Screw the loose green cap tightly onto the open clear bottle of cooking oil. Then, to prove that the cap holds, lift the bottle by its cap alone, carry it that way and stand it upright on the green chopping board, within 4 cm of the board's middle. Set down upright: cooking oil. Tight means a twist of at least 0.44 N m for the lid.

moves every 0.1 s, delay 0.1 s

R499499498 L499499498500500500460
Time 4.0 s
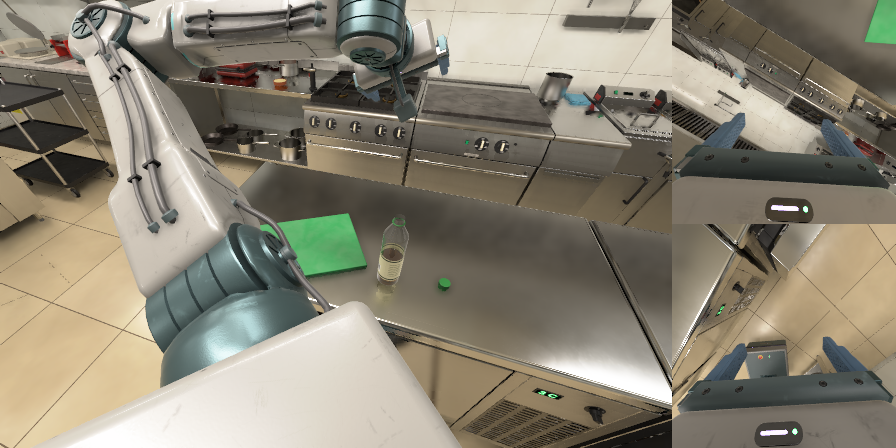C543 R676640250500600500545500411110e601619212 L532538384542551575412543521110e422522365

L502504498497499498460
L507512497493499494460
R500499499 L514526494486497488500
L522540491479495482477
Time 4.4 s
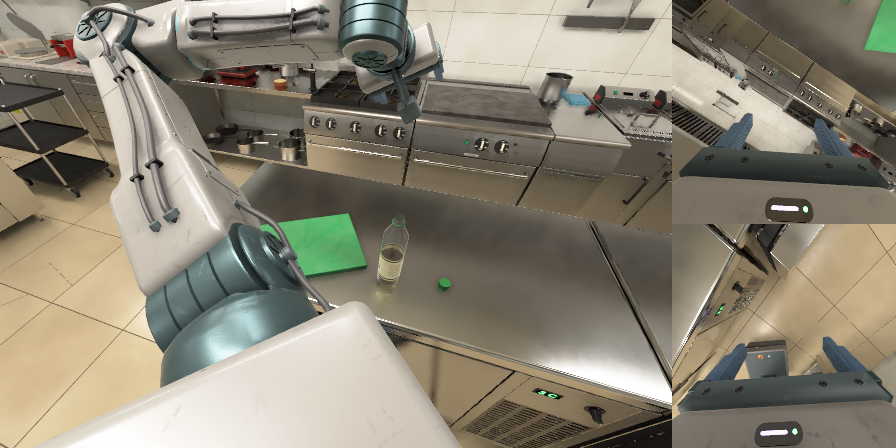C543 R676640250500600500545500411110e601619212 L534541384544553573414547517078e423523366

L525549490474491478500
L524550489471486476500e519550520
L514544493472479476500e516538513
L502533499475470476500e508521506
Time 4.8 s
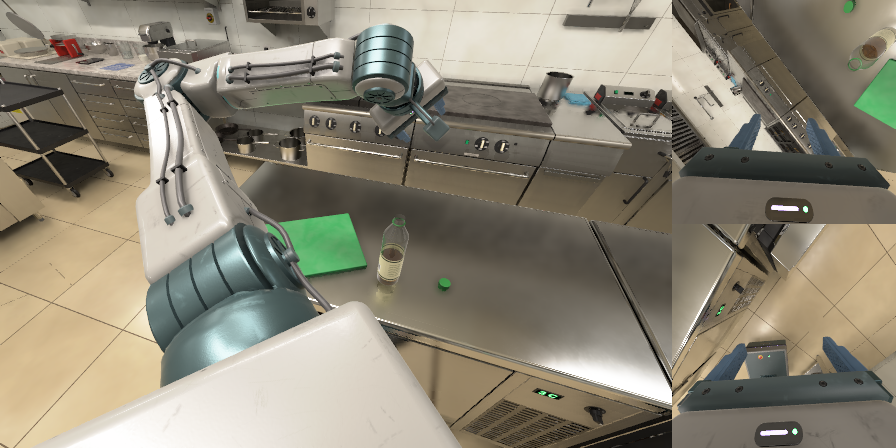C543 R676640250500600500545500411110e600618211 L543560380551562560433572482066e431544375

L492526505478464476500e507524506
L487522508480461476500
L486522510481460475500e507530504
L486523512483460474500e505518502
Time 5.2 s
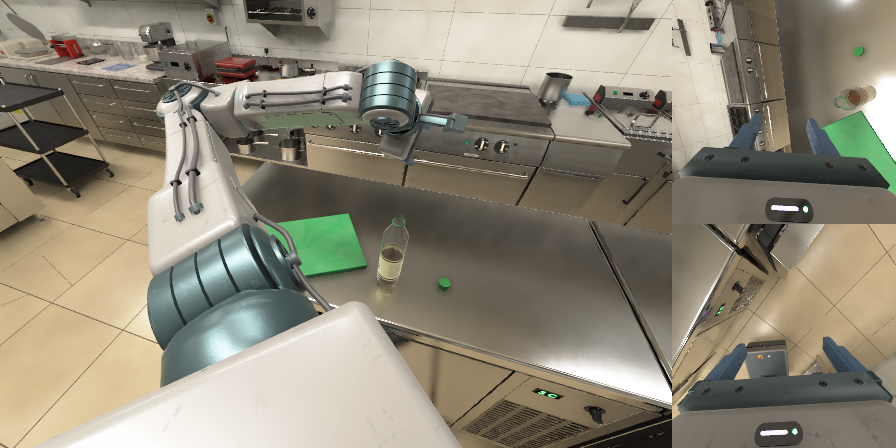C543 R676640250500600500545500411110e601619212 L541568383543564563468576444066e433551377

L486522512484460473500e502505500
L484521510486460472500e500500501
L483520508488460471500e500498501
L483520506489460470500e500499500
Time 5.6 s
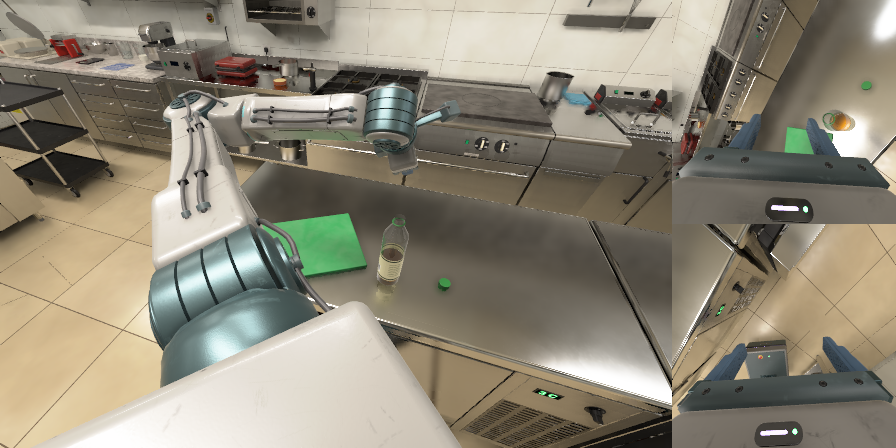C543 R675640250500600500545500411110e600618212 L535577387530565570533562429066e434554377

R499498498 L489529500486465472500e502519500
L497544490481471473500e504541498
L504555480478477475500
L507557474477480478500
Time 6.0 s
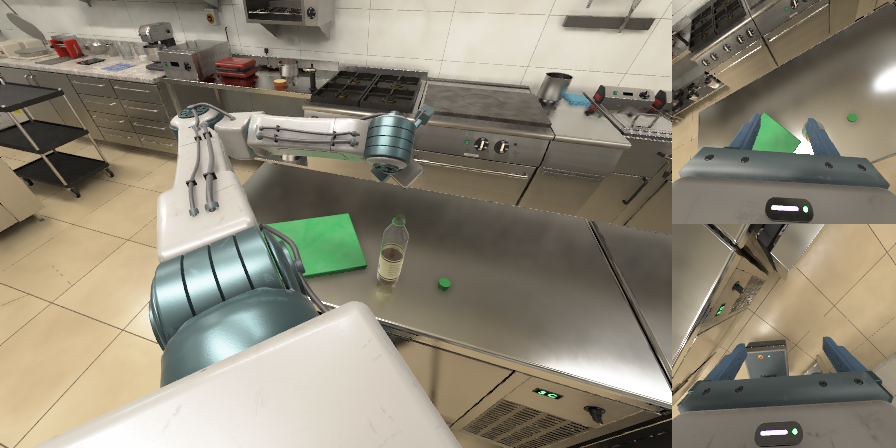C543 R676640250500600500545500411110e601619212 L534589387525569568572534439066e435560378

L507548474479483482500
L506536477483487486500
L503521483489491491500
L501510490
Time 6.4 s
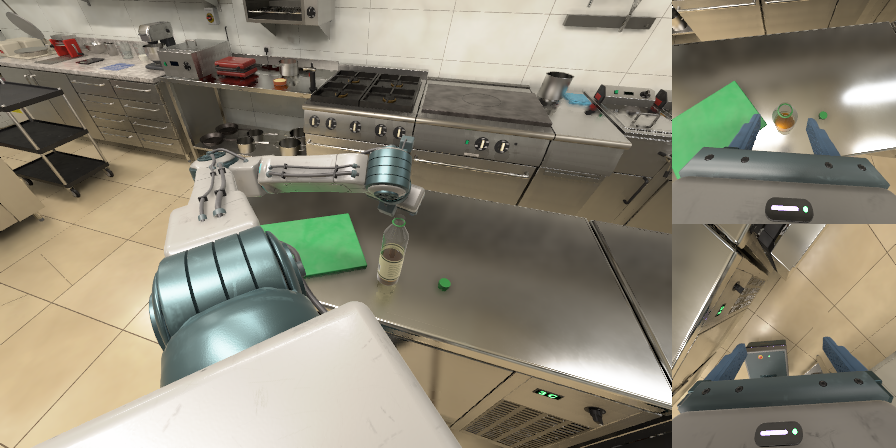C543 R675640250500600500545500411110e600619212 L537606378529578556587503451066e437582374

hold
L499499499
hold
L498498499500500500494
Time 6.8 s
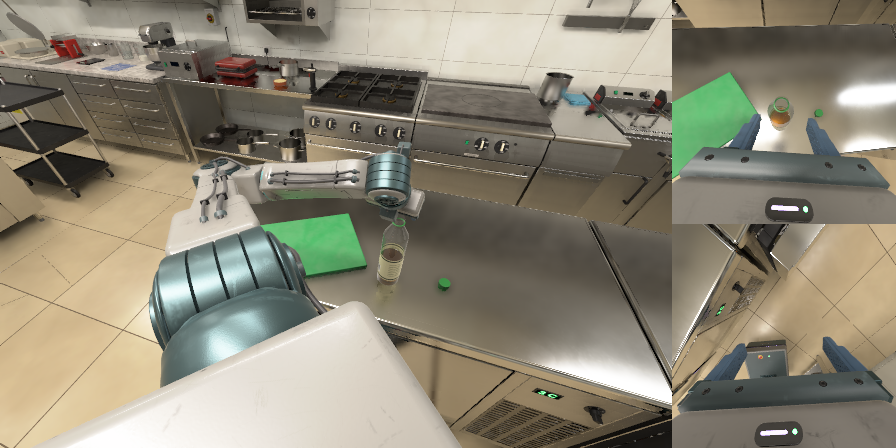C543 R675640250500600500545500411110e600619212 L537608377529579554588500453066e437586373

L500503503
L502511509
L506523519
L509533527
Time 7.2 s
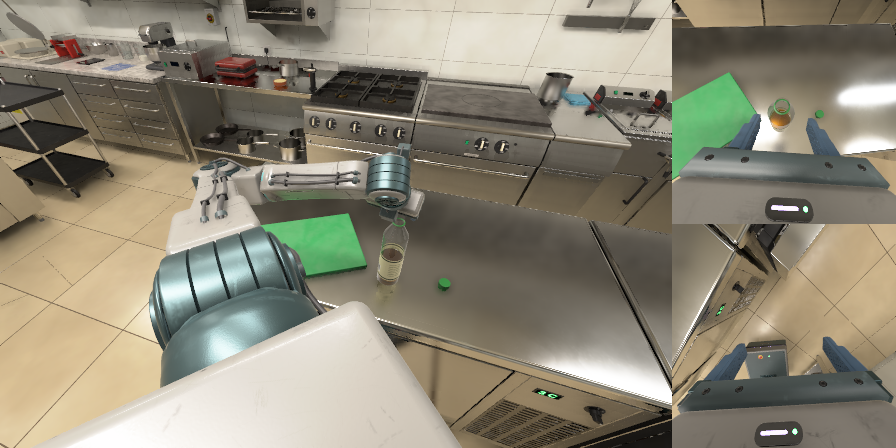C543 R675640250500600500545500411110e600619212 L538611380529579554588500453061e437587373

L510536528501500500495
L509531523
L507522515
L504513509
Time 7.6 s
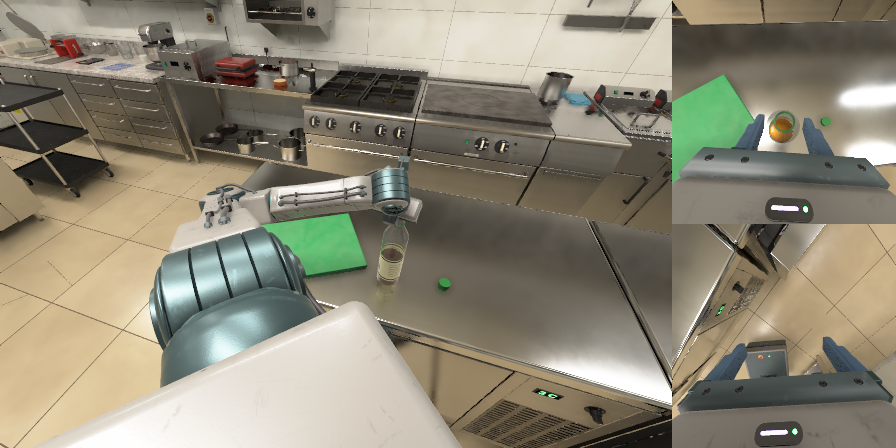C543 R675640250500600500545500411110e600619212 L542624389529579554588500453055e438602365

L502506504
hold
hold
L499499499500500500494
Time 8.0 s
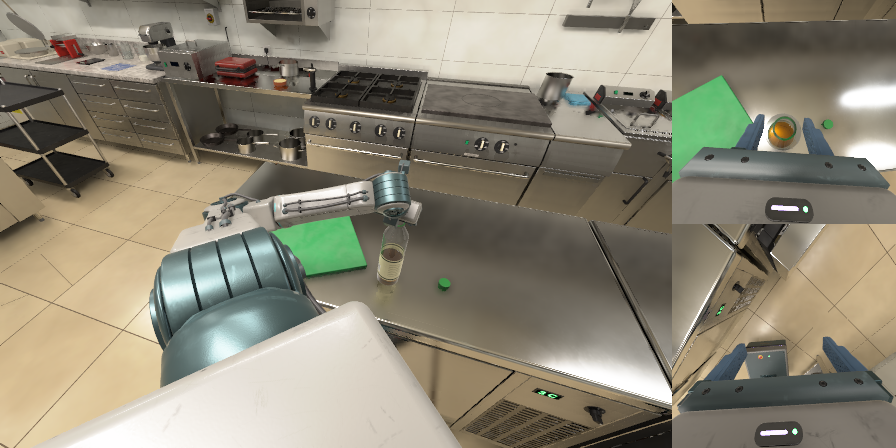C543 R675640250500600500545500411110e600619212 L542626391529579554588500453055e439605365

hold
hold
hold
L499498498500500500494
hold
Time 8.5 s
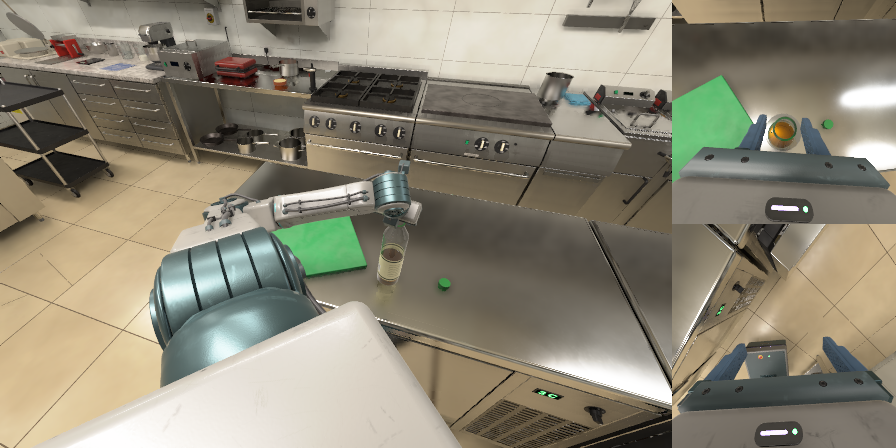C543 R675640250500600500545500411110e600619212 L542626391529579554588500453049e439605364

L499498498500500500494
hold
L499498499500500500494
hold
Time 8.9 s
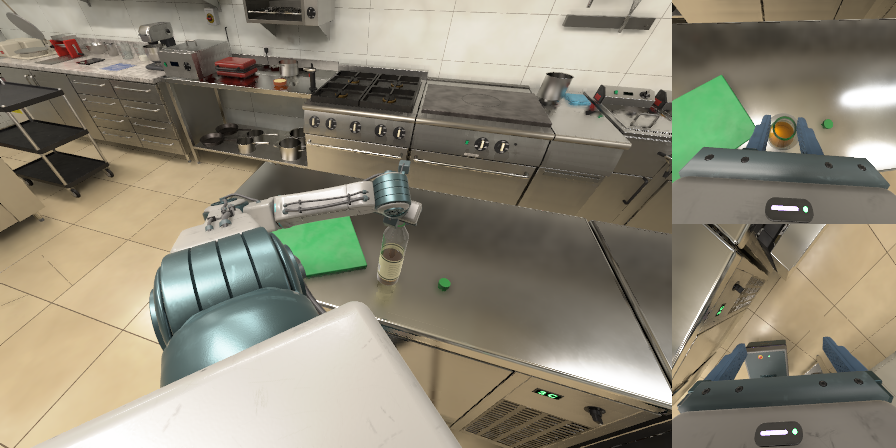C543 R675640250500600500545500411110e600619212 L542626391529579554588500453037e439605364

L499498499500500500494
hold
hold
hold
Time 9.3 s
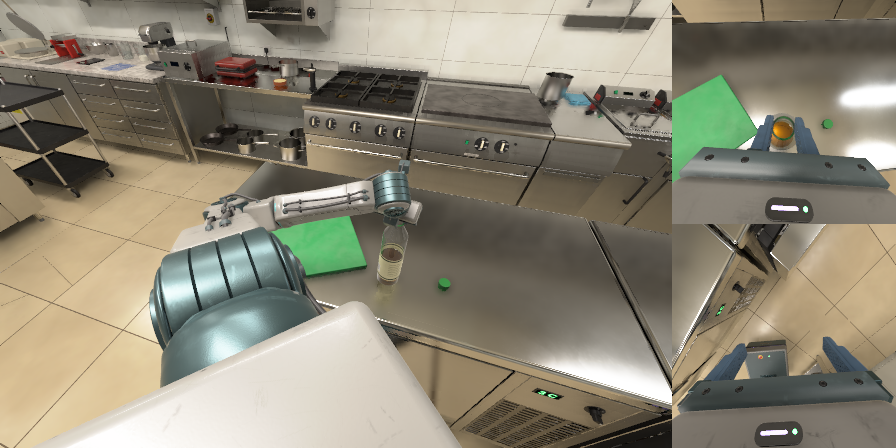C543 R675640250500600500545500411110e600619212 L542626391529579554588500453029e439605365

L499498498500500500494
hold
L499495498
L500490498
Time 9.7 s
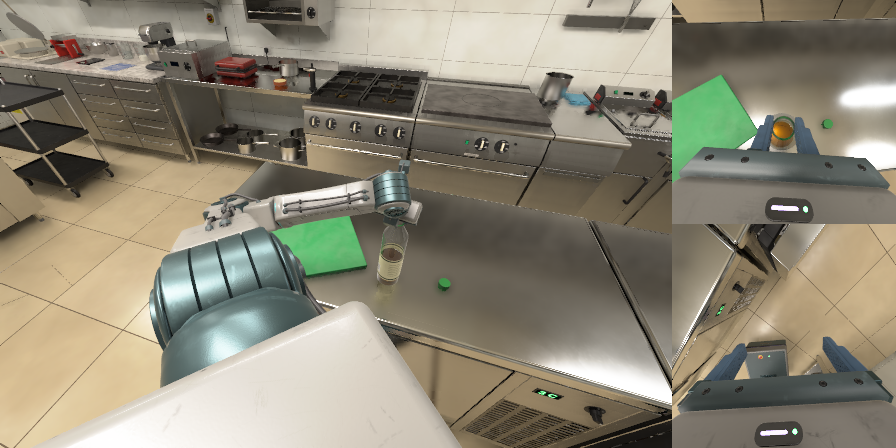C543 R675640250500600500545500411110e600619212 L543626391529579554588500453029e439605364

L507482495501501499500
L516476491501503499500
L528475485501505499500
L541479480500507499500
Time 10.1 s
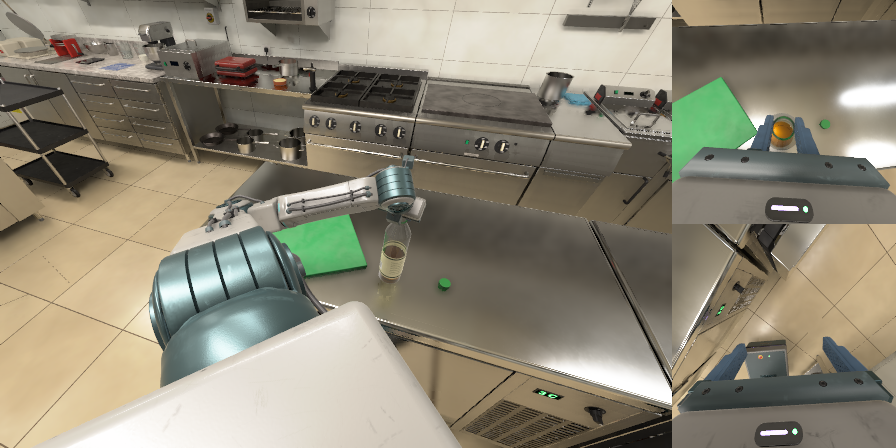C543 R676640250500600500545500411110e601619212 L545622390529579554588500452029e444608364

L554485474500508499500
L562491470500509499500
L567494468499510499500
L567496467499511498500
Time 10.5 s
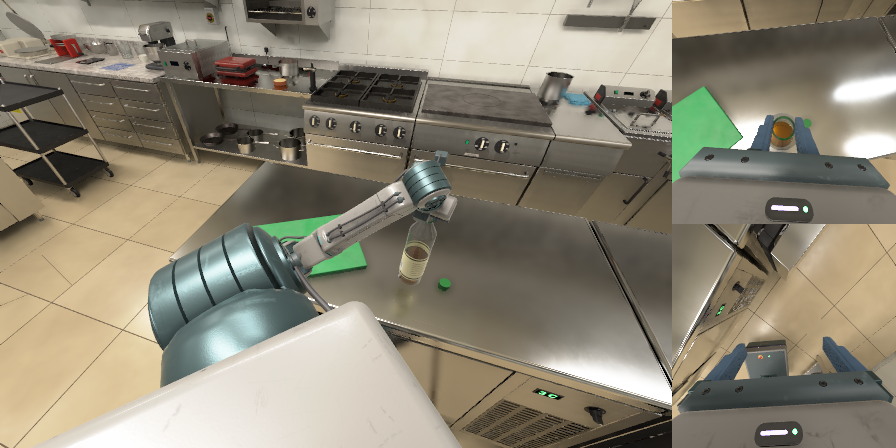C543 R675640250500600500545500411110e600619212 L562617383533579551583501444029e474632350

L567496467499511498500
L566497467500511499500
L566498468500510499500
L566499468499510499500
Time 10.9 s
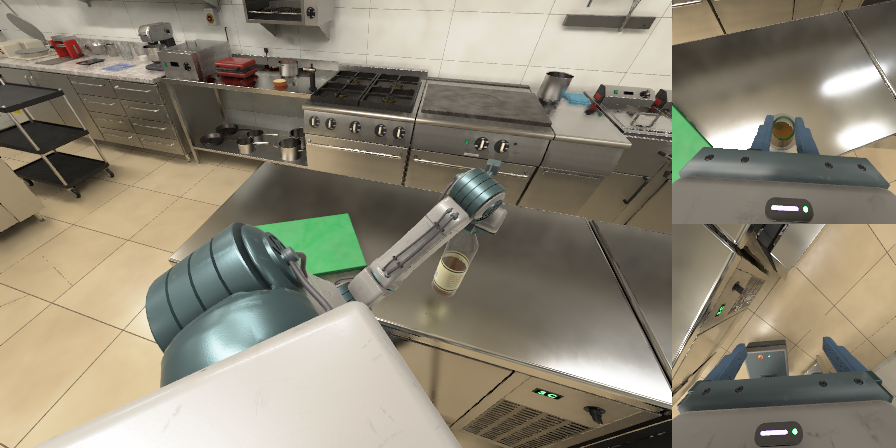C543 R675640250500600500545500411110e600619212 L585616372540579546575501434029e506641328

L566500468499511499500
L566499468499511499500
L566499469500511499500
L565500469500510499500
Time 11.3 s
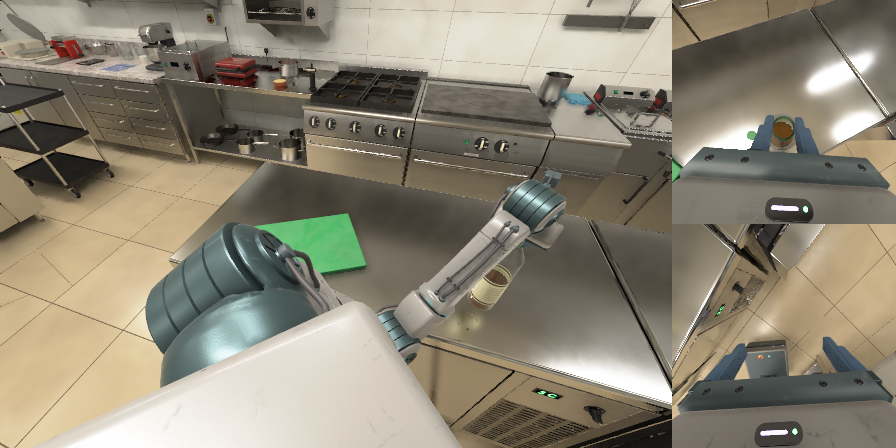C543 R675640250500600500545500411110e599619212 L609617361546579541566500424029e527638310

L564501469499510500500
L563501470499510500500
L558501473499510500500
L550503477500508499500
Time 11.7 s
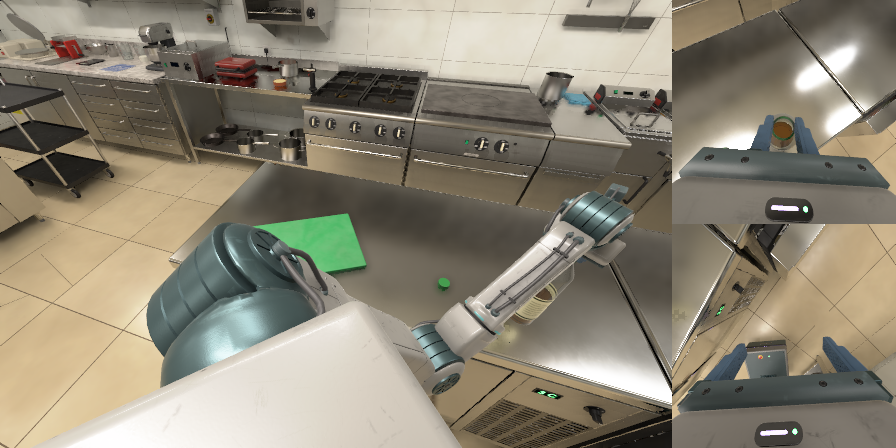C543 R675640250500600500545500411110e599619212 L636618349551579533554500416029e544628298

L540506481500507499500
L531509485500505499500
L523511489499504500500
L515513493
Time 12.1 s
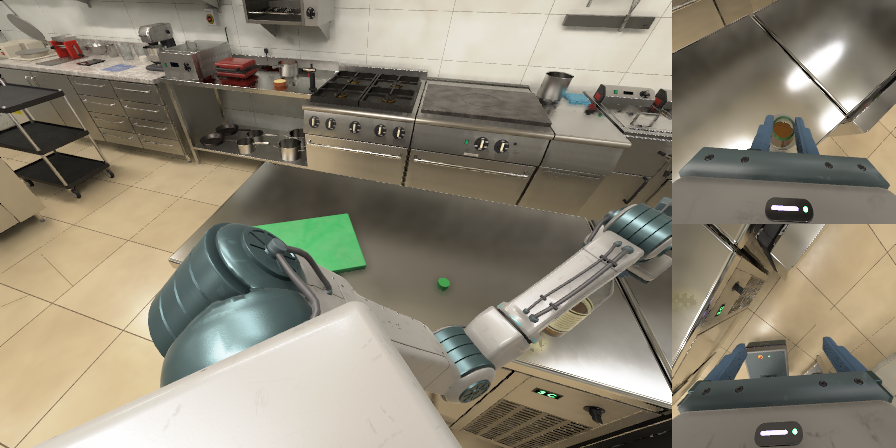C543 R675640250500600500545500411110e599619212 L651621342554579529547500412029e549623295

L508512496500502500500
L503510498
L500505499
hold
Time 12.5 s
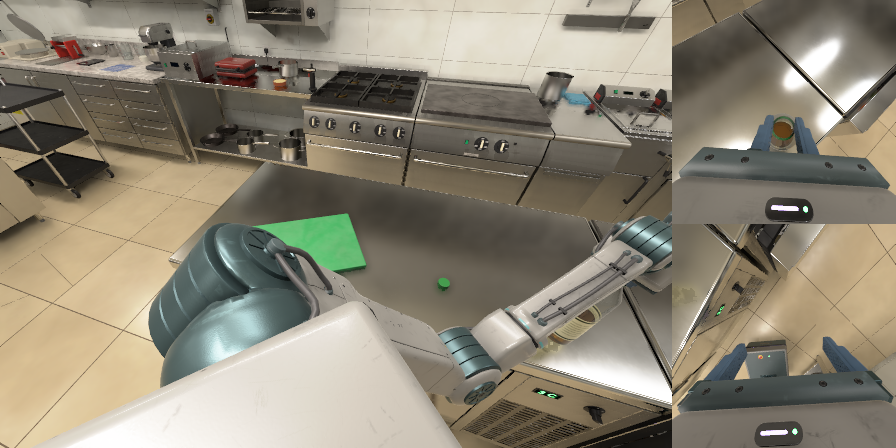C543 R675640250500600500545500411110e599619212 L655626341555579528545500411029e549623294

hold
hold
hold
L497498500
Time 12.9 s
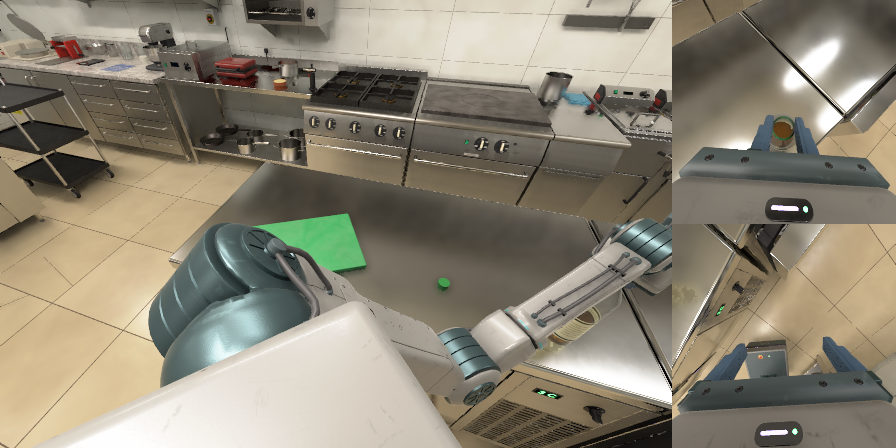C543 R675640250500600500545500411110e599619212 L655626341555579528545500411029e550623294

L496497500
hold
hold
hold
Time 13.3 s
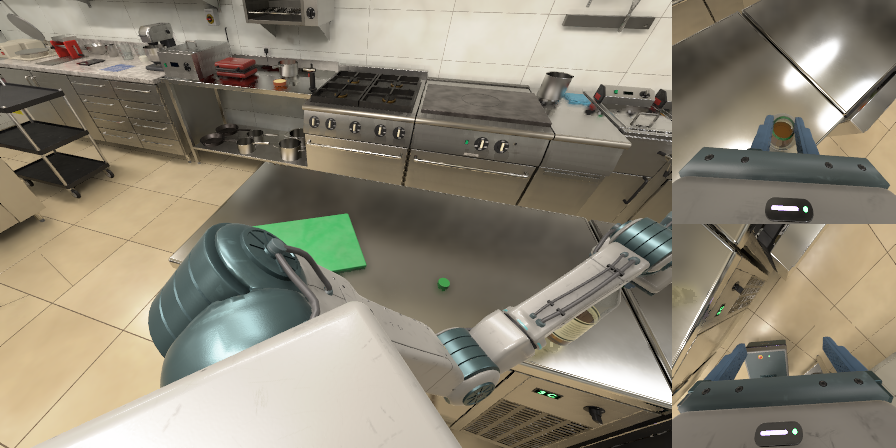C543 R675640250500600500545500411110e599619212 L655626341555579528545500411029e549623294

L498497500500500500531
L499498500
hold
hold
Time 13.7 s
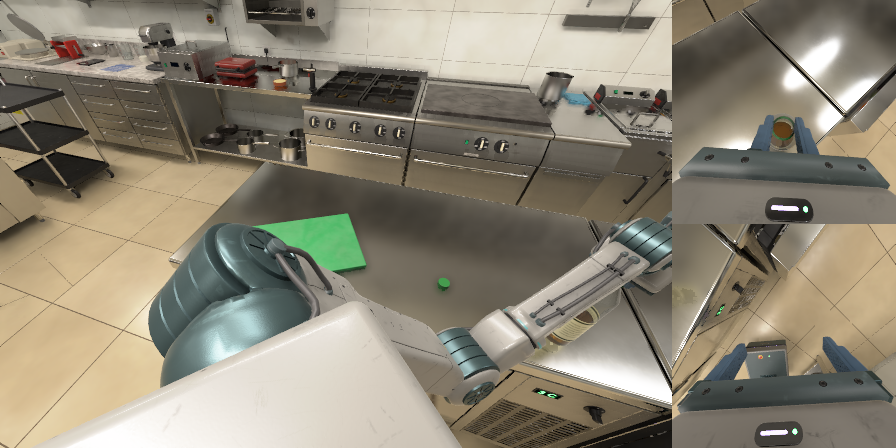C543 R675640250500600500545500411110e599619212 L655626341555579527545500411029e549623295

L498498499
hold
L498500499500500500506
L495494499499499500500
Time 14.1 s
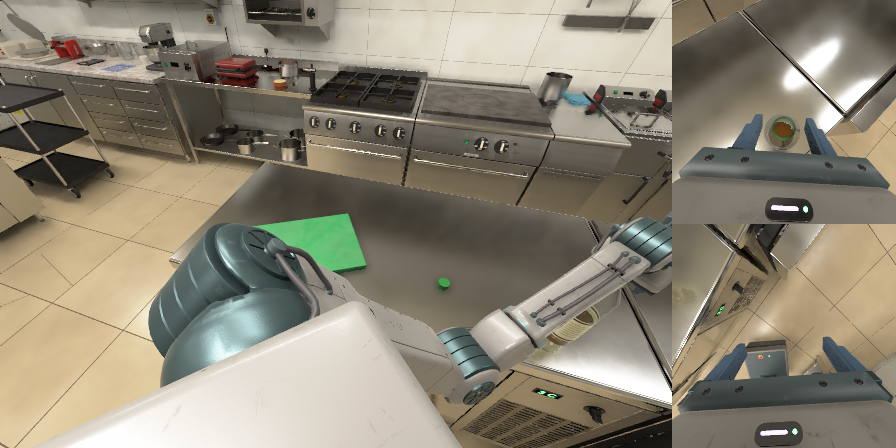C543 R675640250500600500545500411110e600619212 L655626341555579528545500411060e550623295

L489486498498498500500
L477478500492489498500
L464474505482475496500
R498500504502497499500 L452481516474463496500
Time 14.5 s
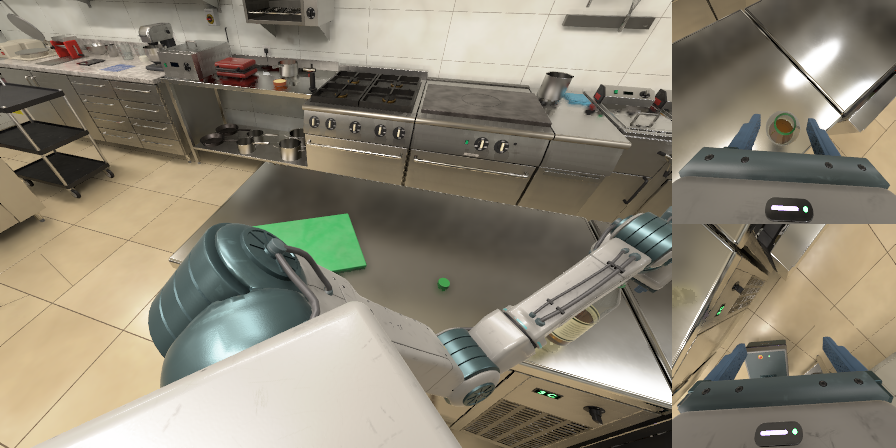C543 R675640250500600500545500411110e599619212 L651622341554580527549497413066e549624294

R497504513505493499500 L446493528469455497500
R494511526509487498500 L444509536468451499500
R492516539513480497500 L445520541469449501500
R489520550517475495500 L447530540471448502500
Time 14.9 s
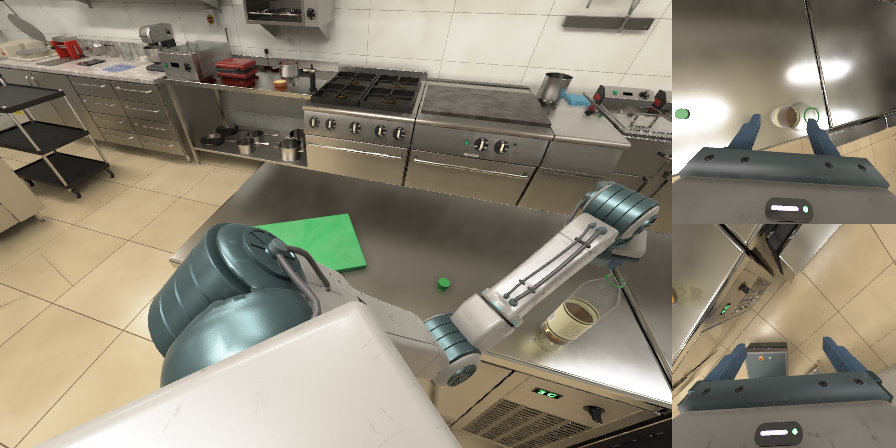C543 R675642255501600505552504415110e599620213 L634619349545586524583470453066e545626305

R487520556520473494500 L449537537473447503500
R483518560522473493500 L452543532475446503500
R481516561523473491500 L454546529478445503500
R479513563524475490500 L456549527480444504500
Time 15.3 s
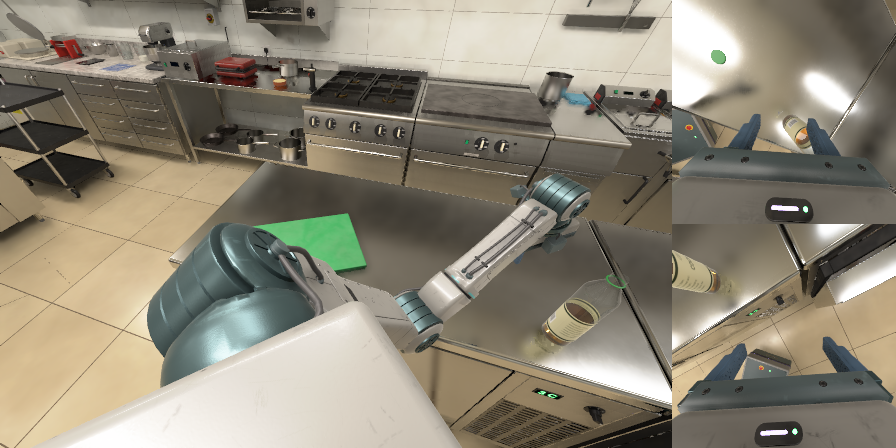C543 R671649273502596528577517438110e593623216 L616632362528595516592468524066e533630319

R478510564526476488500 L458551525482443504500
R476506565527478487500 L460552524485443505500
R476502565528480485500 L461552522487443506500
R475499562528484484500 L463551519489444506500
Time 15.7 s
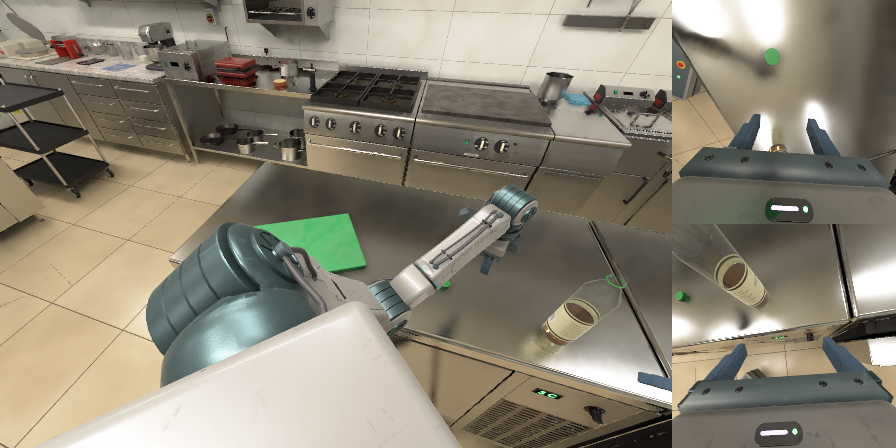C543 R663654296501583556594519470110e586627220 L602650372515599508553485583066e521634328

R476496558528487484500 L466548518491446506500
R479495549524491486500 L472540514493454506500
R484494537519495488500 L480529510496466505500
R491495522513498492500 L488518505498479503500
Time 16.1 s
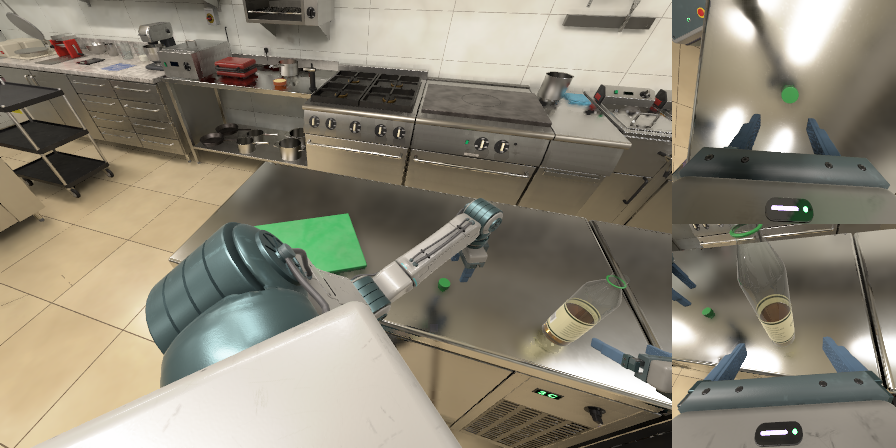C543 R655653320503557582600505493110e577630225 L589670379502600501486500599066e512636332

R496496509 L494509501500489502500
L497502499500495501500
hold
hold
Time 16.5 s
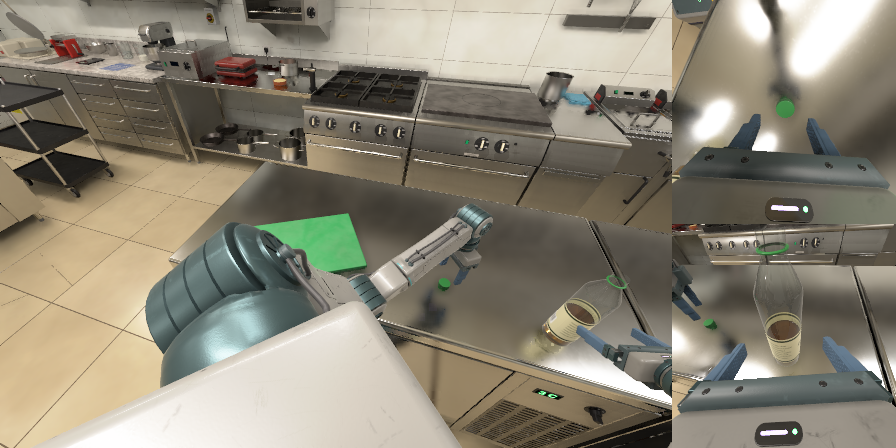C543 R653653324505550586600500494110e575631225 L586674380500600500472500596066e511636333

hold
hold
hold
R499498498 L501497498
R498497497
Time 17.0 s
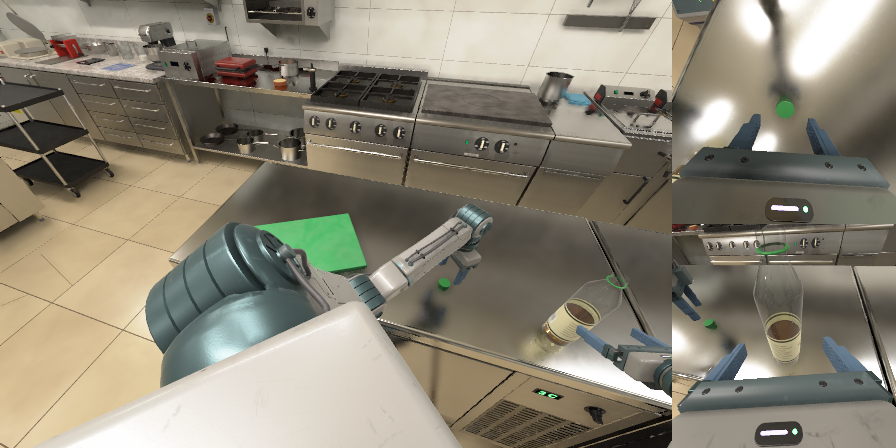C543 R653653324505550586600500494110e575631225 L586674380500600500471500596066e511636333

hold
L500498498
hold
hold
R500504508500500500495 L499506499500500500495
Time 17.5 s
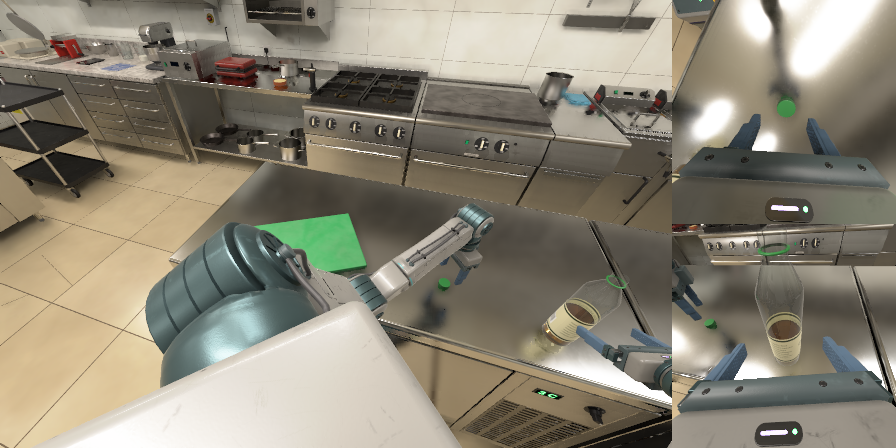C543 R653652324505550586600500494110e575631225 L587673380500600500471500596066e511636333

R500510519 L499515500
R500518533 L498526501
R501523542 L498530501
R501523541500500500495 L499529501
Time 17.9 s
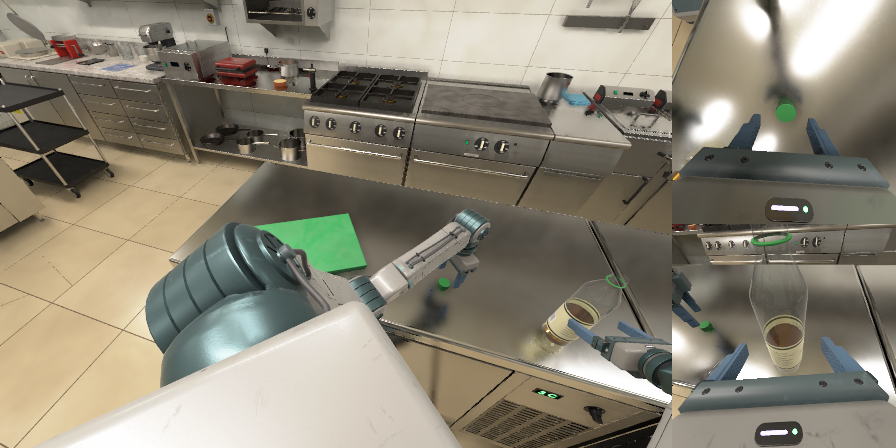C543 R653657332505550586600501494105e577628229 L587680381500600500471500596066e511637332

R501518532 L499523500
R500511520 L499516499501500499495
R499506511 L499509497
R498501504 L499504497
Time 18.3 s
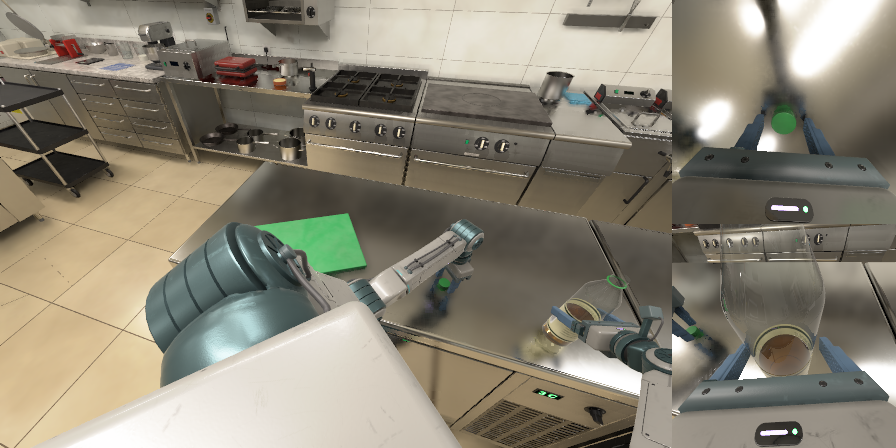C543 R653664343504550586600501494100e584616236 L586688381500600500471500596056e510637330

L499500498500500500500
R499498499
R499498499500500499495 L500498499500500500495
hold
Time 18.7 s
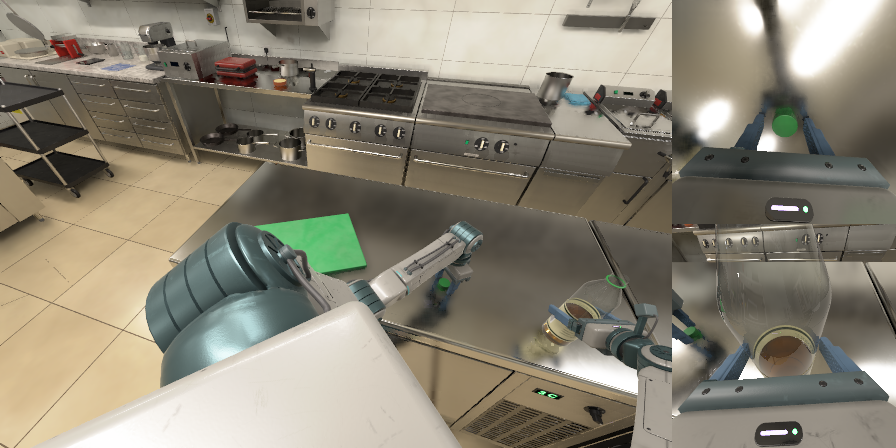C543 R654665345505550586600500494100e586613238 L586689381500600500471500596051e510638331

L500499499500500500495
hold
L499498499500500500495
R499497498500500500495
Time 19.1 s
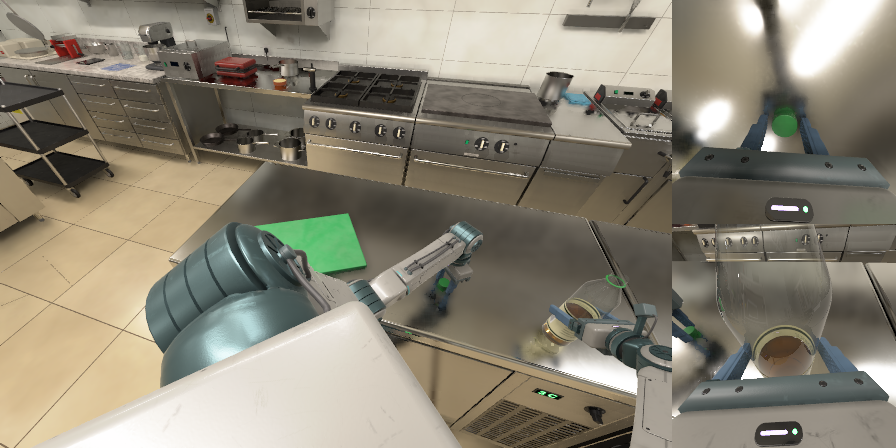C543 R654665345505550586600500494095e586613238 L586690381500600500471500596041e510638330

L499498499500500500495
R499497498500500500495
L500498499500500500495
R498498498500500500495
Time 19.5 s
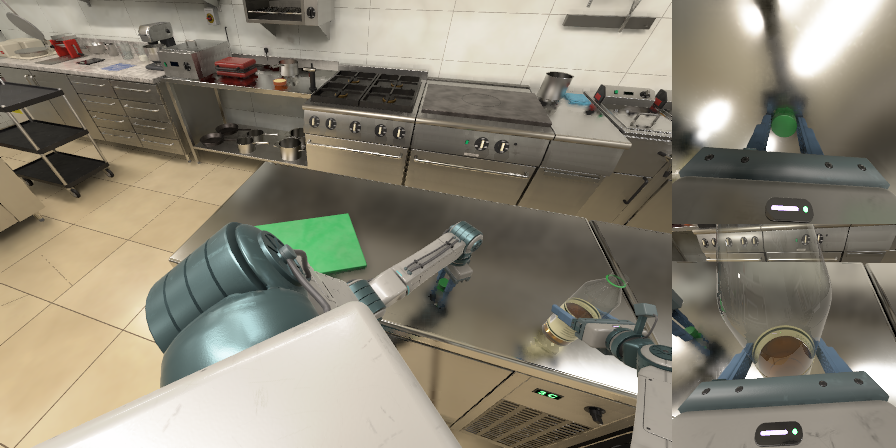C543 R654665345505550586600500494085e586613238 L586689381500600500471500596035e510638331

hold
R498498498500500500495
L499498498500500500495
R499498498500500500495
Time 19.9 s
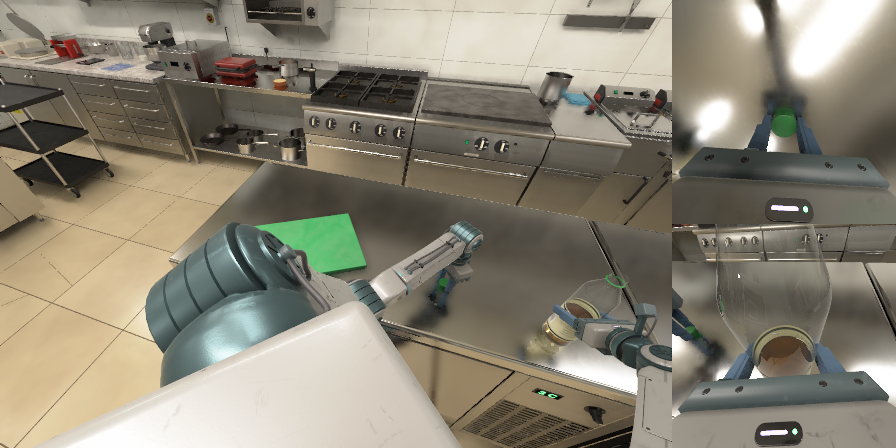C543 R654665345505550586600500494075e586613238 L586689381500600500471500596035e511638331

hold
R499498498500500500495
hold
L500499499
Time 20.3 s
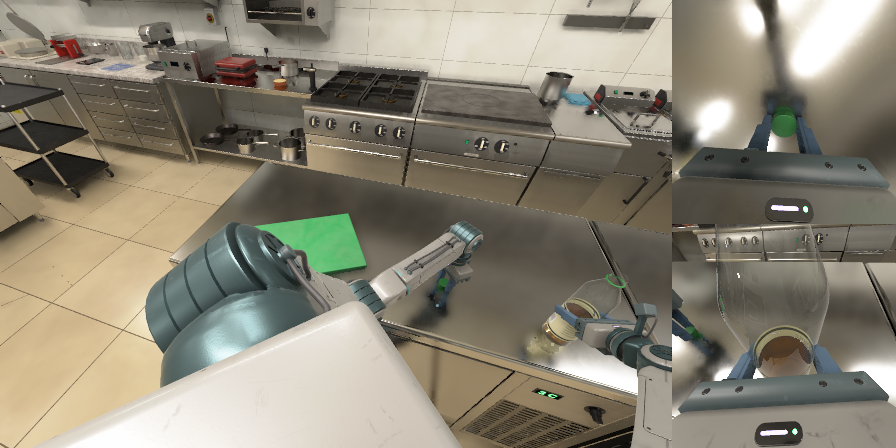C543 R654665345505550586600500494068e586613238 L586689381500600500471500596035e511638331

R498498498500500500495
hold
R498498498500500500505
hold
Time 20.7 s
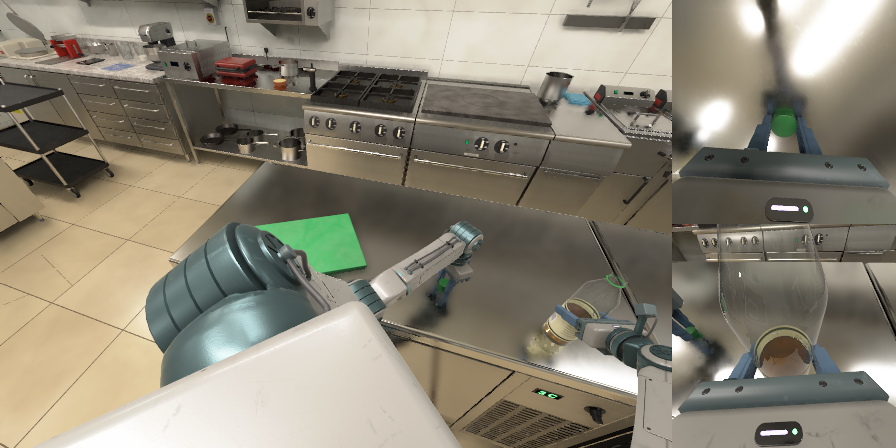C543 R654665345505550586600500494066e586613238 L586689381500600500471500596035e511638331

hold
hold
R498498498500500500505
R498497497
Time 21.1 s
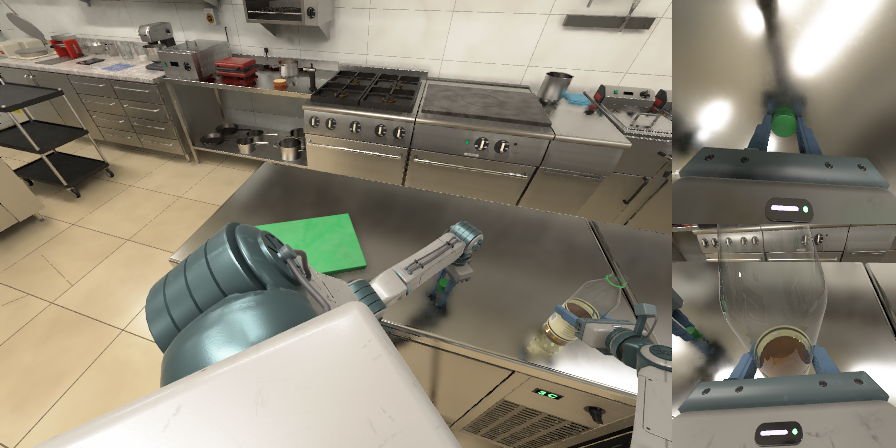C543 R654665345505550586600500494066e586613238 L586689381500600500471500596035e511638331

hold
hold
R498497498
hold
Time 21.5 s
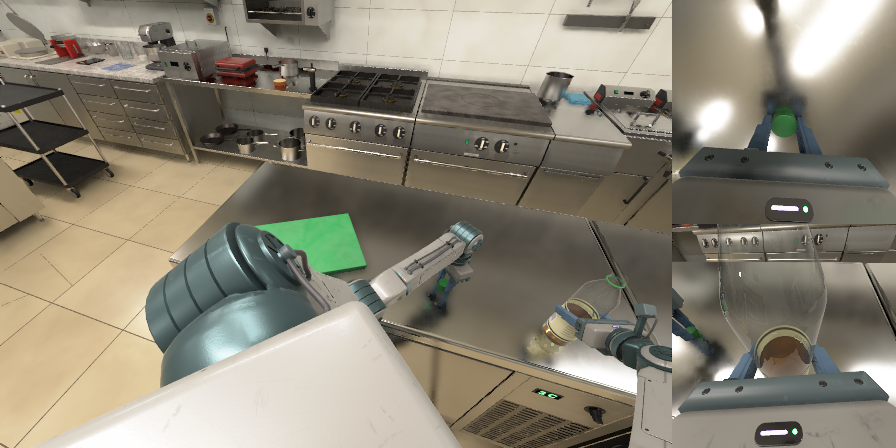C543 R653665344505550586600500494066e585614237 L586689381500600500471500596035e510638330

hold
L501488498
L504475498501501499500
L513459496502502498500
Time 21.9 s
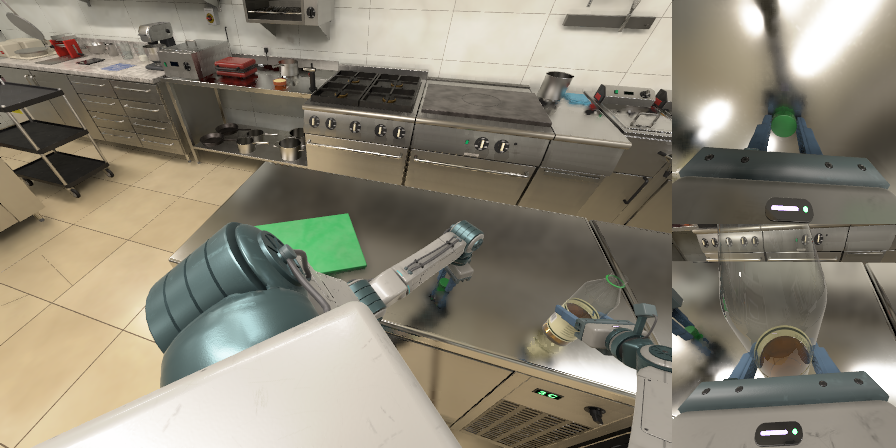C543 R653665344505550586600500494066e585614237 L587688381500600500471500596035e510638330

L522448493502502497500
L533441490503502495500
L541439489503502494500
L546440488504502493500
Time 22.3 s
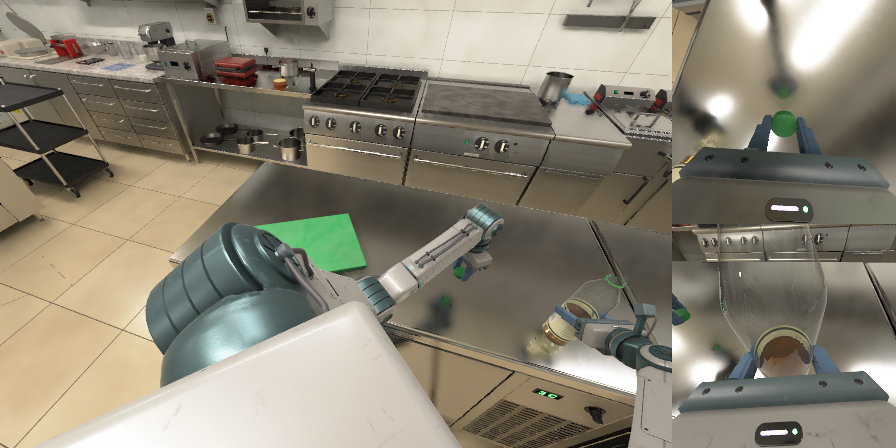C543 R653665344505550586600500494066e585614237 L597667378506600503474498597035e519634330

L550442487504502493500
L551444486505502493500
L552444485504502494500
L551445482503502495500
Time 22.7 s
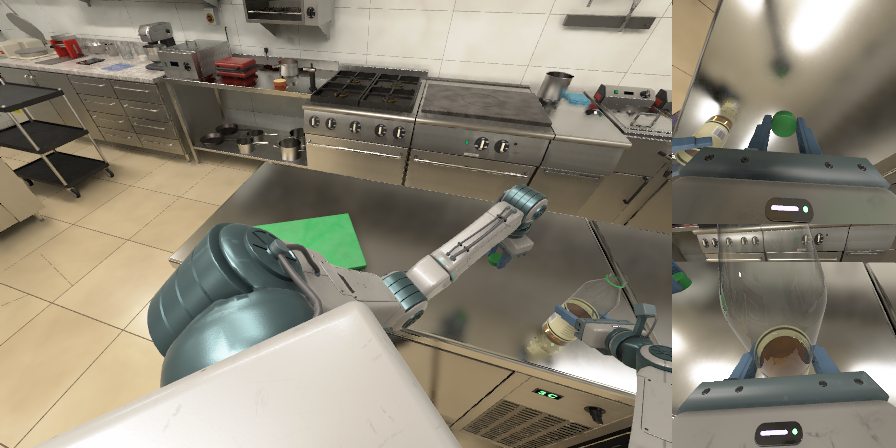C543 R653665344505550586600500494066e585614237 L616647374514599508476496597035e534625327

L550445479503502496500
L548447474502502498500
L546449470500503501500
L544453462497505506500
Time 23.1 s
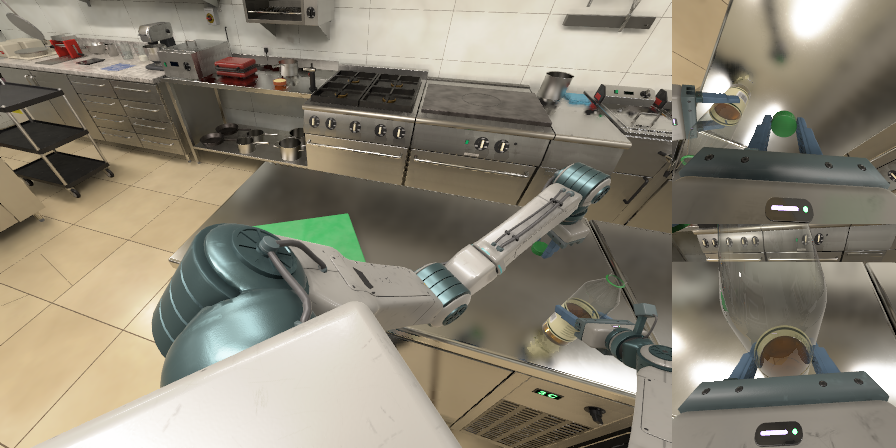C543 R653665344505550586600500494066e585614237 L631631367517598510478494597035e546615324

L541459454496507509500
L538469448495508511500
L534479446496508510500
L525489455496507507500
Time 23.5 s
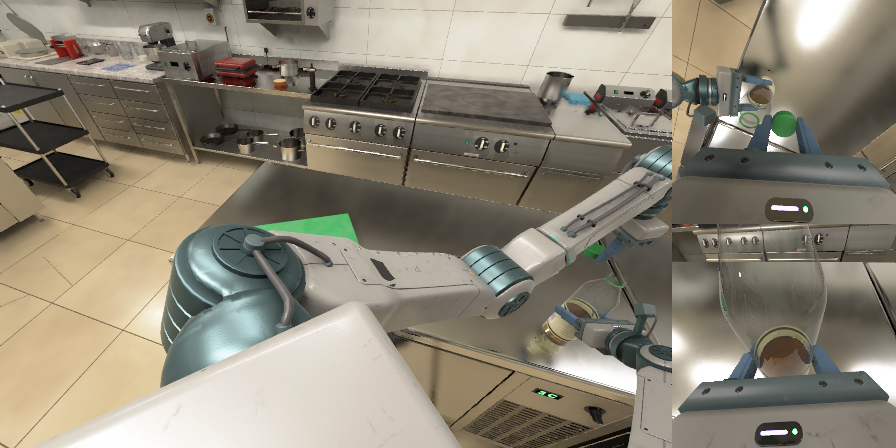C543 R653665345505550586600500494066e585614237 L648618349505600503488498599035e565591315

L516495466497505504500
L508499480498503502500
L503499489499502501500
hold
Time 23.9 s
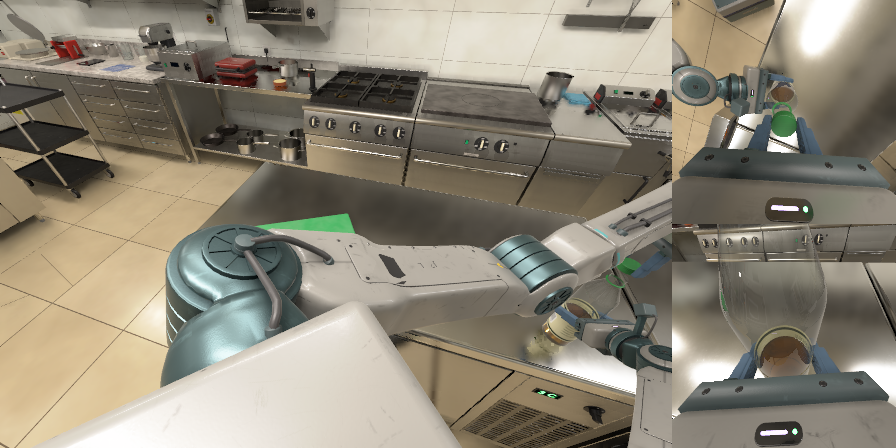C543 R653665345505550586600500494066e585614238 L653617340500600500493500600035e569584312

hold
hold
hold
hold
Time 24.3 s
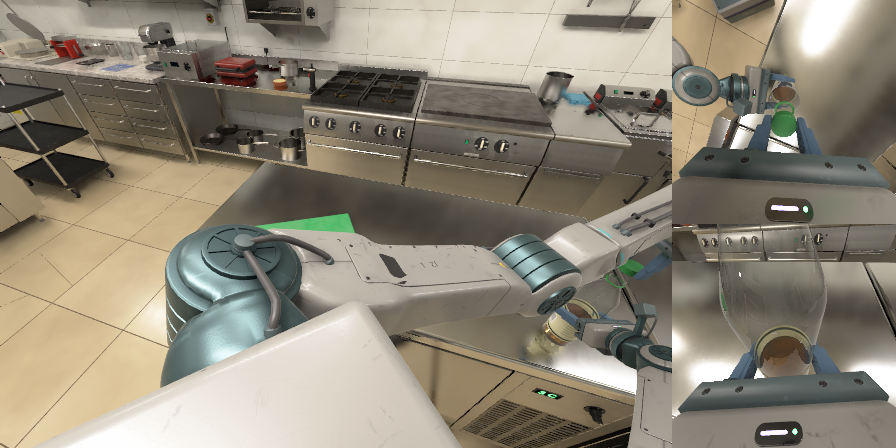C543 R653665344505550586600500494066e585614237 L653617340500600500494500600035e569583311

L496498499
hold
hold
hold
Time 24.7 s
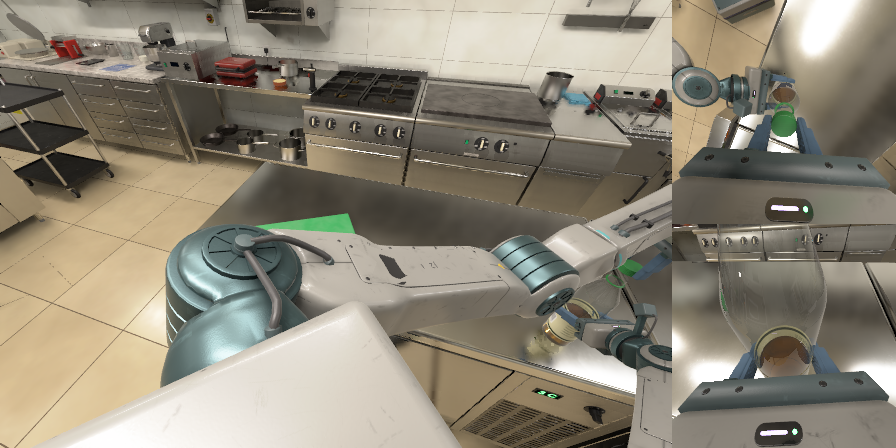C543 R653665345505550586600500494066e585614238 L653617340500600500494500600035e569584311

hold
L498503499500500500492
L497508499
L497513499
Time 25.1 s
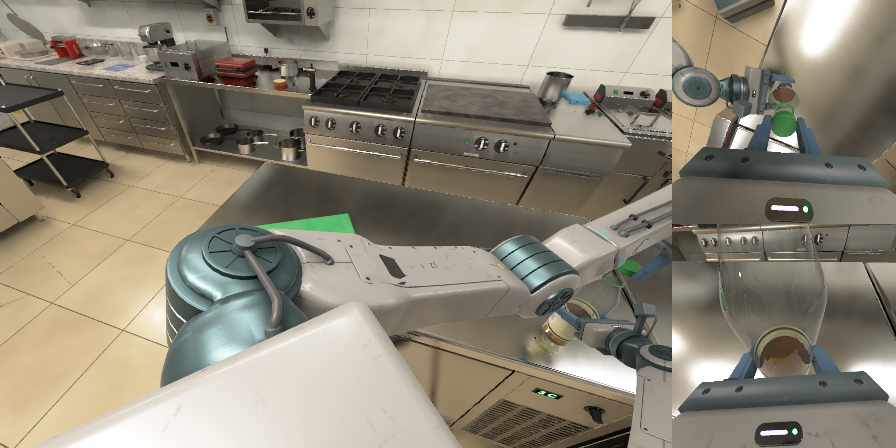C543 R653665345505550586600500494066e585614238 L653618340500600500494500600035e568584311

L497513499
L497512499
L497511499
L498508499
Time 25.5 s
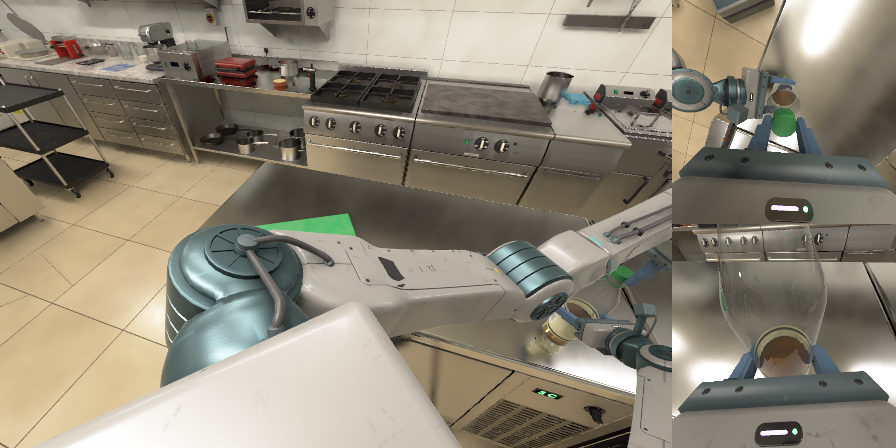C543 R653665345505550586600500494066e585614237 L652623340500600500494500600034e568587311

L498506499500502500500
L498503499500512500500
L498501499501525500500
L498501499501543500500
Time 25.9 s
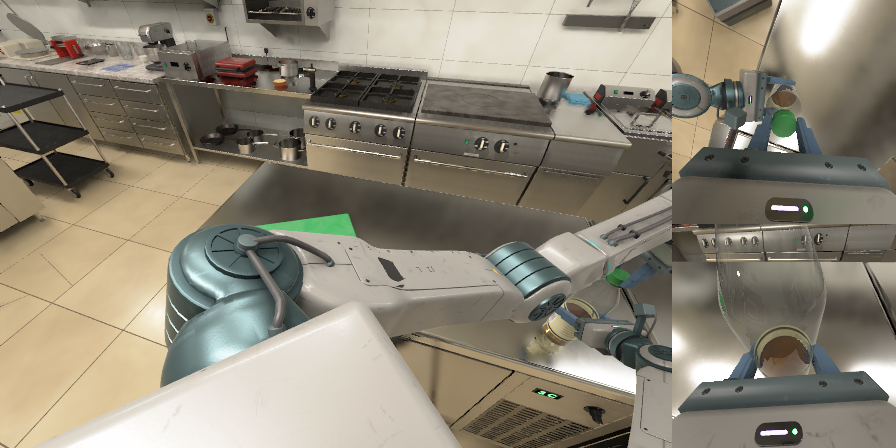C543 R653665345505550586600500494066e585614238 L652625340500600499507501600034e568587311

L498501499501557500500
L498501499500566500500
L498501499500570500500
L498501499500571500500
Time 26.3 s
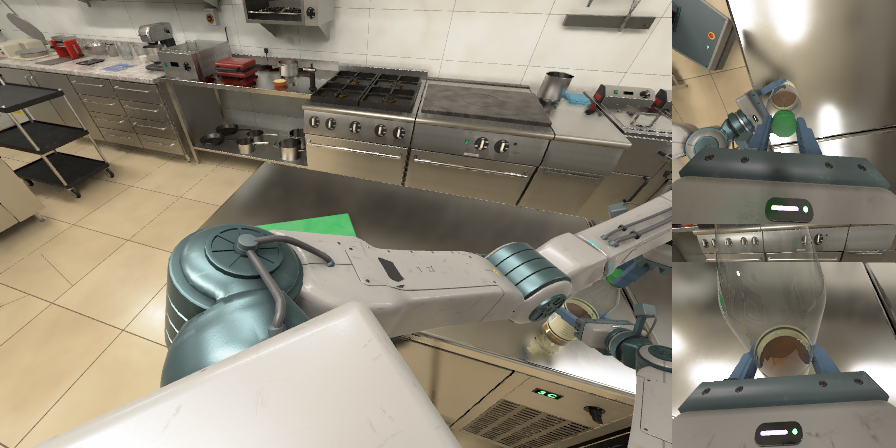C543 R653665345505550586600500494065e585614238 L652625340500600500573500569034e568587311

L498501498500571500500
L498501498500571500500
L498502498500571500500
L497502498500571500500
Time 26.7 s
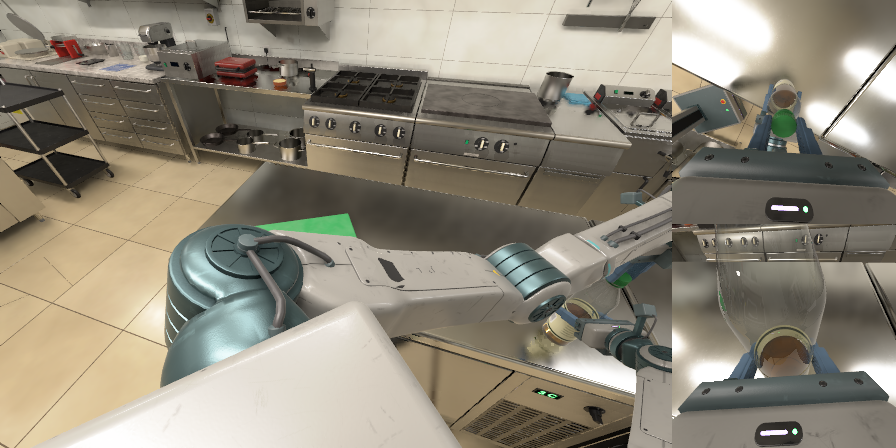C543 R653665345505550587600500494065e585614237 L652625340500600500599500488034e567588311

L497502498500571501500
L497502498500571501500
L497502498500571501500
L497502498500571501500
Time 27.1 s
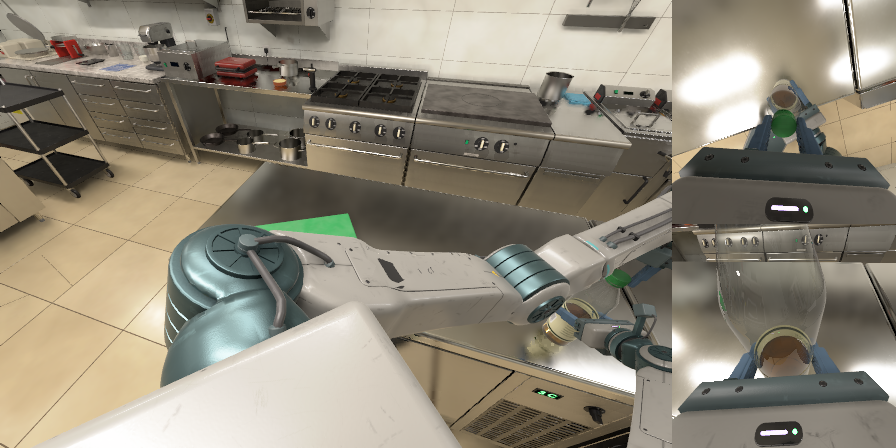C543 R653665345505550587600500494065e585614238 L653625340501600500564500423034e567588311

L497502499500571501500
L497502499500571501500
L497502499500571501500
L497502499501571501500
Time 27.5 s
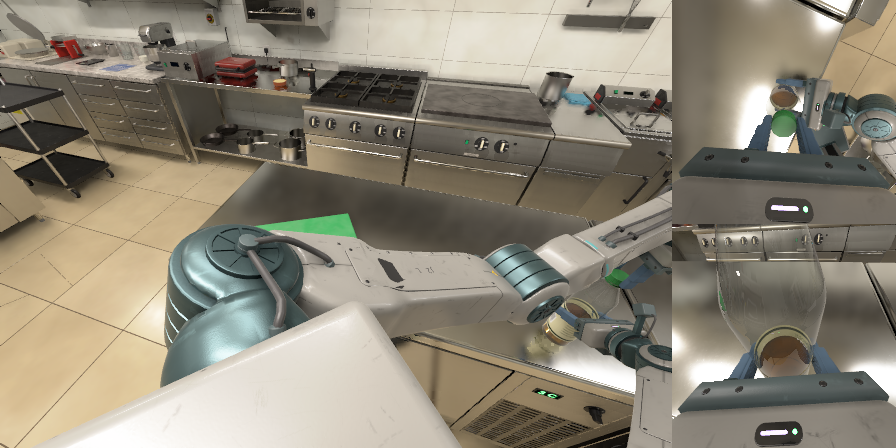C543 R653665345505550586600500494066e585614238 L653625340501600500472500404034e567588311

L497502499501570501500
L497502499501570501500
L497502499501569501500
L497502499501563501500
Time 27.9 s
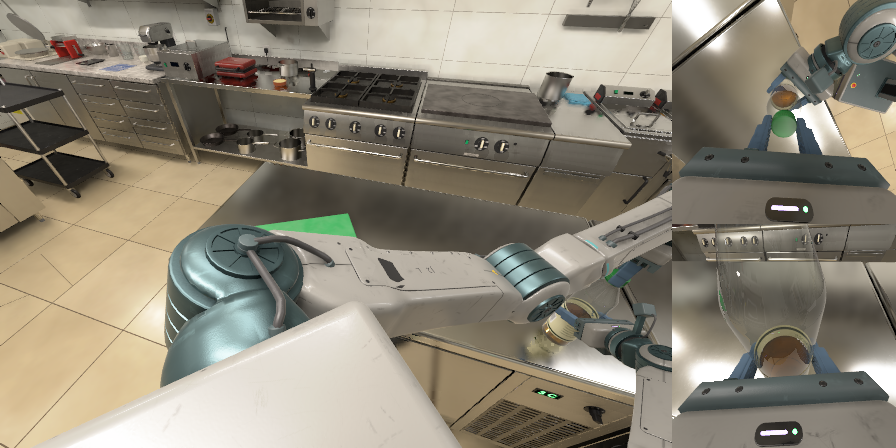C543 R653665345505550586600500494065e585614238 L653625340501600499409500459034e567588311

L496502499501553501500
R498497497500499500505 L497502499501543500500
L497502499501534501500
L497502499500527501500
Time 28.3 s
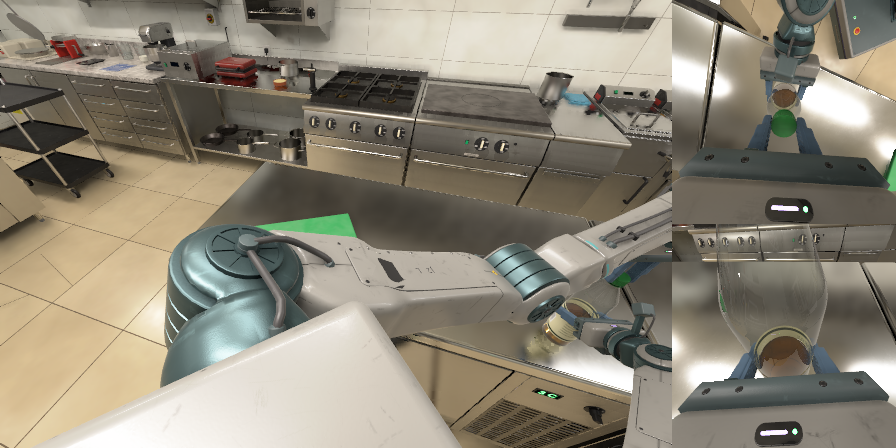C543 R653665345507550586600499492065e584615238 L653626340501600500401501511035e568588311

L497502499500521501500
R498497498500497501500 L497502498500514501500
L497502498
hold
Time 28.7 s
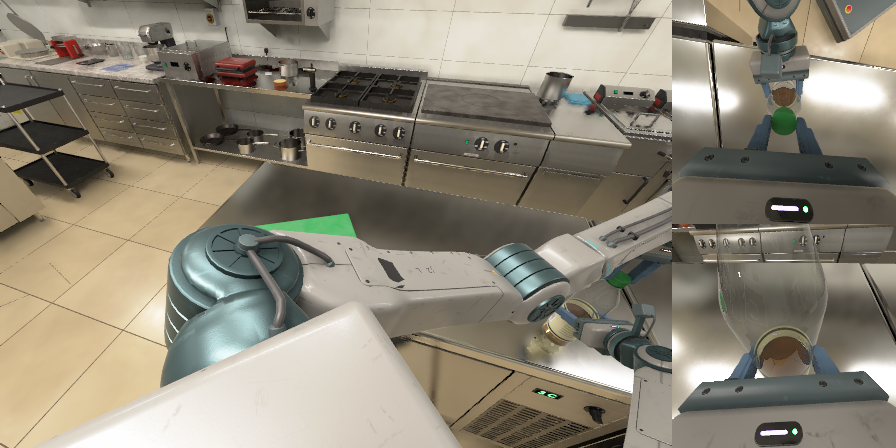C543 R653665345507550587600499492065e584615238 L653626340501600500404501527035e568588311

hold
hold
hold
R498497498499497501536 L497502498500503501538
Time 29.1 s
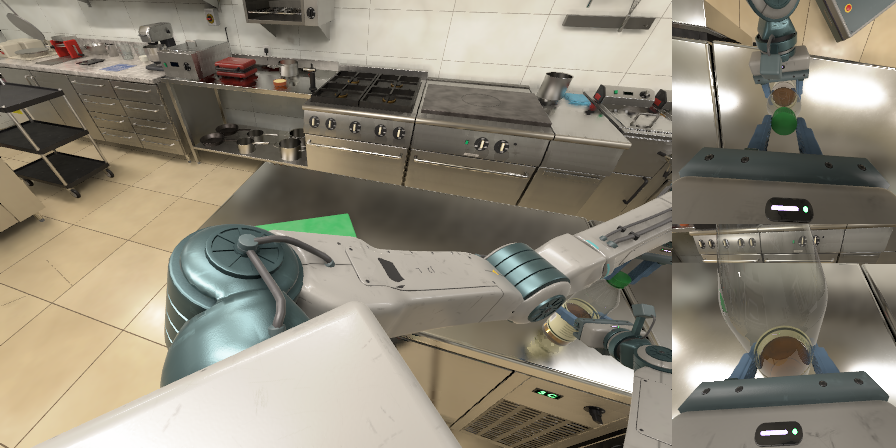C543 R653665345507549587600499492065e584615238 L653626340501600500404501527034e568588311

hold
hold
hold
R497498498500498501500
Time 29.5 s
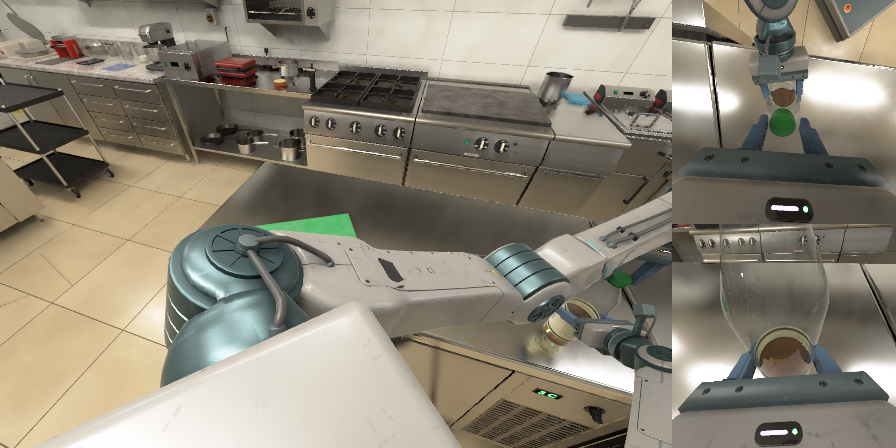C543 R654664345506550587600499493080e584615237 L652626340500600500404500528056e568588311

hold
hold
R497498498
R498495494500500500509 L498498499500495499496
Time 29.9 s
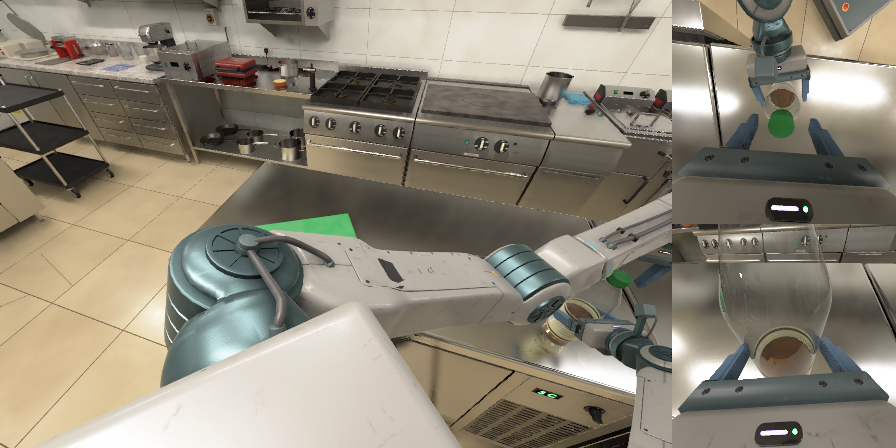C543 R653664345505550587600500494101e585614238 L652626340500600500404500530072e567588311

R498491486 L499498499500486497500
R498485474 L499498499499472493500
R498478460 L500497499498458490500
R499474449 L500496499495448487500
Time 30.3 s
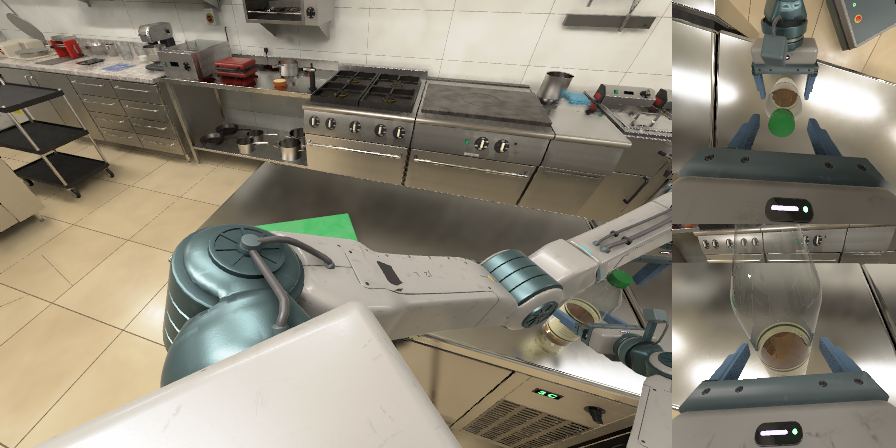C543 R653661339505550587600500494105e581620235 L652626340505600500400505508068e566591310

R501472442 L500496499493443485500
R504472440 L500496499490442484500
R505474442 L501497499487442483500
R505479449 L502497499483444481500
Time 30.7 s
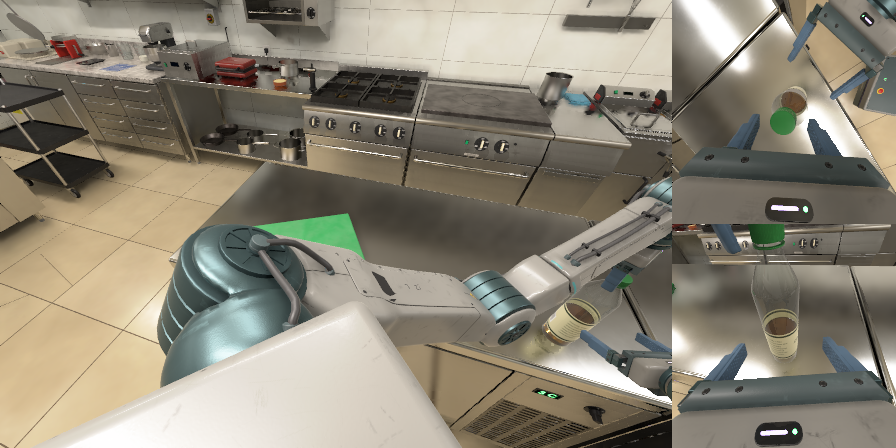C543 R654652319506550587600500494110e575632224 L653625340524597501421519441068e562602309

R504484460 L502497499480446479500
R503489474500499500500 L502496500477450475500
L502495500475456468500
R500497496 L503496501478469459500
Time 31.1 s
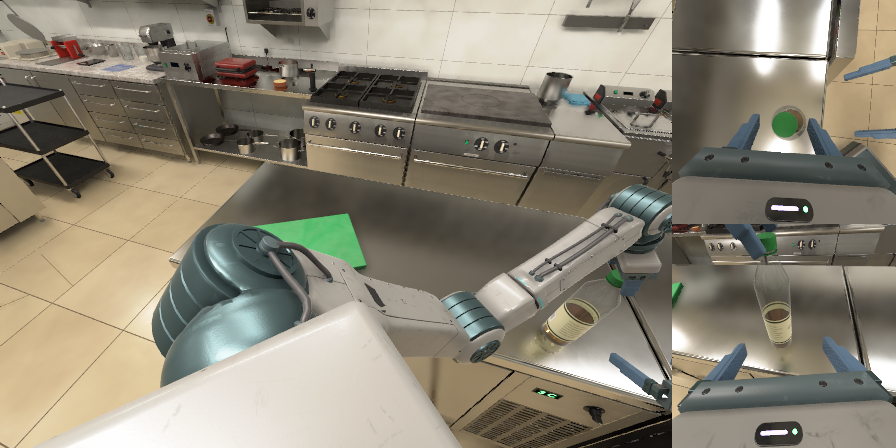C543 R656647306505550587600500494110e575637214 L654624340554584501487510401068e550619307

L503497500486485449500
L501496499495495445500
L499496499500499448500
R499498499 L499496499501500453500
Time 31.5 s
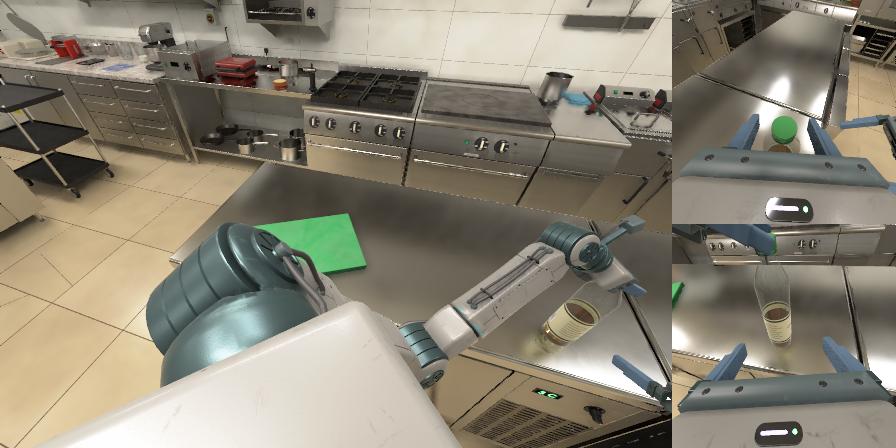C543 R656647305505550587600500495110e576637214 L656624340590544502502500400068e535635303

L499497500502499461500
L498500502501499468500
L498500502501499476491
L498500502501499485500
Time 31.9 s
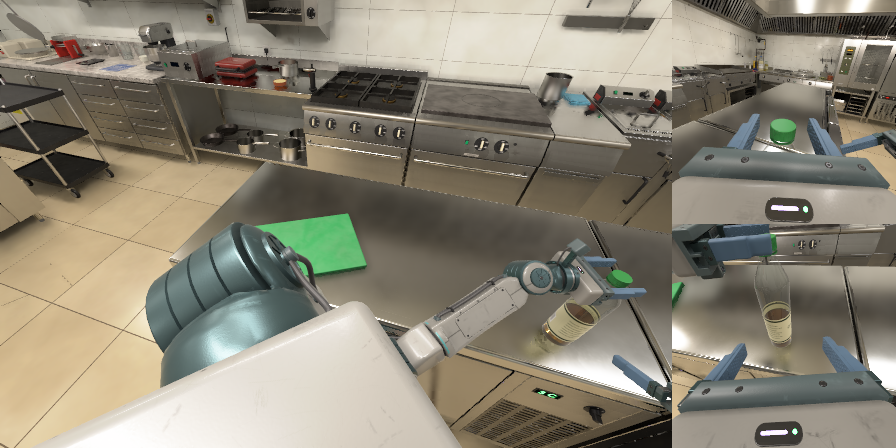C543 R656647305505550587600500495110e576637214 L656623340600496502502500400068e521644300

L498499501
hold
L499498499500500500491
hold
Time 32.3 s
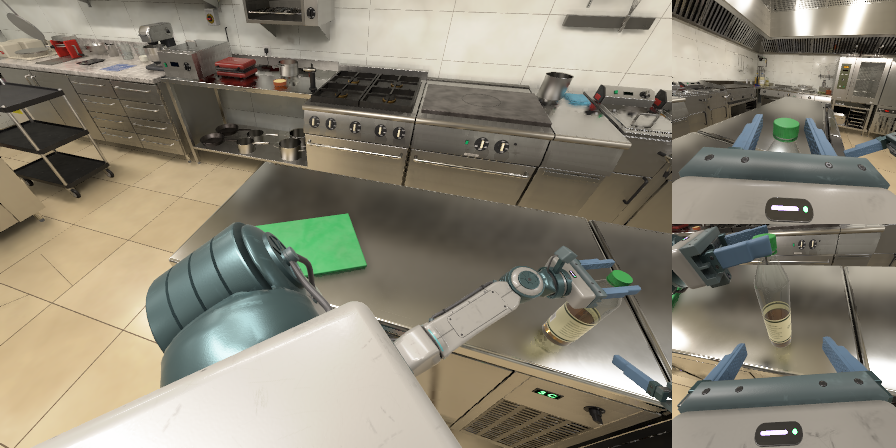C543 R656647305505550587600500495110e576637214 L655623340599489503503500400052e520644300

L499498498500500500491
hold
L499499499500500500491
hold
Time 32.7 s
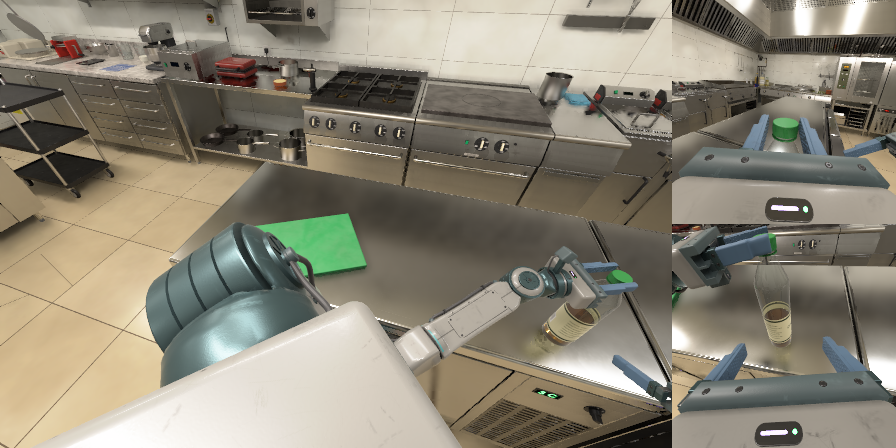C543 R656647305505550587600500495110e576637214 L655623340599490503503500400035e520644300

L499498499500500500491
hold
hold
hold
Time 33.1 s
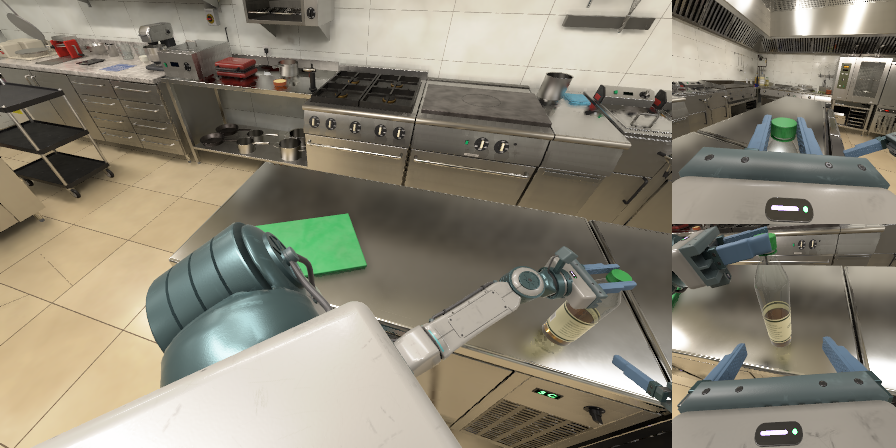C543 R656647305505550587600500495110e576637214 L656623340599490503503500400035e520644300

hold
hold
R499499500 L499498500
L500498500
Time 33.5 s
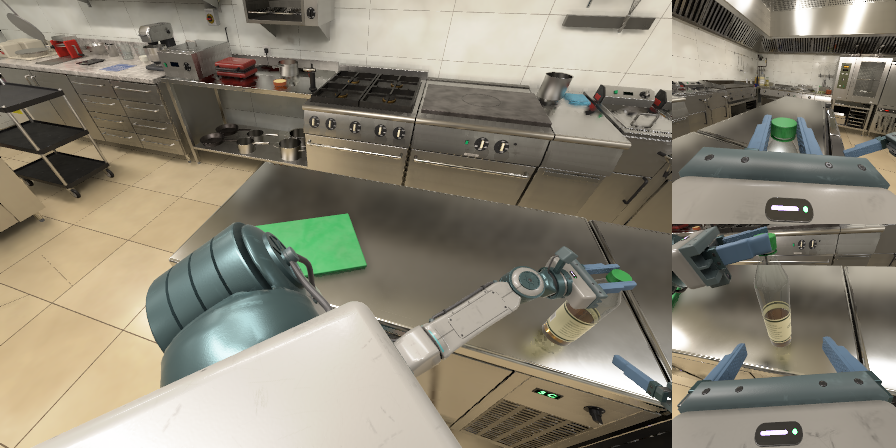C543 R656647305505550587600500495110e576637214 L656623340599490503503500400035e520644300

hold
R499498500
L499498499
hold
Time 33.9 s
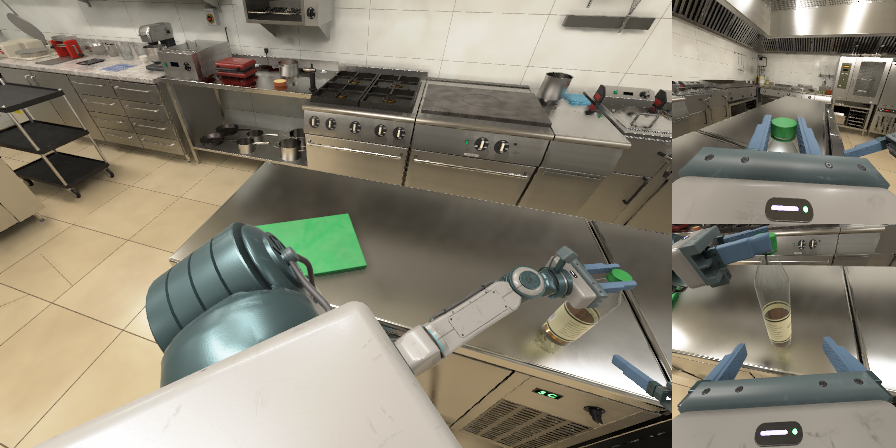C543 R656647306505550587600500495110e576637214 L656623340599490503503500400035e520644300

hold
R499496499 L499495499
R499490499e502490501 L499490499e502491501
R499484499e502484501 L499483499e502485501
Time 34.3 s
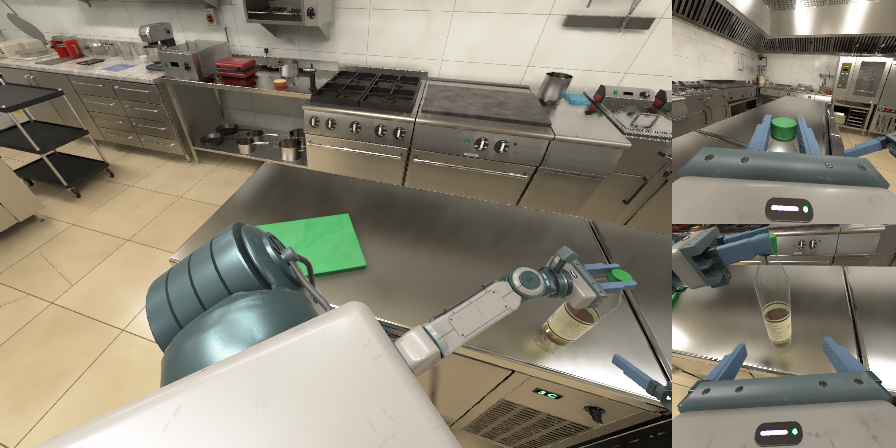C543 R656646306505550587600500495110e576637214 L656623340599490503503500400035e520644300

R499483499e502482501 L498480499e502482501
R498489499e502488501 L498485498e502488501
L498492498
hold
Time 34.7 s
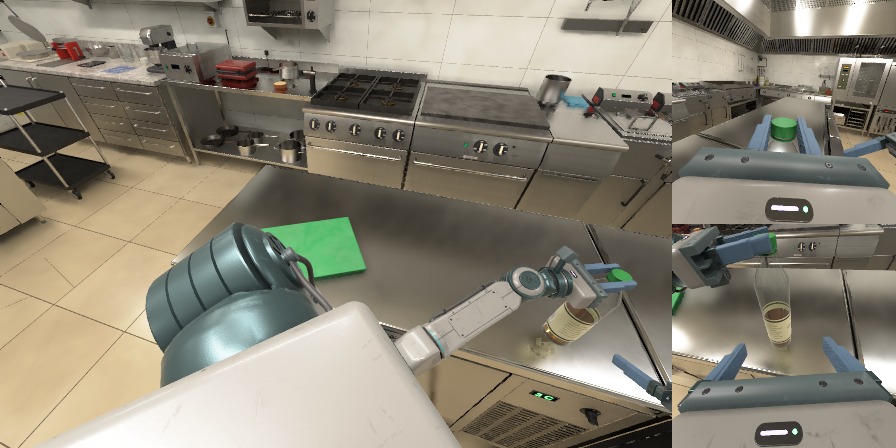C543 R656647306505550587600500495110e576637214 L656623340599490503503500400035e520644300

hold
hold
hold
hold
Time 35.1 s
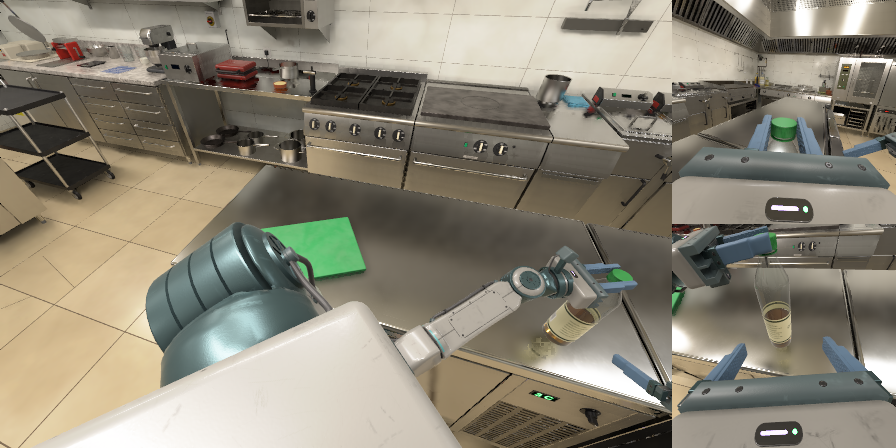C543 R656647306505550587600500495110e575637214 L656624340599490503503500400035e520644299

L496491499500499499500
L494486501500498499500
L485480506500496499500
L474478511500493500500
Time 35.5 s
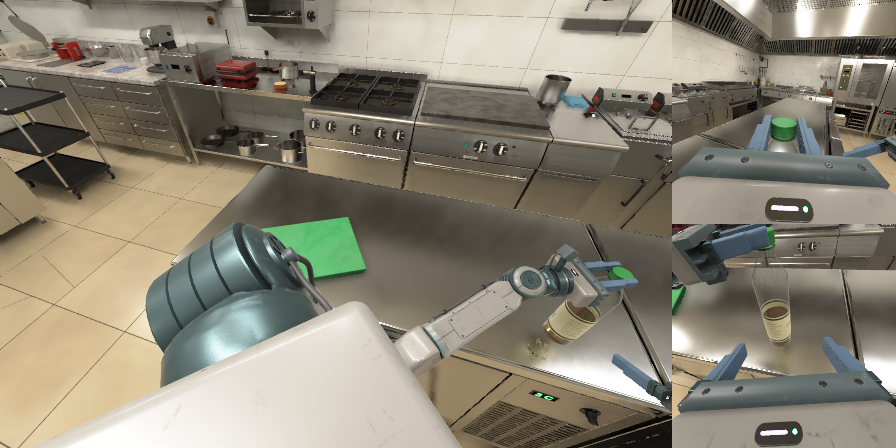C543 R656647306505550587600500495110e575637214 L654620341599490505505500400035e519645299

L460480518500488500500
L448483523500484499500
L439486528500481499500
L433490531500479499500
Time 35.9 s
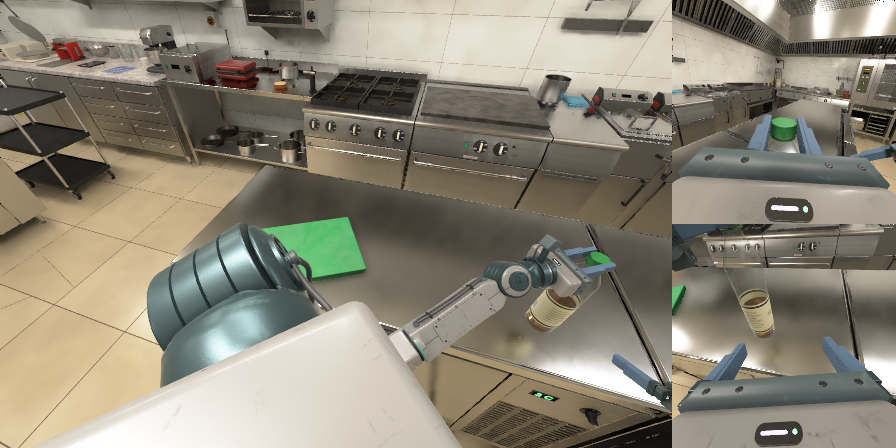C543 R656647306505550587600500495110e575637214 L638615349597490522522500403035e508650298

L431493533500478499500
L430495534501478499500
L429496534501478499500
L428497533500478499500
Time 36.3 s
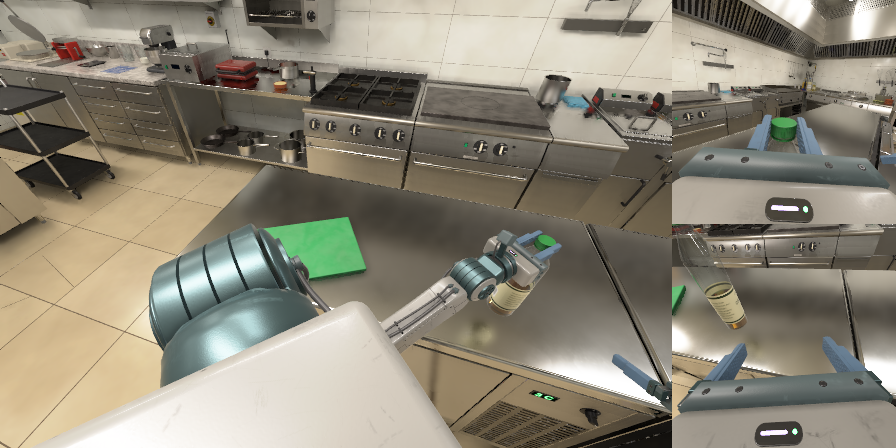C543 R656647306505550587600500495110e576637214 L613614361588490547547500412035e489654299

L428497533500477499500
L428497533500477499500
R499498498 L428497534501477499500
L427498534501477499500
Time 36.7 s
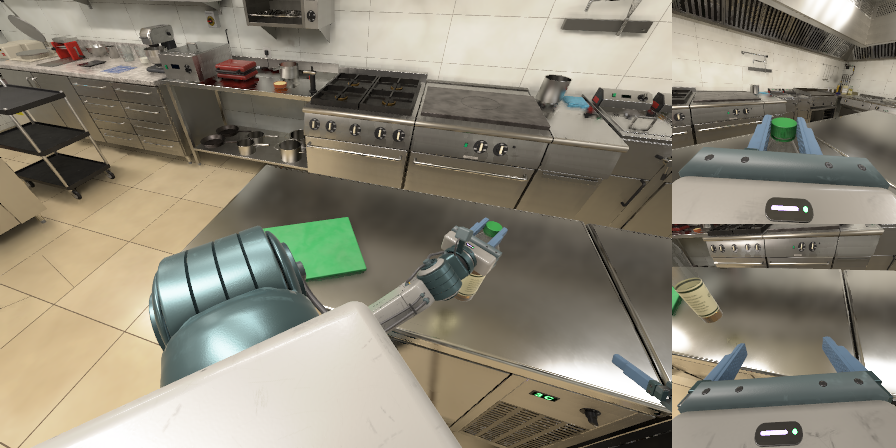C543 R656647306505550587600500495110e576637214 L588614374572490568569500427035e471654305

L427498534500477499500
L427499533500476499500
L427499533500476500500
L427500533501476500500
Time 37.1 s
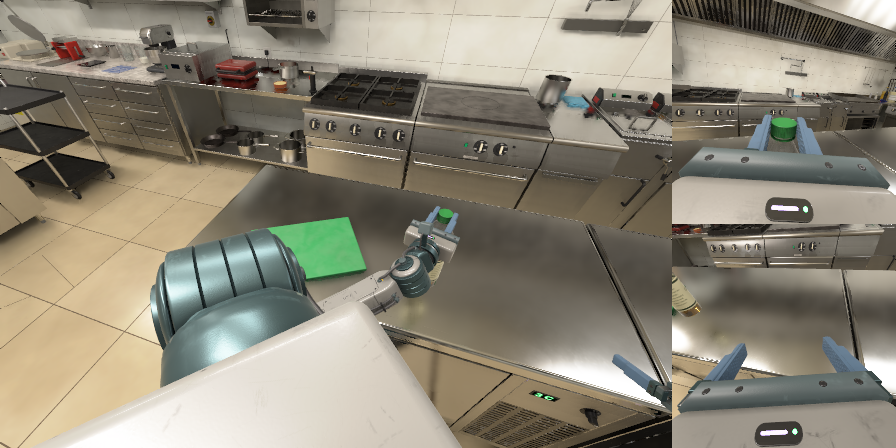C543 R656647306505550587600500495110e576637214 L563614386551490586586499449035e453649314

L427499533500477500500
L426500533500477500500
L426500533500477500500
L426500532500476500500
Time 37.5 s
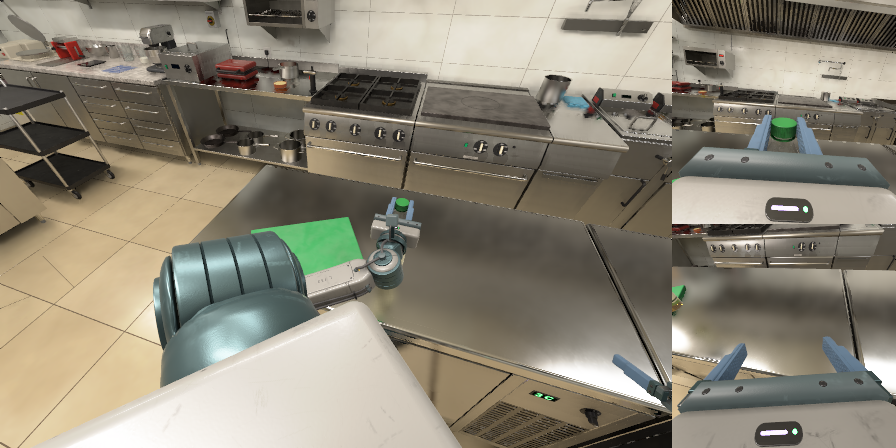C543 R657647305505550587600500495110e576637214 L537614398526490596597499474035e435636329

L426500532500476500500
L426500532500476501500
L426500532500476501500
L426501531500476501500
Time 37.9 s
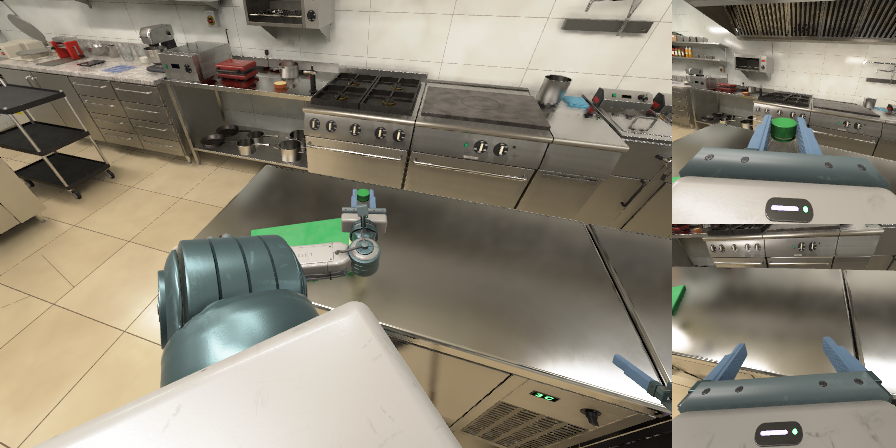C543 R657647305505550587600500495110e577637214 L515615408502490599600499498035e425621342

L426501531500476500500
L428502530501477500500
L435503527501479501500
L443505523500481501500
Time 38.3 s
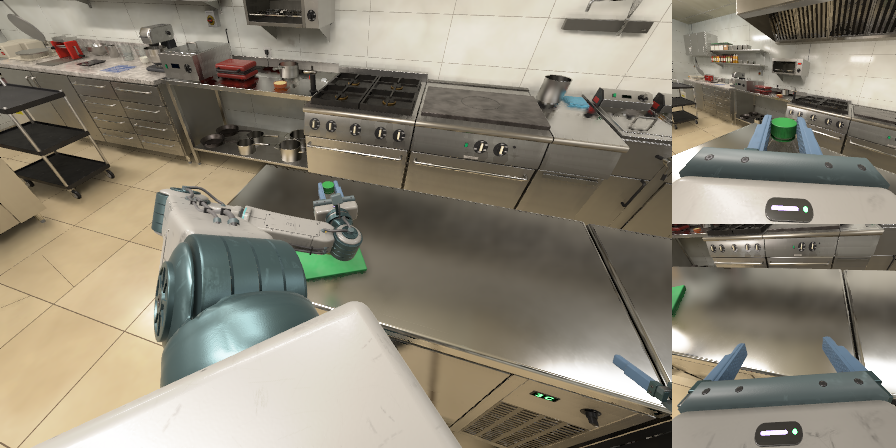C543 R657647305505550587600500495110e577637213 L488617420474490596596499527035e419588361

L453506518500484501500
L461507514500487500500
L470510510500490500500
L478511507500493500500
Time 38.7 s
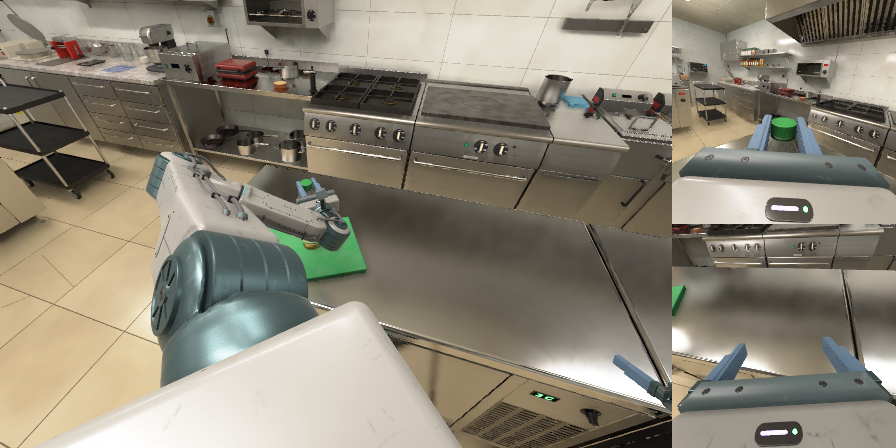C543 R657647305505550587600500495110e577637213 L473621427459490590591499542035e420578366

L487510503
L493507500
L497503498
hold
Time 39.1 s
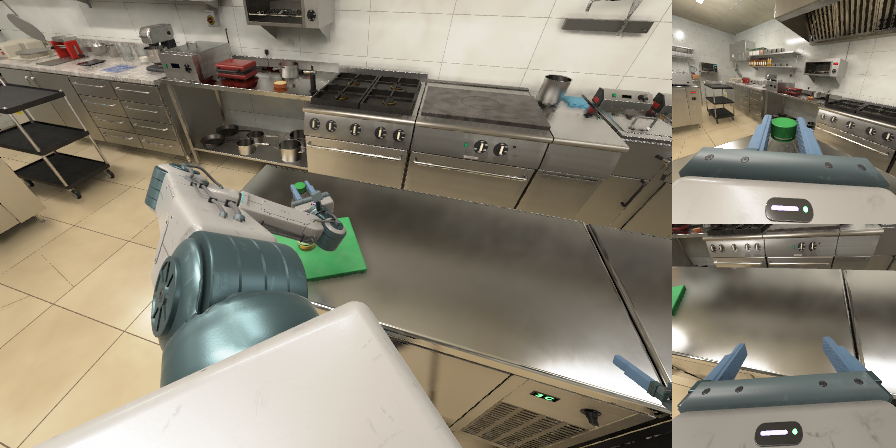C543 R657647305505550586600500495110e577637213 L471624428456490589589499545035e419583363

L499499498
hold
hold
L498499499500500501540
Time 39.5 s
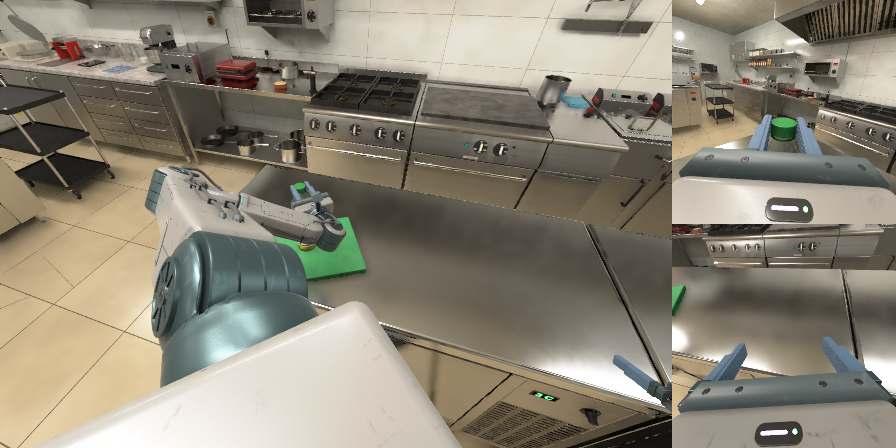C543 R657647305505550587600500495110e577637214 L470624428456490589589499545035e418584363

L498499499500500501540
L499499498500500500540
L499499498500500500539
hold
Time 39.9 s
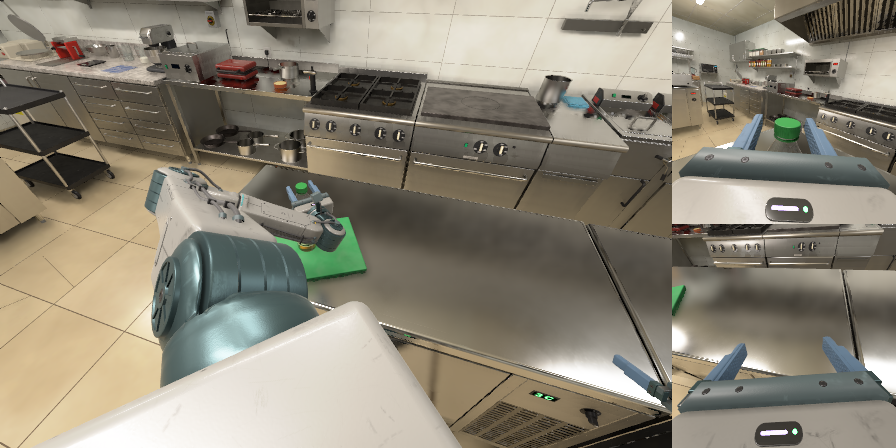C543 R657647305505550587600500495110e577637214 L470625428456490589590500545071e418584363

hold
L500498497500500500511
L504498490
L511498480
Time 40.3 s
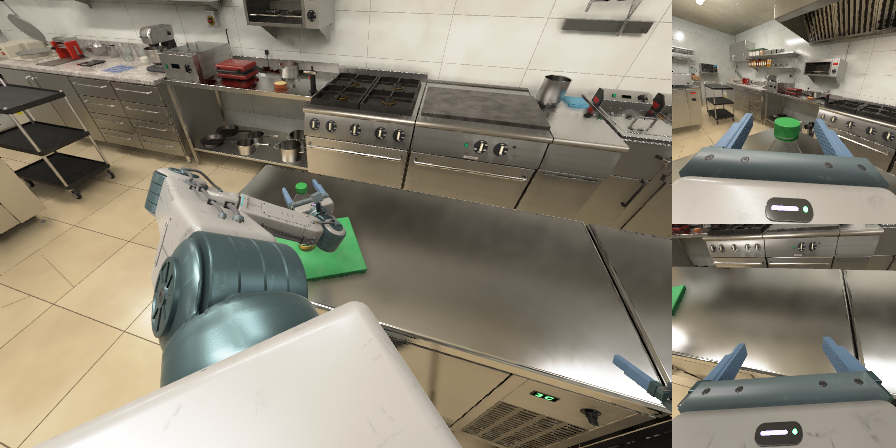C543 R657647305505550587600500495110e577637214 L471625428456490589590500545088e418585362

L523495468
L534490459
L542484456
L544481459
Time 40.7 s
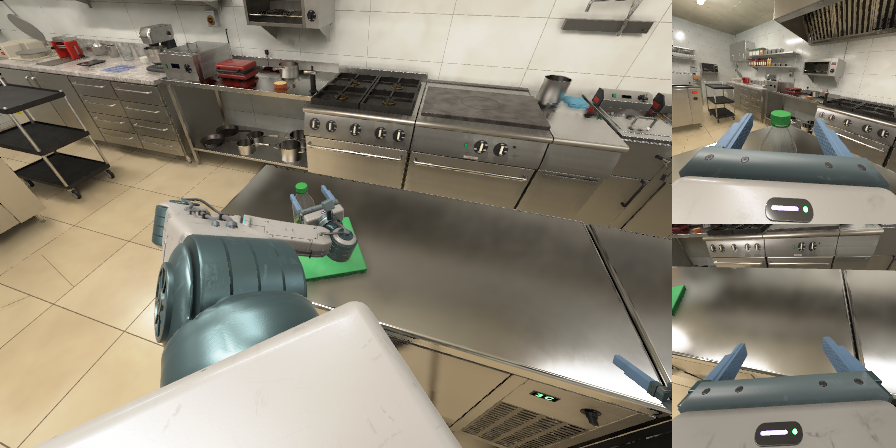C543 R657647305505550586600500495110e577637214 L480623416456490589589500545088e418599355

L539481467
L530484477
L517490487
hold
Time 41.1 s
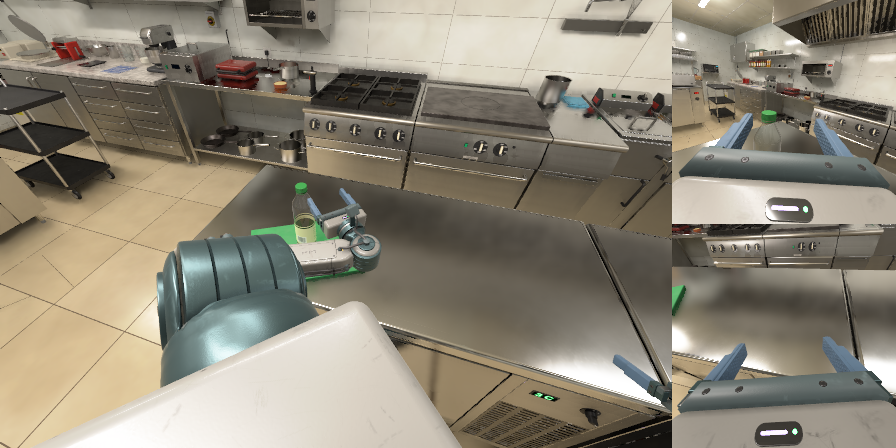C543 R657647306505550587600500495110e576637214 L493617406455490589589500545088e428624342

hold
hold
hold
hold
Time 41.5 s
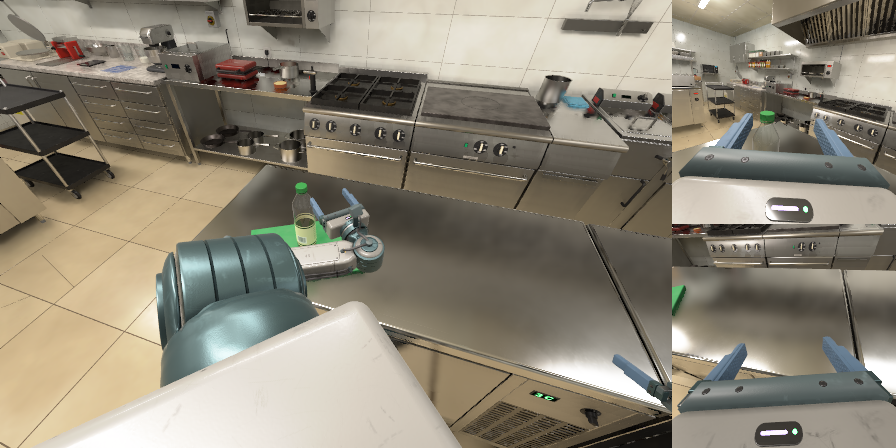C543 R657647305505550587600500495110e577637214 L494617405456490589589500545088e429624341

hold
L500498498
L500499498
L500499498
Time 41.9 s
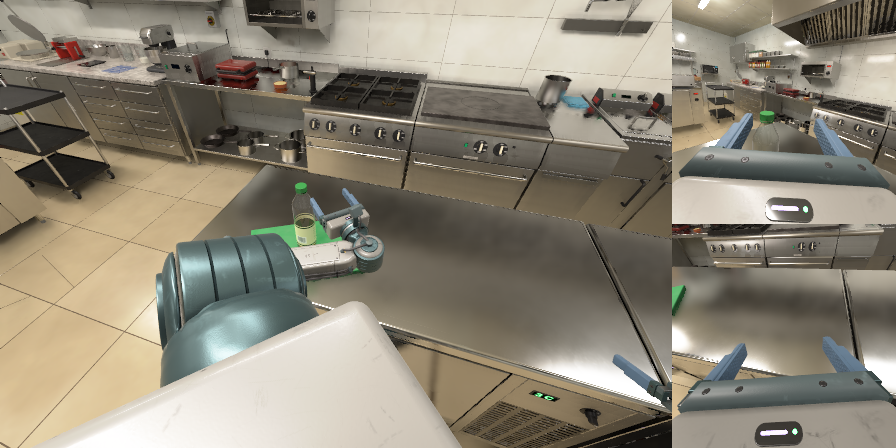C543 R657647305505550587600500495110e577637214 L494617405456490589589500545088e429624341

hold
hold
hold
hold
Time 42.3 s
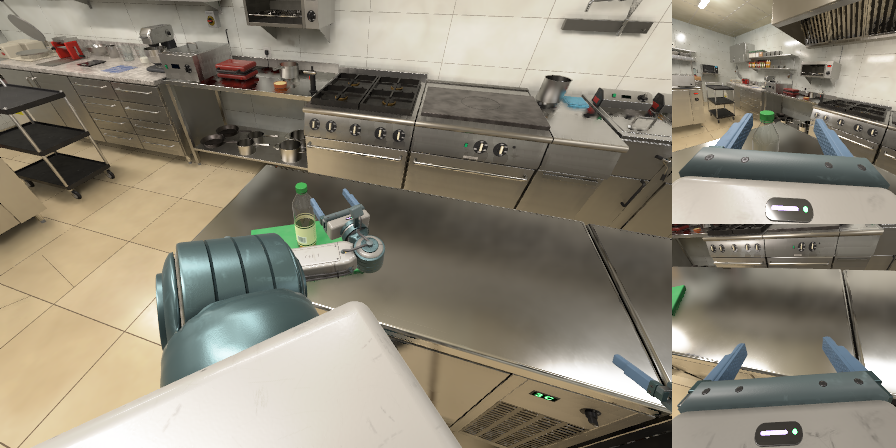C543 R657647306505550587600500495110e577637214 L494617405456490589589500545088e429625341

hold
hold
hold
hold
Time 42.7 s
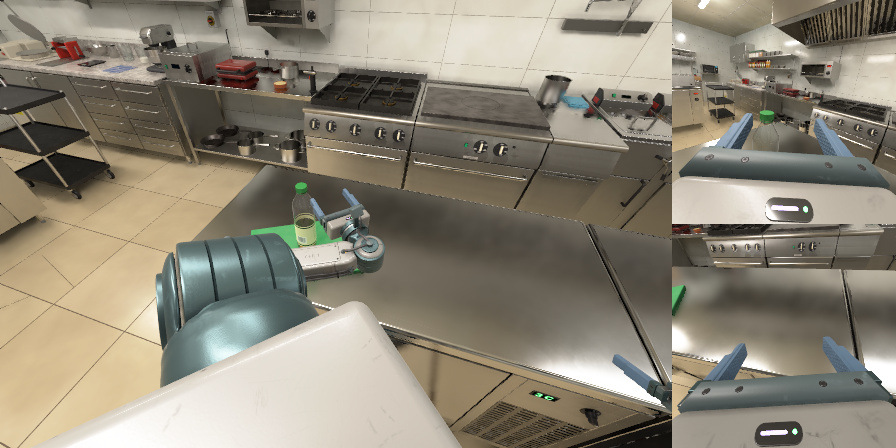C543 R657647306505550587600500495110e577637214 L494617405456490589589500545088e429625341

hold
hold
hold
hold
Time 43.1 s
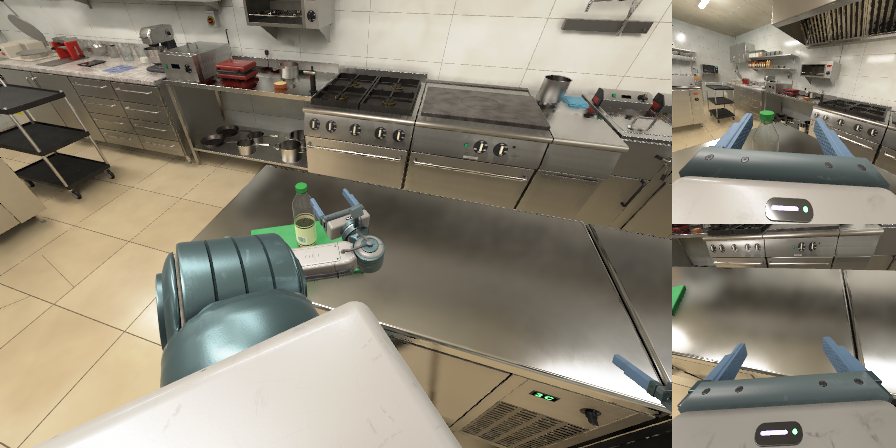C543 R657647306505550587600500495110e577637214 L494617405456490589589500545088e429625341

done
